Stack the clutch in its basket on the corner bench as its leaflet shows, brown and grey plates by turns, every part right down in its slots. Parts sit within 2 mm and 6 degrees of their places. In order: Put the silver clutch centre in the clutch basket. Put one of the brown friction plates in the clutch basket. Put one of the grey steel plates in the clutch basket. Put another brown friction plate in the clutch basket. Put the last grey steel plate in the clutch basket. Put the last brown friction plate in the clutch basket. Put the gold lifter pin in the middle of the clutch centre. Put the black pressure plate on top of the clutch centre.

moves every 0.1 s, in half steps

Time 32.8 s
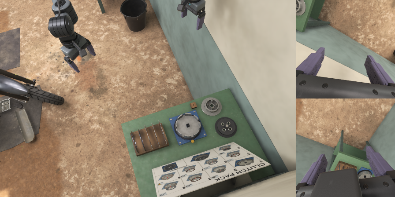C564 R408699390504600497560500580094e376651475 L529703441499600496439503580094e489658524

hold
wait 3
Le498498492
R500500500500498500500
R507496500497486501500 L504496498496494500500
R512494500495474501500 L508492495490488501500
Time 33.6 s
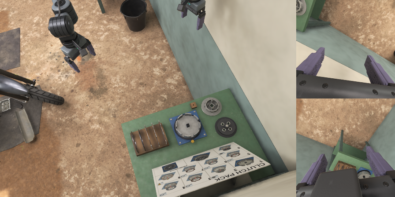C564 R409699390504600497559500581094e376651475 L529703441500600495439504579094e488658523

R521492501489460503500 L510490492486482501500
R526490499486448503500 L511486490483476501500
R531486500485438505500 L513484489479472504500
R535484500484432507500 L516482489477470503500
R537484501483430509500 L517480487477470503500
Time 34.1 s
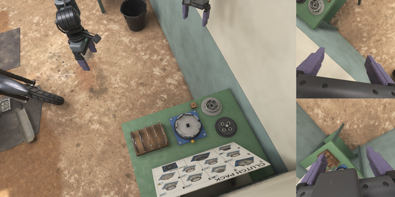C564 R417695390504599486508514599094e375653478 L533699438501597477421515560094e484660525

R539482501481432507500 L517480487476470504500
R540480499480432509500 L519480488476468504500
R543480503479432511500 L518480490476468504500
R544480505480434514500 L520480491478468505500
R546478505477434514500 L518480490478470505500e484502504
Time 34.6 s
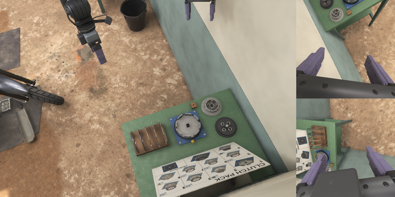C564 R428690391508595471444528578094e374654480 L538693435506590457407521530094e476661526

R549474504476434516500 L521478489478470505500
R550474507475436518500 L521478492478470505500
R551470508474436517500 L520478491477468507500
R557468511471438517500 L520478494477468507500
R561464511467440520500e475484468 L522476495477470507500e477498500
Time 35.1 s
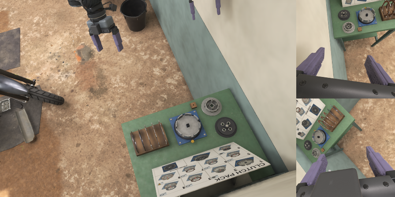C564 R443682393516588454406528522094e370653477 L544687432517580442402518496094e470660526

R566458514466442521500e475474457 L522478495477470507500e487502506
R572450520461444521500 L522476495475470506500e494504513
R576446525458450519500 L522476495475472506500e498506515
R572444527460464516500 L521478496477474507500e501506514
R562446526464480509500 L518480497480478506500e502506513
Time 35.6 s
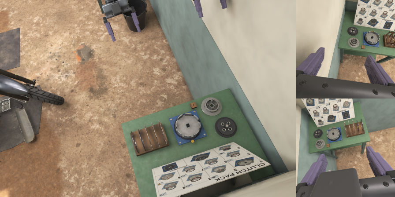C564 R462668399526570434405506468094e363642462 L550680431529567431406506466094e469661529

R545456522473492502500 L515484498485482505500e497502505
R527470517484498500500 L508490498489488503500e493500500
R514484508492500498500 L504494498
R505496503 L502500501
L500500500500500500500
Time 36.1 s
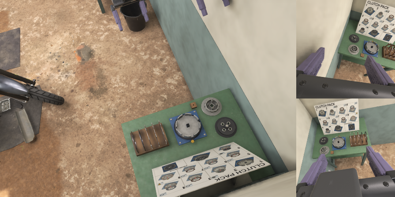C564 R469661402528560425406500465094e364634454 L552678431534562429410501457094e468662529

hold
hold
Le513504513
Le528510527
L502502501500500500500e528510524
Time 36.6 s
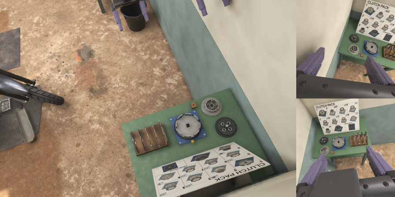C564 R470661402529560425406500465094e364634455 L552678431534562429410501457094e471663532

L500500500e514504511
hold
hold
hold
B503500499
B513499497
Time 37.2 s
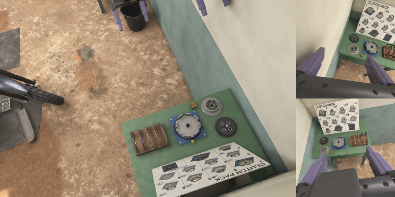C564 R469661402528560425406500465094e364634454 L552678430534562429410500457094e473663533

B526498495
B539498493
B549497490
B556497488
B560496488
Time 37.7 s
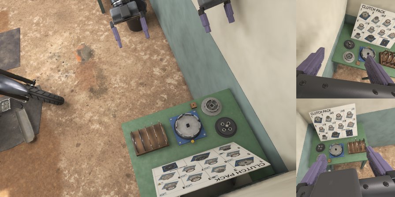C564 R470661378526560424405500468094e367634434 L553678404532562428408500460094e477663509

B560496488
B557496488
B550497489
B541498492
B530498494
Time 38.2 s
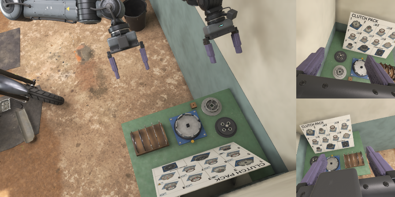C564 R470661349523560423404500471094e369634407 L554678371529561427407500464094e483663478

B517499496
R498502504
hold
hold
hold
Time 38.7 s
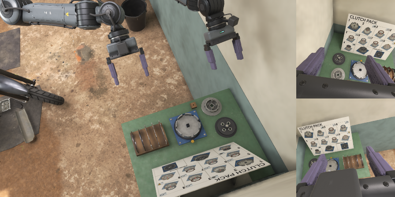C564 R469661343522560423404500472094e369634403 L554678364528562426406500465094e483663473

hold
hold
hold
R500506500 L500506500
R500514500e500514500 L500514500e500514500
R500520500e500524500 L500522500e500524500
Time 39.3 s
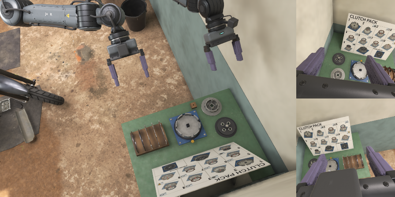C564 R469664342522560423404500472094e369635403 L554680364528562426406500465094e483664473

R500526500e500532500 L500526500e500530500
R500532500e500534500 L500532500e500534500
R500542500e500538500 L500542500e500540500
R500548500e500540500 L499548502e499542502
R500550500e498540499 L500548500e499542502
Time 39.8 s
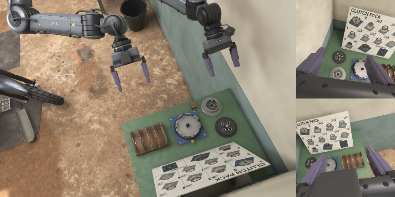C564 R469675342522560423404500472094e369645403 L554691364528562426406500465094e483674473

R500546500e498540499 L500546500e500540500
R500540500e500540500 L500540500e500540500
R500538500e500540500 L500538500e500540500
R499540502e500542500 L500540500e500540500
R500540500e500542500 L500540500e500540500
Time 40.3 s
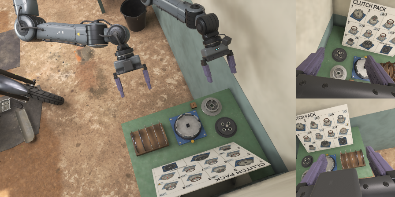C564 R469686343522560423404500472094e369656403 L554703364528562426406500465094e483686474

R500542500e500540500 L500540500e500540500
R500540500e500540500 L500540500e500540500
R500540500e500540500 L500542500e500540500
R500540500e500540500 L500540500e500540500
R500538500e500540500 L500538500e500540500
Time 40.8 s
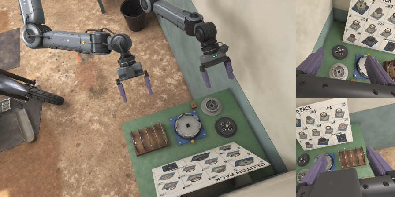C564 R469697342522560423404500472094e369667403 L554713364528562426406500465094e483697473

R500540500e500540500 L500540500e500540500
R500540500e500540500 L500540500e500540500
R500540500e500540500 L500538500e500540500
R500538500e500540500 L500536500e500540500
R500540500e500540500 L500540500e500540500
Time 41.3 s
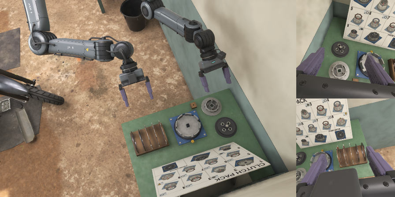C564 R469709342522560423404500472094e369678403 L554725364528562426406500465094e483708473

R500540500e500540500 L500542500e500540500
R500538500e500540500 L500540500e500540500
R500538500e500540500 L500540500e500540500
R500542500e500540500 L500540500e500540500
R500540500e500540500 L500538500e500540500
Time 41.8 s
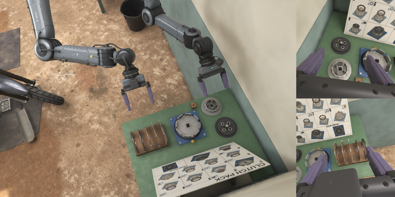C564 R469720343522560423404500472094e369690403 L554737364528562426406500465094e483719473

R500538500e500540500 L500538500e500540500
R500540500e500540500 L500542500e500540500
R500540500e500540500 L500542500e500540500
R500540500e500540500 L500540500e500540500
R500540500e500540500 L500538500e500540500
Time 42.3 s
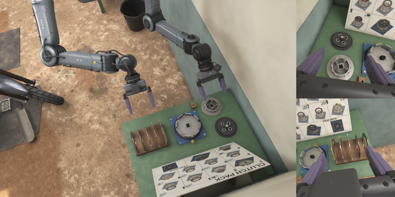C564 R469730342522560423404500472094e369701403 L554747364528562426406500465094e483730473

R500540500e500540500 L500538500e500540500
R500538500e500540500 L500538500e500540500
R500538500e500540500 L500540500e500540500
R500538500e500542500 L500536500e500540500
R500532500e502542501 L500532500e501540498
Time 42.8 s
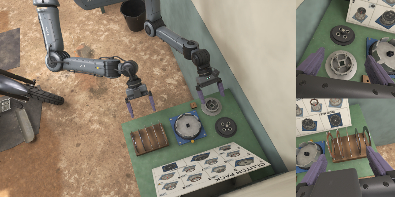C564 R469741342522560423404500472094e369712403 L554757364528562426406500465094e483742473

R500524500e502534501 L500524500e501534498
R500516500e500522500 L500516500e501520498
R500508500e500508500 L500508500e500508500
hold
hold
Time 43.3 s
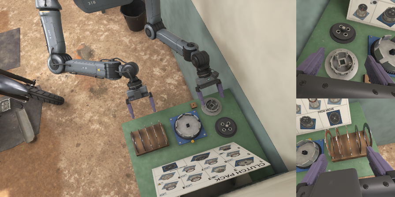C564 R469745343522560423404500472094e369717403 L554761364528562426406500465094e483747473

L504512497500496500500
L506526492500490500500e494500499
L507534490500486500500e485498490
L505536489500486500500e480494486
L506536492500490500500e479492485
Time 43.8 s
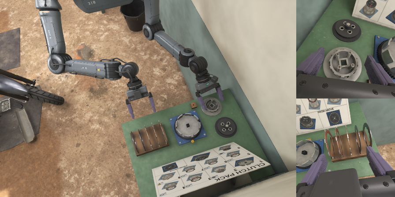C564 R469745342522560423404500472094e369717403 L555769362535562429410500456094e481746471

L504532496500494500500
L502526496
L501518498
L501508498
hold
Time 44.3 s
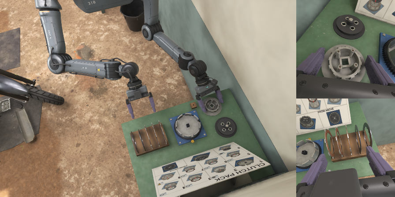C564 R469745343522560423404500472094e369717403 L556774361536562430411500454094e479745470

hold
L500502500500500500460
L500502500500500500460
L500500500500500500460
L500500500500500500460
L500500500500500500460
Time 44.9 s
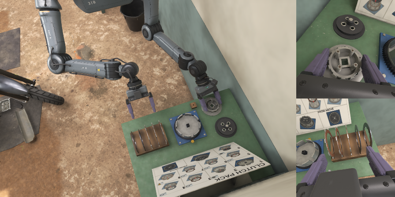C564 R469745343522560423404500472094e369717403 L556774361536562430411500454073e479745470

L500500500500500500490
L500500500500500500490
L500500500500500500490
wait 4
L500474500
L496446496500502500500
L475432470500510500500
L450436444500520500500e506490470
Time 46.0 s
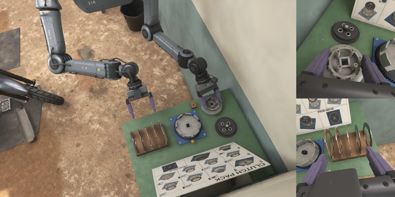C564 R469745343522560423404500472094e369717403 L554765359534562429410500457073e479744467

L437444433498526499500e504486466
L433456437498528499500e497484465
L423476439500528500500
L417492438500528500500e494486472
L419506444500526500500e496488480
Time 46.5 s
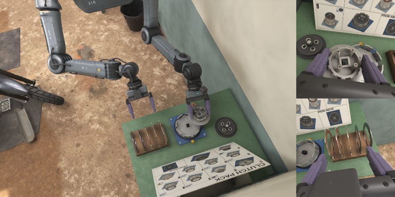C564 R469745343522560423404500472094e369717403 L533755341514562423402500482073e479740459

L430518456500522500500e493490483
L450520471499516502500e491492487
L470518483499510502500
L488510492
L498502499498502499500
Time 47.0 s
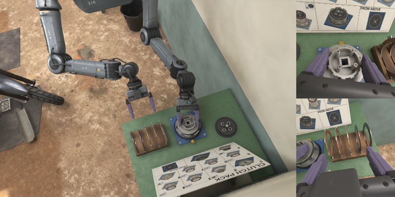C564 R469745343522560423404500472094e369717403 L521760333504562421400500495073e477739456

hold
hold
L501500498
L502502496
L504504497
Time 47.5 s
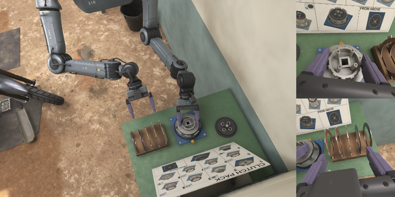C564 R469745343522560423404500472094e369717403 L521760333504561421400500496073e477739456

L503506499
L500508500500502500500
L499510502
L500510500
L500512500
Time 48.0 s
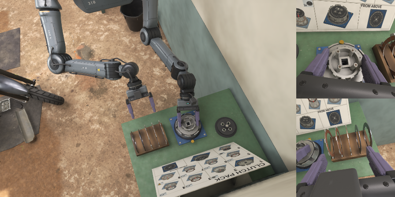C564 R469745343522560423404500472094e369717403 L522763333503561421400500497073e478739456

L500510500
L500498500
hold
hold
L500500500
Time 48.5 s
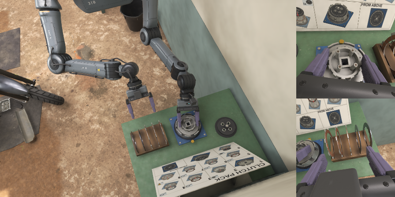C564 R469745343522560423404500472094e369717403 L522763333503561421400500497073e477739456

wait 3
L500498500
L500498500500498500500e507504504
L500502500e511504505
L500506500
L500510500
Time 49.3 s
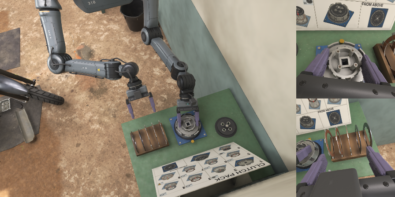C564 R469745343522560423404500472094e369717403 L522764333504561421400500496073e479739457

L499510502
L499510502
L500510500
L500512500
L500510500
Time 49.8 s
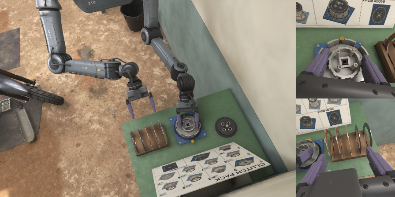C564 R469745343522560423404500472094e369717403 L521767333504561421400500496073e479739457

L500508500
hold
hold
L500500500
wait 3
R500500500500500500460 L500500500500500500514
R500500500500500500460 L500500500500500500508
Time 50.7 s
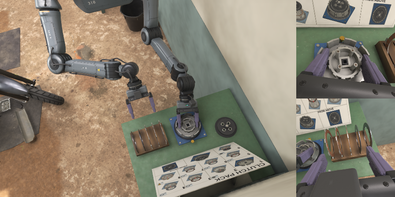C564 R469745343522560423404500472094e369717403 L521768333504561421400500496073e479739457

R500500500500500500460
hold
R500500500500500500460
R500500500500500500460
R500500500500500500468
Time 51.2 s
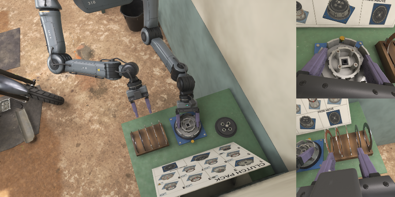C564 R469745343522560423404500472054e369717403 L521768333504561421400500496081e479739457

hold
hold
hold
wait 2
L500498500
L500488500
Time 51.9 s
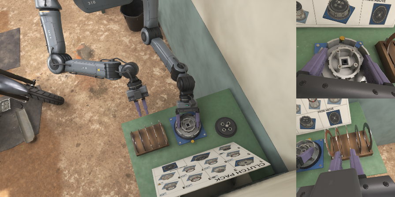C564 R469745343522560423404500472022e369717403 L521768333504561421400500496081e479739457

L500474500
L500456500
R503502499 L507448504502502501460
R517508497 L536458518502506501460
R536514496500498500500 L566474533500510500460e516490481
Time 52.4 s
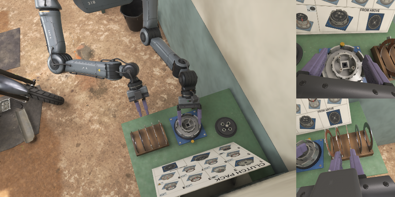C564 R470746342522560423404500472022e370717403 L524757335502562421400500498081e478738454

R556520495 L582486541500510500500
R563526494500498500500 L583490539500508500460
R555522492500498500500 L568494529500506500460
R538518495500498500500 L550498521502504501471
R519510498 L525500513
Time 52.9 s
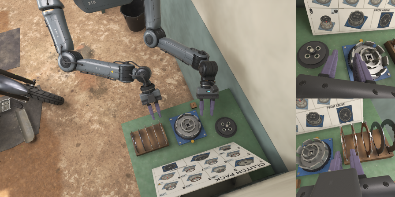C564 R484751340523560424404500471022e384714403 L543755343497562421400500504036e484734448

R504502500 L507500504500500500500
hold
hold
hold
hold
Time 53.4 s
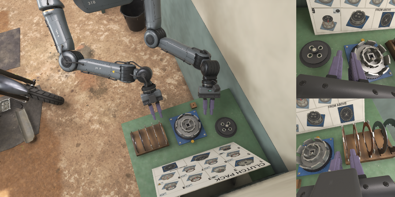C564 R485752340524560424405500470022e384714403 L545755344496562421400500505018e484734447

hold
R502506492
R504512484
R505516480500498500500
R506516479
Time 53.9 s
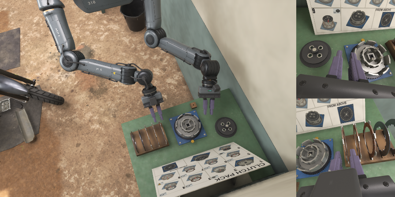C564 R486754337524560424405500470022e386714403 L545755344496562421400500505018e484734447

R507514481
R507512486
hold
hold
hold
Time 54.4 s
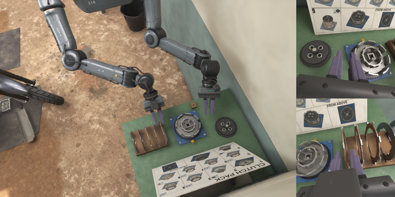C564 R487757334524560424405500469022e388713404 L545755344496562421400500505018e484734447

R500500500500500500478
hold
R500500500
hold
hold
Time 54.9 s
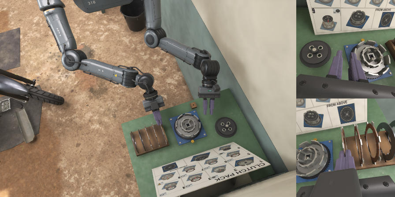C564 R487757334524560424405500469002e388713404 L545755344496562421400500505018e484734447

hold
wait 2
R500474500
R502450501496498503500
R513456500483482516500
R525476504471464532500
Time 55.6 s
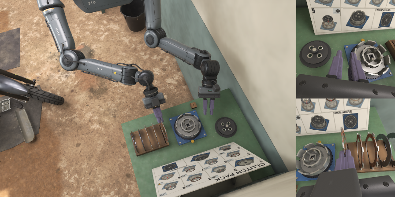C564 R489749334527555421409489461002e387710402 L545755344496562421400500505018e484734447

R532488507462458539500e507442468
R536494509462458539500
R537498507462458539500
R538500510462458539500
R538500513462458539500
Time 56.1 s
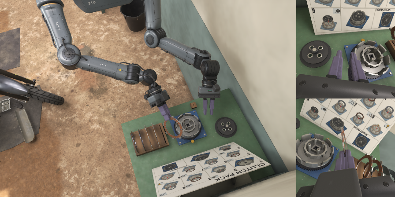C564 R498748337540540418439445443002e392695395 L545755344496562421400500505018e484734447

R538500513462458539500
R539504511462458539500
R538508512462458539500e538454504
R537510512462458539500e535466506
R535514511464458540500e519494507
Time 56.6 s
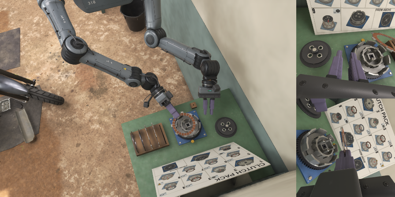C564 R510749340562529427495409459002e401684395 L545755344496562421400500505018e484734447

R528522512467462535500e512512508
R521528511471468530500e511520510
R516530508479476521500e505526512
R509526504488486510500e502528510
R502516501496494504500e497518505
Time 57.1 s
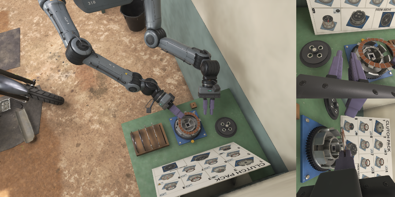C564 R515757342571530437522404480002e404689398 L545755344496562421400500505018e484734447

hold
R498500499
L500500500
R500502500
R499508502
R497514505e498516504
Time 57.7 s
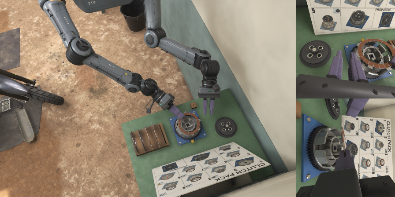C564 R514757342571530437522405480002e403691398 L545755344496562421400500505018e484734447

R498520504e498524508
R499524502e501528512
R502524501e502528514
R500520500500500500514e501524512
R499512502500500500506
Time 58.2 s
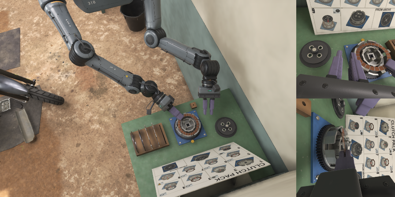C564 R514763343571530436522405480002e403698401 L545755344496562421400500505018e484734447

hold
R500500500
hold
hold
hold
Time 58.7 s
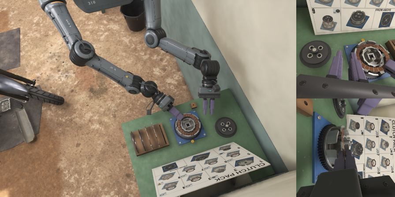C564 R514764343571530436522405480007e403698402 L545755344496562421400500505018e484734447

hold
hold
R493496505
R486494511e478498487
R479492514e468502484
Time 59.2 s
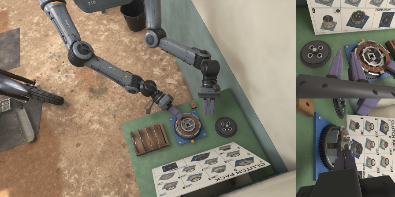C564 R513763344571530437522405480007e401698400 L545755344496562421400500505018e484734447

R476492517504504497515e465500485
R467484508515518483500
R456478498529532468500
R452478494534538463500
R452478494534538463500
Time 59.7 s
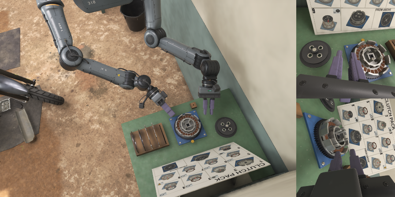C564 R502759345563529428497408460022e389701397 L545755344496562421400500505018e484733447

R450480493534538463500
R445482490532538462500
R439484488532538462500e453526504
R433484487535538462500e450526506
R429484485535540462500e448532514
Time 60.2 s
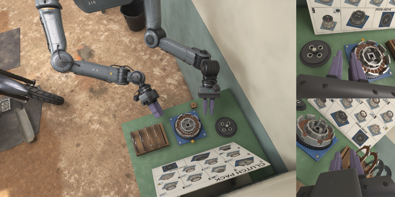C564 R488754343547534419454431444022e376709398 L545755344496562421400500505018e484734447

R429488485535540462500e452538521
R435496483535538462500e458542526
R437502478534538463500
R439506470531538464500
R444508470530536466500
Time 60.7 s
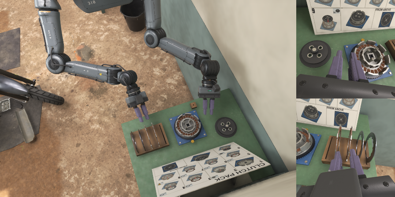C564 R468752337530549418413479455022e365721406 L545755344496562421400500505018e484733447

R451508473526530470500
R462508481520522479500
R479504489511512487500
hold
hold
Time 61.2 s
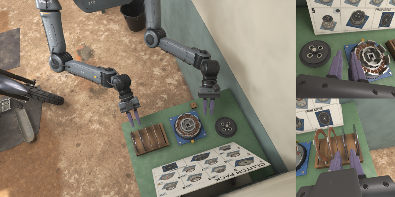C564 R459754333526557422405501469022e363727413 L545755344496562421400500505018e484733447

hold
hold
hold
R504506493
R505510485500502500500
R508514479
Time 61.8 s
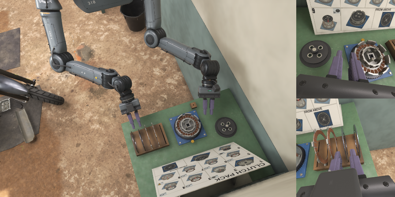C564 R460755330525557422405500470022e365727412 L545755344496562421400500505018e484733447

R509516478
R508514479499500502500
R505510485
R504506493
hold
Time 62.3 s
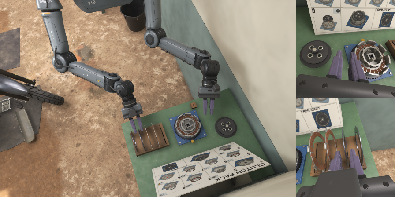C564 R462759326524557421405500470022e368726412 L545755344496562421400500505018e484733447

hold
R500500500500500500478
hold
hold
hold
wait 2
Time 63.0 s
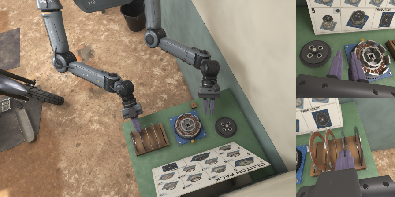C564 R462759326524557421405499470002e369726412 L545755344496562421400500505018e484733447

hold
hold
R500472500
R502444501498498504500
R513430500486484520500e491468469
R527428500473470536500e488448452
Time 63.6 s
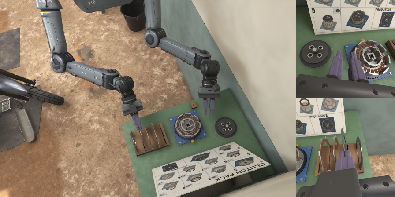C564 R463749327525555420407492465001e367723408 L545755345496562421400500505018e484733447

R530430502468466542500
R531436504467466544500
R540444509467466544500
R551456510467466544500
R564474516470466543500
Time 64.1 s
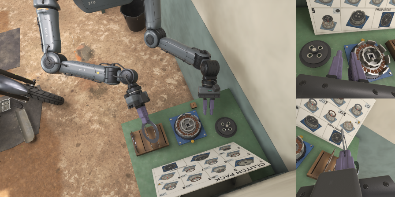C564 R474732328532540414435443449001e368707396 L545755344496562421400500505018e484734447

R570494521471468541500
R578516528472470538500
R582532528473470536500
R581544529474472534500
R577552529475474532500e577482512
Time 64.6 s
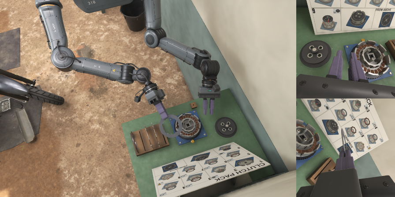C564 R495738335544531416477413456001e384697394 L545755344496562421400500505018e484734447

R579558530478476531500e583490521
R579560530478476531500
R568558529479478528500
R551554523484482523500
R530544513489486517500
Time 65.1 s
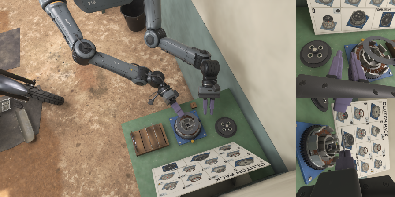C564 R515755343554528421512404475001e406698403 L545755345496562421400500505018e484734447

R513532506493492510500
R502518501
R499506502
R500500500500500500500
hold
R500500500
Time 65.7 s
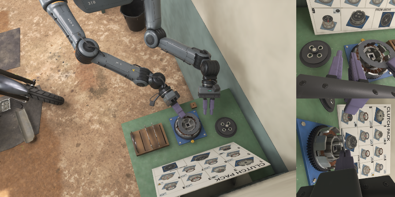C564 R516758343555528421516404477001e409699405 L545755344496562421400500505018e484734447

R499506502500498500500
R498512504
R498518504498498499500
R501522503
R501522503
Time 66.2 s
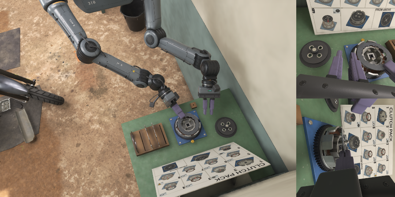C564 R516762344557527422516404478001e409702407 L545755344496562421400500505018e484734447

R502516501500500500515
R500510500500500500507
hold
R500500500
hold
hold
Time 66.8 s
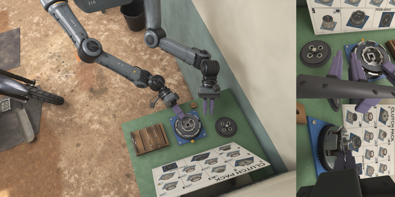C564 R516764344557527422516404478007e410703409 L545755344496562421400500505018e484734447

hold
hold
R495498506
R490496515
R484492519
R480490521504502497515
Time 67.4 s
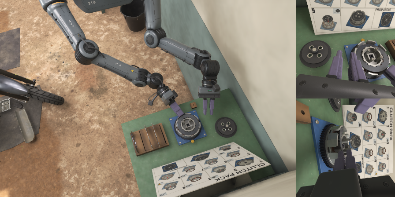C564 R513763347556527422515404478007e407702406 L545755344496562421400500505018e484734447

R471488513516516481500
R464486500529532463500e470514492
R462486496536538455500
R462486496537538453500
R459486493536538455500
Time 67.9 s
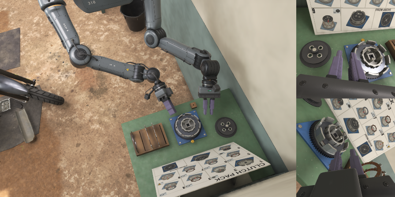C564 R504759348544532416476414454022e398706403 L545755344496562421400500505018e484734447

R458486490536538455500
R457484488536538455500
R453484483536538455500
R448486479536538455500
R445486477536538455500
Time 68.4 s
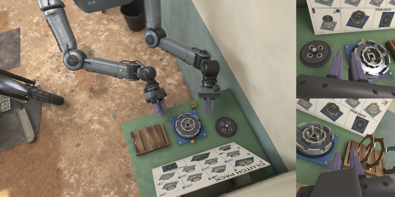C564 R490755343529548417424459450022e388717406 L545755344496562421400500505018e484734447

R443488476535538457500
R443490476532536458500
R452490480528532462500
R462494483522524473500
R480496490512512486500
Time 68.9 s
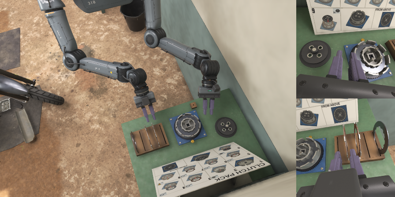C564 R477752338524561424405498468022e382727414 L545755344496562421400500505018e484734447

R495498497503504495500
hold
hold
hold
R504506493e503494495
R507510486
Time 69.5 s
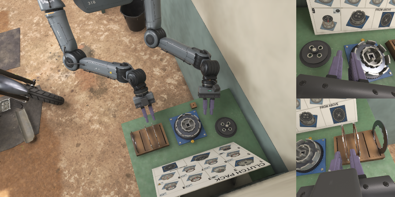C564 R477753337524561425405500470022e381727414 L545755344496562421400500505018e484734447

R508512479
R509516478
R508516479499500502500
R505512485
hold
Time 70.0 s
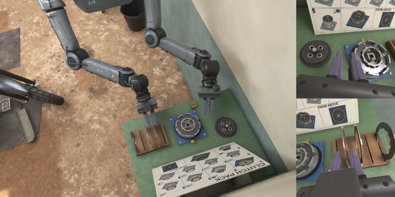C564 R479756332524561424405499470022e386725414 L545755344496562421400500505018e484733447

hold
R500500500500500500478
hold
hold
hold
hold
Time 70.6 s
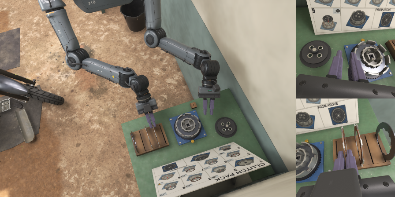C564 R479757331523561424405499470003e386725414 L545755344496562421400500505018e484733447

hold
hold
hold
R500472500
R502450501497496501500
R515456501483482516500
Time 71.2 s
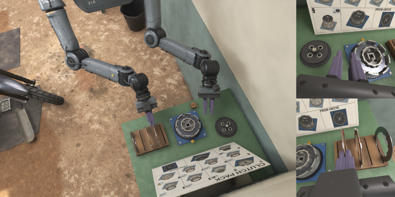C564 R479753332524561424405499470002e385725413 L545755345496562421400500505018e484733447

R530476506468466533500
R538488510462460539500
R541494512461458538500
R546498512461458538500
R551502514462460539500
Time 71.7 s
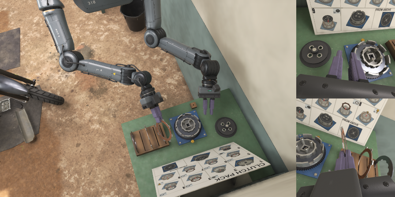C564 R489747334535542417430453446002e384715404 L545755344496562421400500505018e484733447

R556502517462460539500
R556504517461458538500e522456478
R553506515461458538500
R550508516462458539500
R549514518462458539500
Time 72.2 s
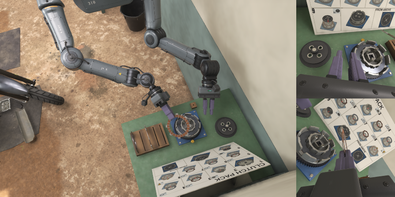C564 R504749338555528421477415453002e391704399 L545755344496562421400500505018e484734447

R547518517462460539500
R538524514464464536500
R530528511470468530500
R519530507481478520500
R509528504489488513500
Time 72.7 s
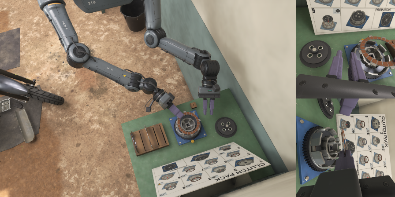C564 R514756342570525433516403480002e399700400 L545755344496562421400500505018e484734447

R501518503495494506500
hold
hold
hold
R499506502
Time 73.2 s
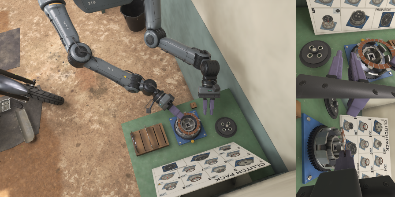C564 R514758342571526435519403483002e400700401 L545755344496562421400500505018e484734447

R498512504501498498500
R500518504
R499520502
R500518500
R500516500500498500515
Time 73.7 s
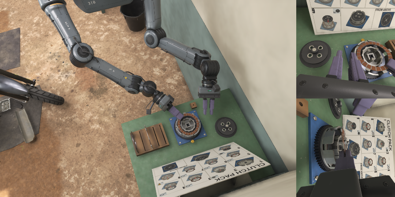C564 R514762343572525435518403482002e401703403 L545755344496562421400500505018e484734447

R500510500500498500506
hold
hold
hold
hold
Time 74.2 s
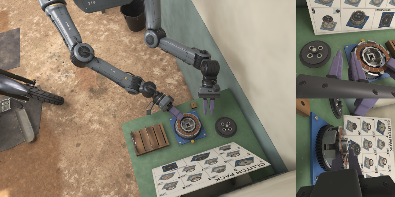C564 R514763343572525436518403483017e401704403 L545755344496562421400500505018e484734447

hold
hold
hold
hold
hold
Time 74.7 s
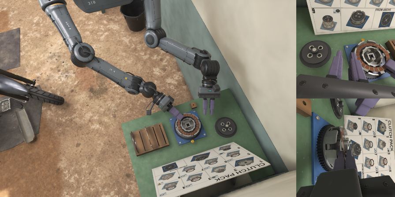C564 R514764343572525436518403483007e401704404 L545755344496562421400500505018e484734447

R495498506e495490493
R487496513
R479494516
R472492515504504497515
R461488507517518484500
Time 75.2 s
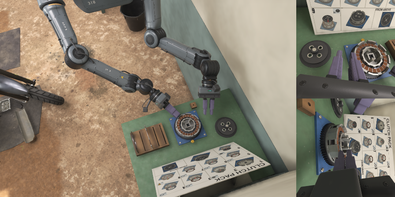C564 R509762346571525434515403479007e396702400 L545755344496562421400500505018e484733447

R450486497529532468500
R445486493534536463500
R444484492536536464500
R443484489536536464500e455520500
R439486488534538463500e456522503
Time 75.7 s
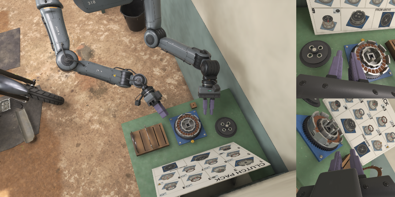C564 R495758344556528422476415452022e382708399 L545755344496562421400500505018e484733447

R432484484534538463500e450526506
R427484481537538462500e444528510
R422484477537538462500
R423488475537538462500
R424492473536538464500
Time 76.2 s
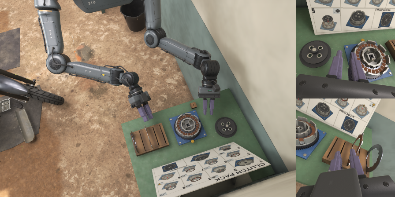C564 R472754338537541417428456447022e367716403 L545755344496562421400500505018e484733447

R424498473534538463500
R423502471534536463500
R426502470532534467500
R436502475528530471500
R452502480522524478500e492526530
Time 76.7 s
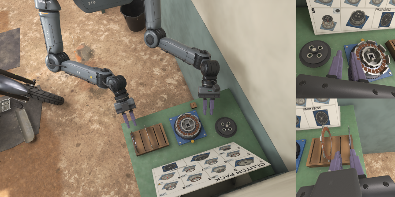C564 R453754331526556422406496466022e358728414 L545755344496562421400500505018e484733447

R474500489513514488500
hold
R500500500500500500500
hold
R501502498
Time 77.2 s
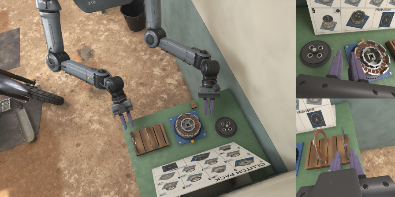C564 R450754330525558423405500470022e358730416 L545755344496562421400500505018e484734447

R504504491
R507508486
R510512480
R510516476498500499500
R506516479
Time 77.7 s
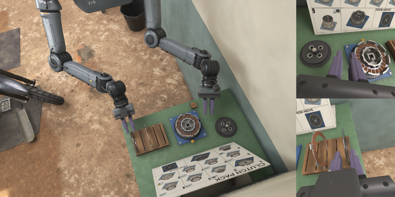C564 R453757325525558422405500470022e361729415 L545755344496562421400500505018e484734447

R505512485
hold
R501500498
R500500500500500500478
hold
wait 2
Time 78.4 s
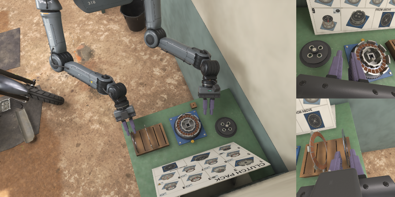C564 R453758324525558422405500470022e363729414 L545755344496562421400500505018e484734447

hold
hold
hold
hold
R500472500
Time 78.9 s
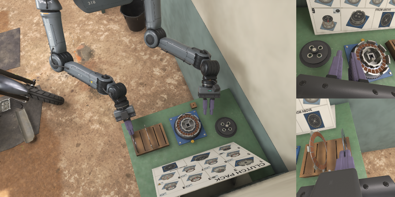C564 R453758324524558422405500470002e363729414 L545755344496562421400500505018e484734447

R504444500498498504500
R529430501487486518500
R555430507474472534500
R564428510466468541500
R564430512465468543500
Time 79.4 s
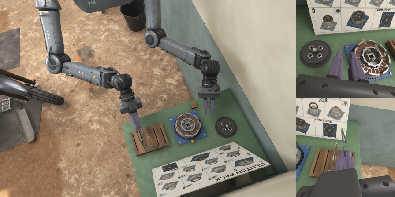C564 R463740325526549417414473457001e365719405 L545755344496562421400500505018e484734447

R565442512468468542500e523432449
R572458518468468542500e532434458
R578482523466468541500
R584504529468468542500
R583522530469470540500
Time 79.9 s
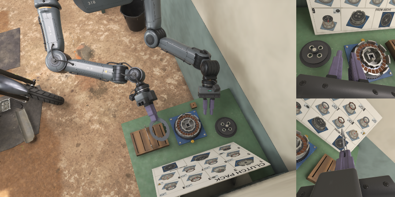C564 R486733331537533413454425452001e376702395 L545755344496562421400500505018e484734447

R581530531471470537500
R578544532473472536500
R576554531474474534500
R574560530475474532500
R571562529475476532500e580500533
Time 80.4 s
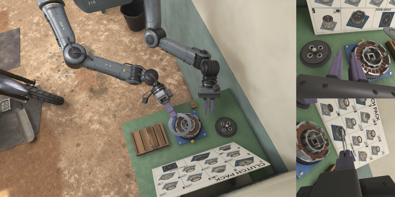C564 R507747340549525417494406468001e396698398 L545755344496562421400500505018e484734447

R559562525479480528500
R546556521482482522500
R527544513487488516500
R510532507493494510500
R501518503
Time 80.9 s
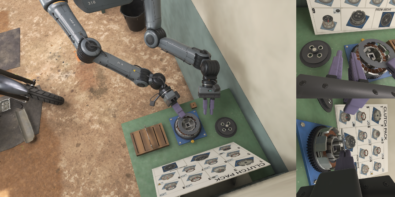C564 R516758343555523420512403481001e410701407 L545755344496562421400500505018e484734447

R500506500500498500500
hold
hold
R499502502500498500500
R496506504
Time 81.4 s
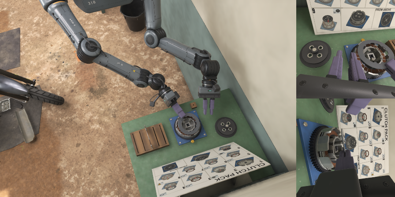C564 R516760344557523421513403481001e410701407 L545755344496562421400500505018e484734447

R496512503500498500500
R499518502
R502518501498498499500
R502516501500500500515e504520515
R500510500500500500507e499516511
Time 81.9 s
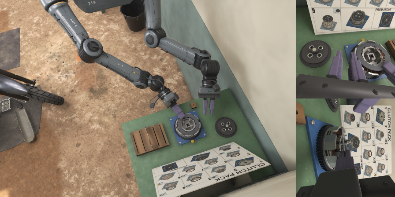C564 R516764344557523421513403481001e410705410 L545755344496562421400500505018e484734447

hold
hold
R500500500
hold
hold
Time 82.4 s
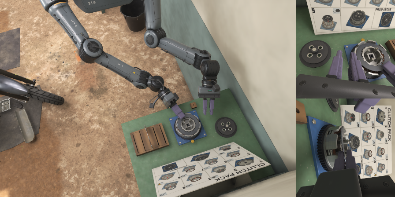C564 R515764344557523421513403482007e410706410 L545755345496562421400500505018e484734447

hold
hold
hold
hold
R495498506
R488496514
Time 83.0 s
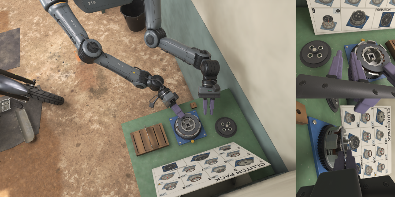C564 R515764345557523421513403482007e409705409 L545755344496562421400500505018e484734447

R483494521
R480492521504502497515
R471488508515514483500
R464482491528528467500
R460482487532534462500
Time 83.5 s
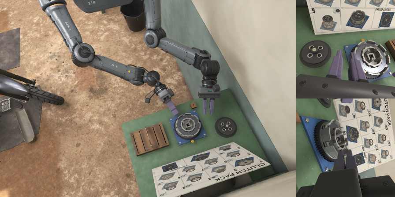C564 R507760347550526417493406467015e401706404 L545755344496562421400500505018e484734447

R460484487532532462500
R458482486533532461500
R454482484533534461500
R448482483533534461500
R444482483533532461500e455522500
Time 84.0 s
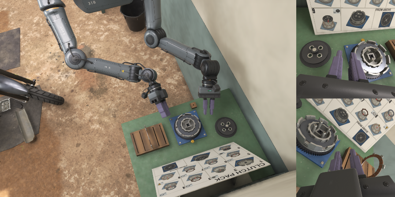C564 R496756343536536414452428450022e391713404 L545755344496562421400500505018e484734447

R442482482532532462500
R443484480530532462500
R442488482530532462500
R439490483533532461500
R440496481532532462500
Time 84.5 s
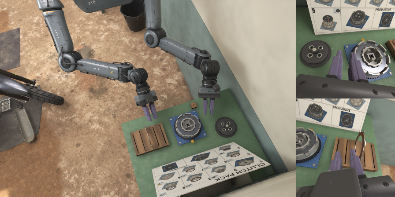C564 R477751338526553419414474455022e379722409 L545755344496562421400500505018e484733447

R445500481530530466500
R456502485526526470500
R467502490519520476500
R480500495511510487500
hold
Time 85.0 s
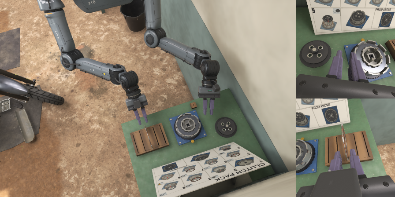C564 R468752335524563426405500469022e376730417 L545755344496562421400500505018e484733447

hold
hold
R504506493498502499500
R507510486
R510514480
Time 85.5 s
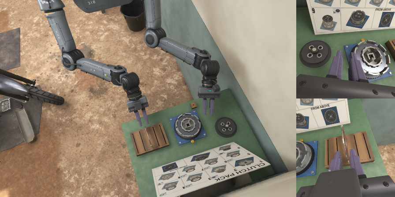C564 R469753333523562425405500470022e377730417 L545755344496562421400500505018e484733447

R509516478
R506516479
R505512485
hold
R501502498
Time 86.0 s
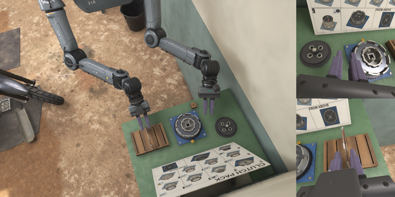C564 R470756329523562425405500470022e381729417 L545755344496562421400500505018e484733447

R500502500500500500478
hold
hold
hold
hold
hold
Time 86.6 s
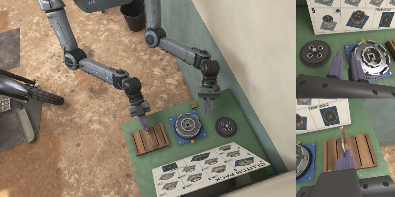C564 R470757329523562425405500470003e381729417 L545755344496562421400500505018e484733447

R500500500
hold
hold
R500472500
R504448500497496501500
R521454504481482515500
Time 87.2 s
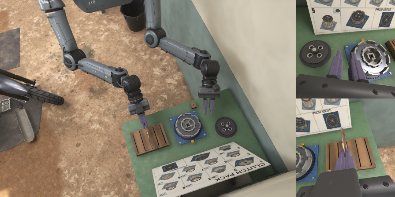C564 R471750329524560424406497467002e381728416 L545755344496562421400500505018e484733447

R540476509466466532500
R550490512461460538500
R554492513459460538500e499456457
R559496516458460539500
R564502516460460540500
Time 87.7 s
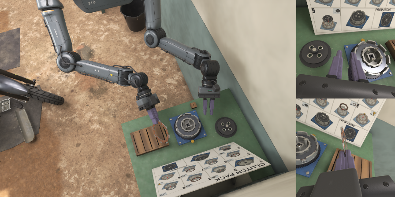C564 R486747332536540416433448447002e380717405 L545755344496562421400500505018e484734447

R568506521461460538500
R570506521461460538500
R565508521461460538500
R564510521461460538500
R559516521461460538500
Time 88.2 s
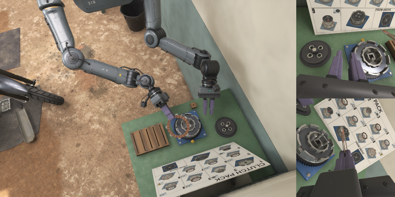C564 R503749338554526420475414455002e390708401 L545755344496562421400500505018e484734447

R555520521461460538500
R544526520464464536500e536476500
R535532515470470530500e533484505
R521534508479478521500e526498511
R508530506487488512500e517506511
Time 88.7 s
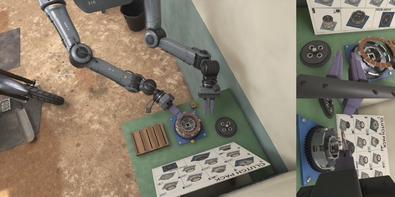C564 R514758342571521433514402484002e399704402 L545755344496562421400500505018e484734447

R503516504
hold
R499500497500500500500
hold
hold
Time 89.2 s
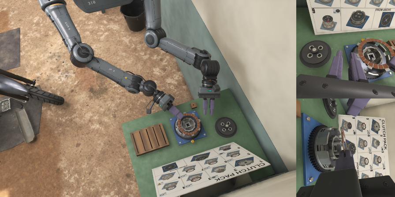C564 R514759342571521433515402485002e401704403 L545755344496562421400500505018e484734447

R499504502
R498510504500498500500
R498514504
R499516502
R501516503
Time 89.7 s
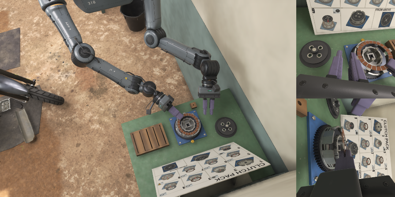C564 R514762343572521434516402486002e401706404 L545755344496562421400500505018e484734447

R502514501500500500515
R500508500500500500506
hold
hold
hold
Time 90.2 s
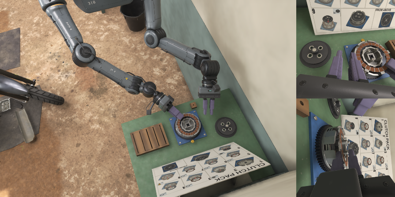C564 R514763343572521434515402486016e402707406 L545754344496562421400500505018e484734447

hold
hold
hold
hold
hold
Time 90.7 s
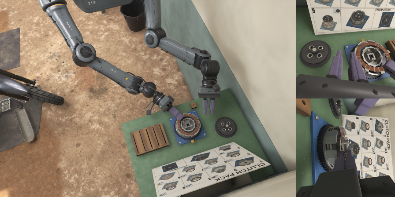C564 R514764343572521434516402486006e402707406 L545755344496562421400500505018e484734447

R493498505
R487496512
R480494517
R472490520500500500540
R449472521500500500540
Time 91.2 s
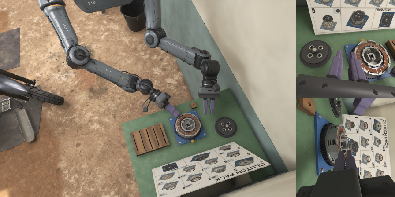C564 R508762347572521434516402485006e396706402 L545755344496562421400500505018e484734447

R425452521500500500540
R416440516500500500540e406446451
R420440516500500500540e417446461
R437448513500500500540e432458475
R454462511500500500540e449470486
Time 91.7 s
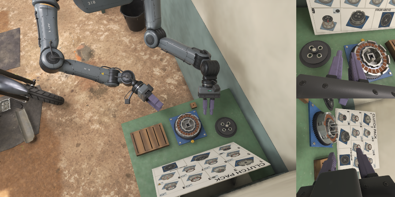C564 R488747352572522434516402485056e372693390 L545755344496562421400500505018e484734447

R475480505498500499540e474484494
R493494501498500499530
hold
hold
hold
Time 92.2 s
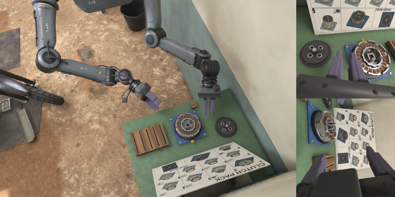C564 R486745352572521433516402486094e369691390 L545755344496562421400500505018e484733447

hold
B500500495
R500500500 B501501482
B501502465
B501503450
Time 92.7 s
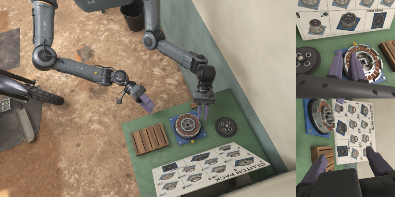C564 R476745348566521428515402485094e364691393 L534755335490562422401500512018e482733444

B502504442
B502504442
B502504449
B501503462
B501501480
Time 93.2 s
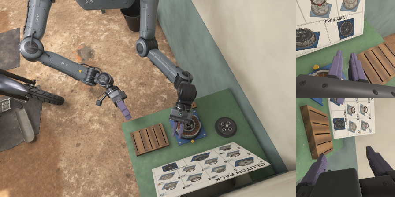C564 R451745340553521418512402482094e347691406 L506755318477562425404500530018e473733433

hold
hold
hold
hold
hold
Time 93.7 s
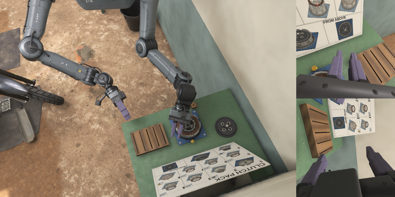C564 R450745340552521417511402482094e347691406 L505755317476562425405500530018e473733432

hold
hold
L509504498506494499512
L519506496513488498500
L527508495518482500500e519502496
L532510494522478500500e522498492
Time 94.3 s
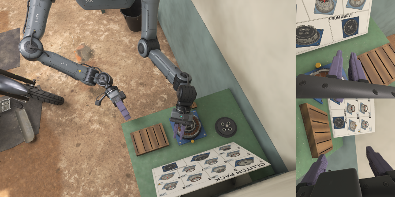C564 R450745340552521417511402482094e346691406 L508756316482568429403498522019e476734432

L532512492525478499500e535496489
L536512493525476497500e544494484
L536510495525476497500e545490481
L534510495525478499500e546484475
L534510495525478499500e545476470
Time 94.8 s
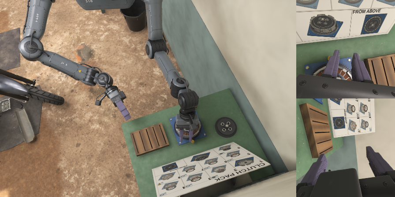C564 R450745340552521417511402482094e346691406 L517759314497583445400496500030e487731427

L536510495525476499500e544468466
L534512495525478499500e538462463
L529514496523480498500e530462463
L521516498516484499500e518468471
L512518500511490498500e510478482
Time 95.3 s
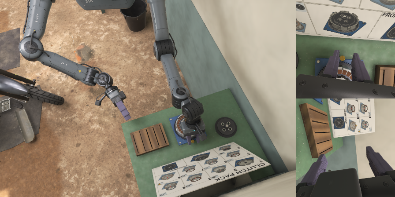C564 R450745340552521417511402482094e346691406 L526763313506593464402499480030e496722418

L504512501506496499500
L502502500502498500500
hold
hold
L500514500
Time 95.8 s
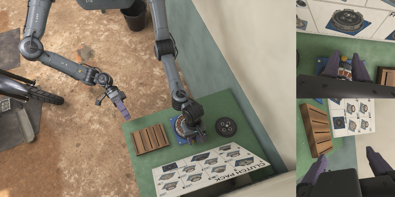C564 R450745340552521417511402482094e347691406 L527764313507594467403500477030e496720417

L500526500e488498498
L500532502e484498497
L498532502498500498500e486500497
L500526502e490500500
L500518502
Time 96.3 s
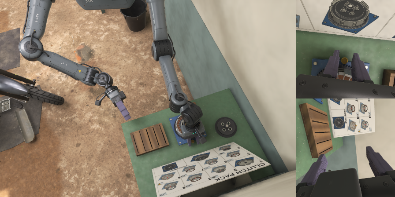C564 R450745340552521417511402482094e346691406 L527772314508594466403500478030e493720416

L500510500
L500504500
hold
L500500500500500500470
hold
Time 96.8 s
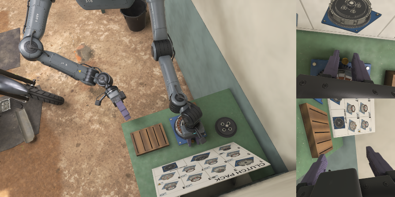C564 R450745340552521417511402482094e347691406 L527774314508594466403500477030e493720416

hold
hold
hold
hold
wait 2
L501480496
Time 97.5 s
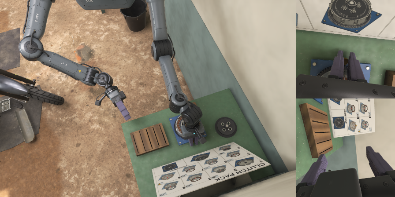C564 R450745340552521417511402482094e347691406 L527774314508594466403500477014e493720416

L505458497
L523436517
L539426541502498500500
L544436554502496500500
L543456558
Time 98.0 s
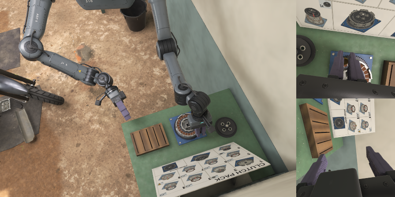C564 R450745340552521417511402482094e347691406 L534757321509594466403501476014e499723420

L543488562500496500500
L546520566502494500500
L547544571502496500500
L543556568500496500500
L532558555
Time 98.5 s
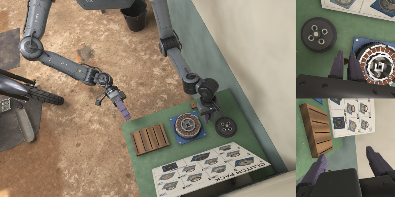C564 R450745340552521417511402482094e346691406 L547765340510594467404500472014e502733432

L521550539
L511536518
L505524505
L502512500
L500504500
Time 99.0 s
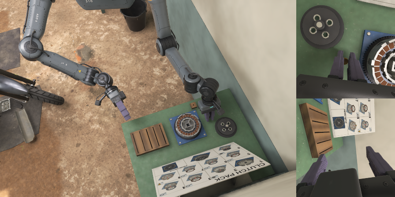C564 R450745340552521417511402482094e347691406 L549772344510594467404501472014e499736436

hold
hold
hold
L500504500e501504504
L500508500500498500500e499504504
L500508500e498502502
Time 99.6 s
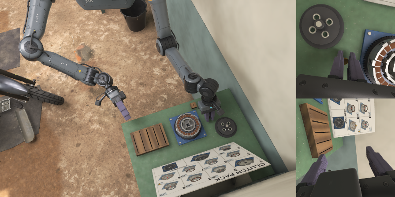C564 R450745340552521417511402482094e346691406 L549773344511594467404501471014e499737436

hold
hold
hold
L500502500500500500522
hold
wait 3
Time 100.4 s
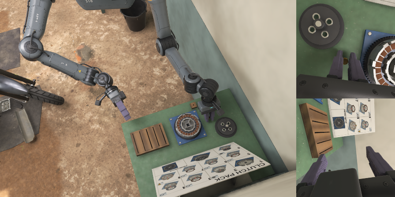C564 R450745340552521417511402482094e346691406 L549774344511594467404501471017e498737436

L500500500
hold
hold
Le502504509
hold
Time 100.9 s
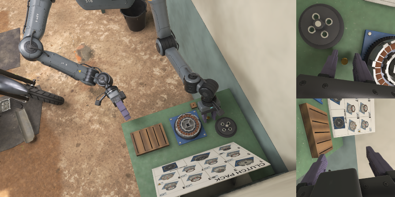C564 R450745340552521417511402482094e346691406 L549774344511594467404501471036e499737437

L502494502
L500484500
L500482500488500498500
L500484500476500495500e454520523
L495486503471500492500
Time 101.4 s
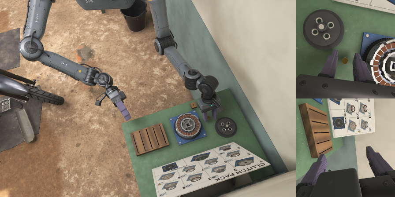C564 R450745340552521417511402482094e347691406 L549770344512590459404500471036e495739440

L497484505467498489500
L499484506469498490500
L499484506471500492500
L499486506475500493500
L499490506481498494500e452494507
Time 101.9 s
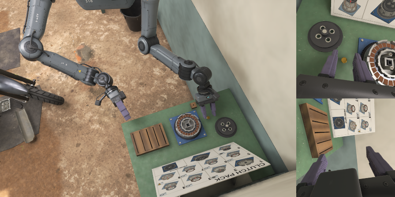C564 R450745340552521417511402482094e346691406 L548766346519574436404499471036e473740442

L499496504491498496500
hold
L500498498498500500500
hold
hold
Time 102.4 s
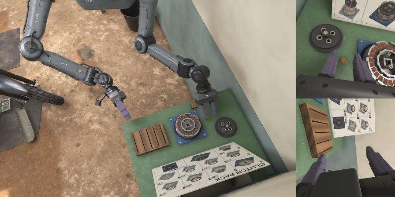C564 R450745340552521417511402482094e346691406 L548765346521571432405500470036e470739443

L501508496
L502518492
L502524492
L501526494
L501522496
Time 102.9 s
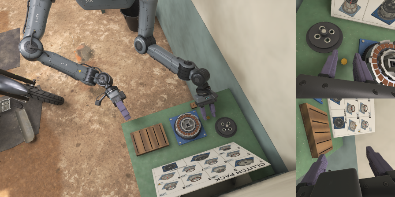C564 R450745340552521417511402482094e346691406 L549770344521571432405500470036e470739442

L500514498
L500508498
hold
hold
L500498500500500498464
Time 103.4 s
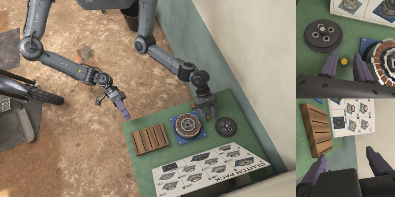C564 R450745340552521417511402482094e346691406 L549772344521571432405500470036e470739442

hold
hold
hold
hold
hold
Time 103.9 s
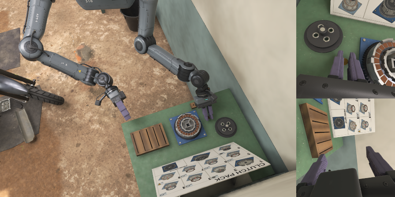C564 R450745340552521417511402482094e346691406 L549772344522570432405500470014e470739442

hold
hold
L500482500
L494460499
L470440488
L443432478e513512517
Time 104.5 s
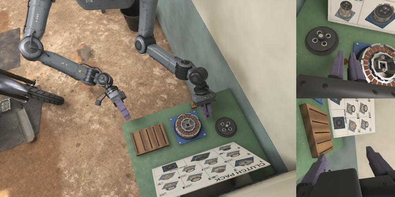C564 R450745340552521417511402482094e346691406 L544762342522570432405500470014e470739443

L428438473
L428450471
L427468469
L430492472502498500500
L449516479e497502505
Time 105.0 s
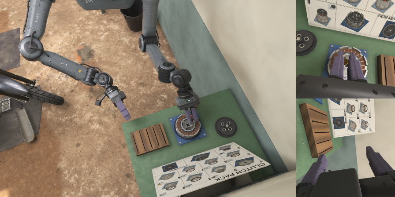C564 R450745340552521417511402482094e346691406 L524753335522571433405501469014e474742446

L472528488e486500507
L489530496e480500508
L496526499e482500507
L500516500e489500504
Le497500504
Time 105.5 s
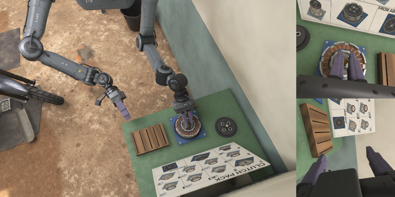C564 R450745340552521417511402482094e346691406 L522760334522571433405501469014e471741447

hold
hold
hold
L500502498498502500500e501502504
L500504498e503504507
L500508500e505504507
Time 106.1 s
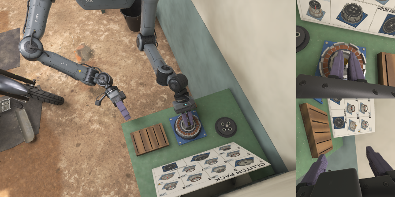C564 R450745340552521417511402482094e347691406 L522760334522570432405500470014e472742448

L500510500e503504507
L500510500e503504507
L500508500e503502505
L500504500500502500500e502502502
hold
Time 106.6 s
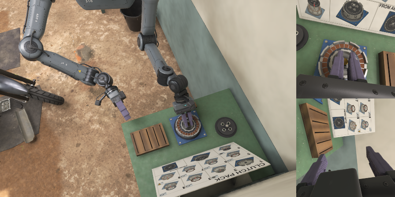C564 R450745340552521417511402482094e346691406 L522762333521570432405500470014e472743449

hold
hold
L500500500500500500515
L500500500500500500513
hold
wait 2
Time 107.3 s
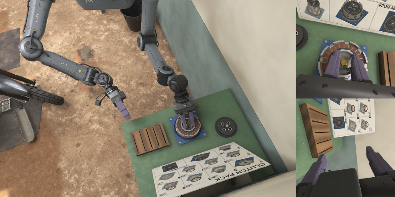C564 R450745340552521417511402482094e346691406 L522762334521570432404500470027e472743449

hold
L500488500
L500468500
L522462500496504499525
L559476502490510498500
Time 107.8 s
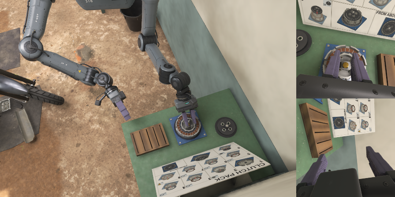C564 R450745340552521417511402482094e346691406 L526756333520569430404500473027e473742448

L585494505488514498500
L593508503490512498500e495476454
L594514501492510498500e516476450
L594518501492508498500e533476450
L593520505492508498500e544478452
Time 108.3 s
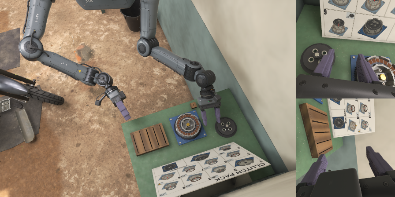C564 R450745340552521417511402482094e346691406 L552760334514562423402500483052e474736436

L590524508492508498500e556480456
L580522508494506499500e558482467
L564518507496504499500e553486478
L542512504498504500500e537492487
L518506504498502500500e517496495
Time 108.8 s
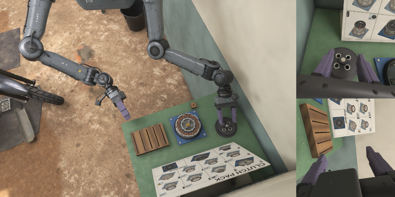C564 R450745340552521417511402482094e346691406 L569764336510559420401500488052e488732428

hold
L498500500
hold
L503504496
L502514492
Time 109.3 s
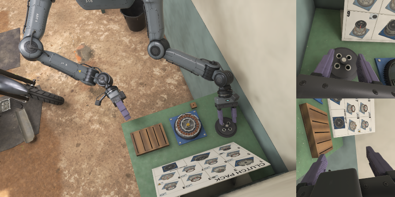C564 R450745340552521417511402482094e347691406 L569765335510558419401500488052e489732428

L502522490502500500500
L502528488
L502526488
L500520492
L501512496
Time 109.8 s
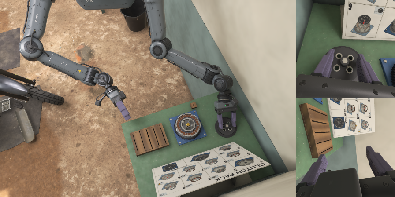C564 R450745340552521417511402482094e347691406 L569771332510559420401500488052e492732428

hold
hold
L500500500500500500460
L500500500500500500460
L500500500500500500460
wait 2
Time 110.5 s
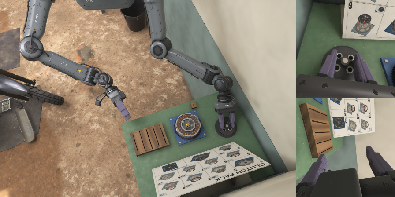C564 R450745340552521417511402482094e347691406 L570772332510559420401500488032e492732428

L500500500500500500460
hold
hold
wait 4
Le505506507
Le511512515
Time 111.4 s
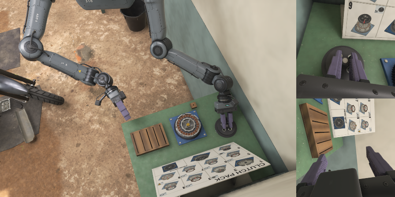C564 R450745340552521417511402482094e347691406 L569772332510559420401500488021e492732429

Le515512517
L500490500
L500470500
L484452499
L451450500500498500500
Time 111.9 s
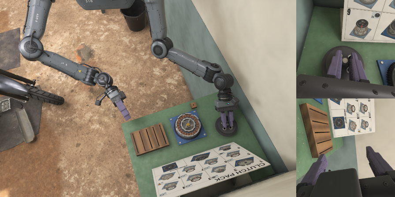C564 R450745340552521417511402482094e346691406 L569767333510559420401500488021e492733430

L424454501500494500500
L416456501500494500500
L416458501500492500500
L420462500500488500500e449522549
L416472499500486500500e462526558
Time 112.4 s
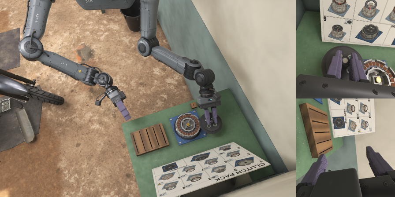C564 R450745340552521417511402482094e346691406 L546754333516559421402500480021e474738438

L414482501500484500500e481528563
L414492501498486500500e499530565
L424502503500490500500e511526557
L438510504500492500500e507516538
L461512500e498506520
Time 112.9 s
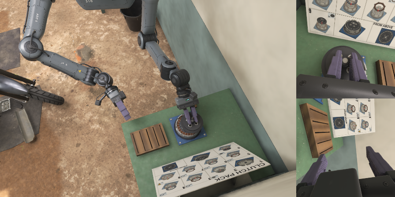C564 R450745340552521417511402482094e346691406 L525753334525559423405500468021e473744454

L480510500500498500500
hold
L500502500
hold
hold
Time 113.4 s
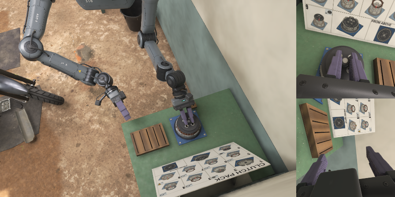C564 R450745340552521417511402482094e346691406 L522754334526559424405500468021e472745455

hold
L500502500
L500506500
L502508500500498500500
L502510500e507504506
L500510500e511506508
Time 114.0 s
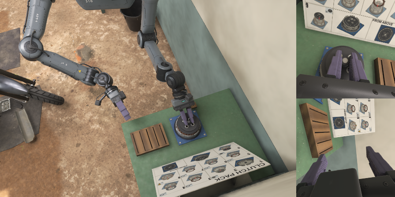C564 R450745340552521417511402482094e346691406 L522756334527559424406500467021e472745455

L500512500e507504507
L498510500
L498510500
L500510500
L500510500
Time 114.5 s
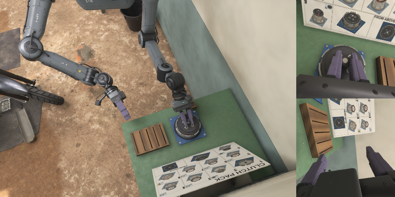C564 R450745340552521417511402482094e346691406 L522759334527559424406500467021e473745456

L500510500
L500510500
L500510500
L500506500
hold
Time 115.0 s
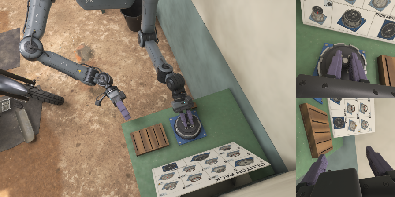C564 R450745340552521417511402482094e346691406 L522761334527559424406500467021e472745457

hold
L500500500
hold
hold
hold
L500500500500500500515
L500500500500500500513
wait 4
L500492500
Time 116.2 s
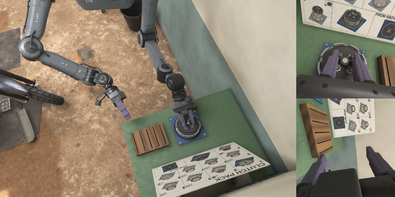C564 R450745340552521417511402482094e346691406 L522761334527559424406500467034e472745457

L502474500
L505460513500500500540
L515454548498500500540
L518458573498500500540e501514553
L516470571498500498540e509514555
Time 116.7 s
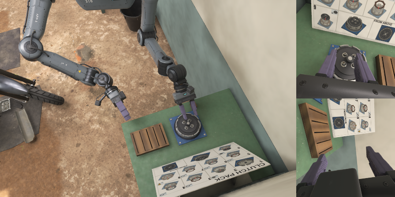C564 R450745340552521417511402482094e346691406 L524752341527558423406500467042e472747462

L512480549498500498540e500508539
L506490522498500500530e496502518
Le499500504
hold
hold
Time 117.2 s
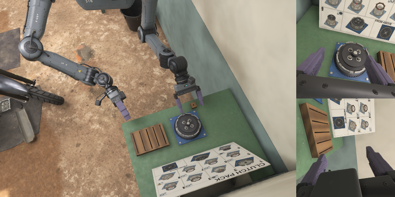C564 R450745340552521417511402482094e346691406 L526748349527557422406500467094e472748468

L500500500
hold
hold
hold
hold
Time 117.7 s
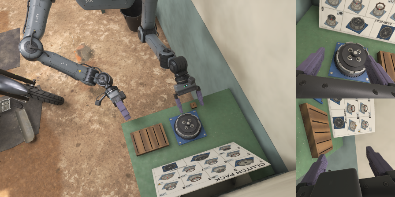C564 R450745340552521417511402482094e346691406 L526748349527557422406500467094e472748467

hold
hold
hold
hold
hold
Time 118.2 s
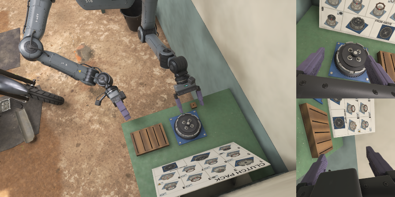C564 R450745340552521417511402482094e346691406 L526748349527557422406500467094e472748467

done
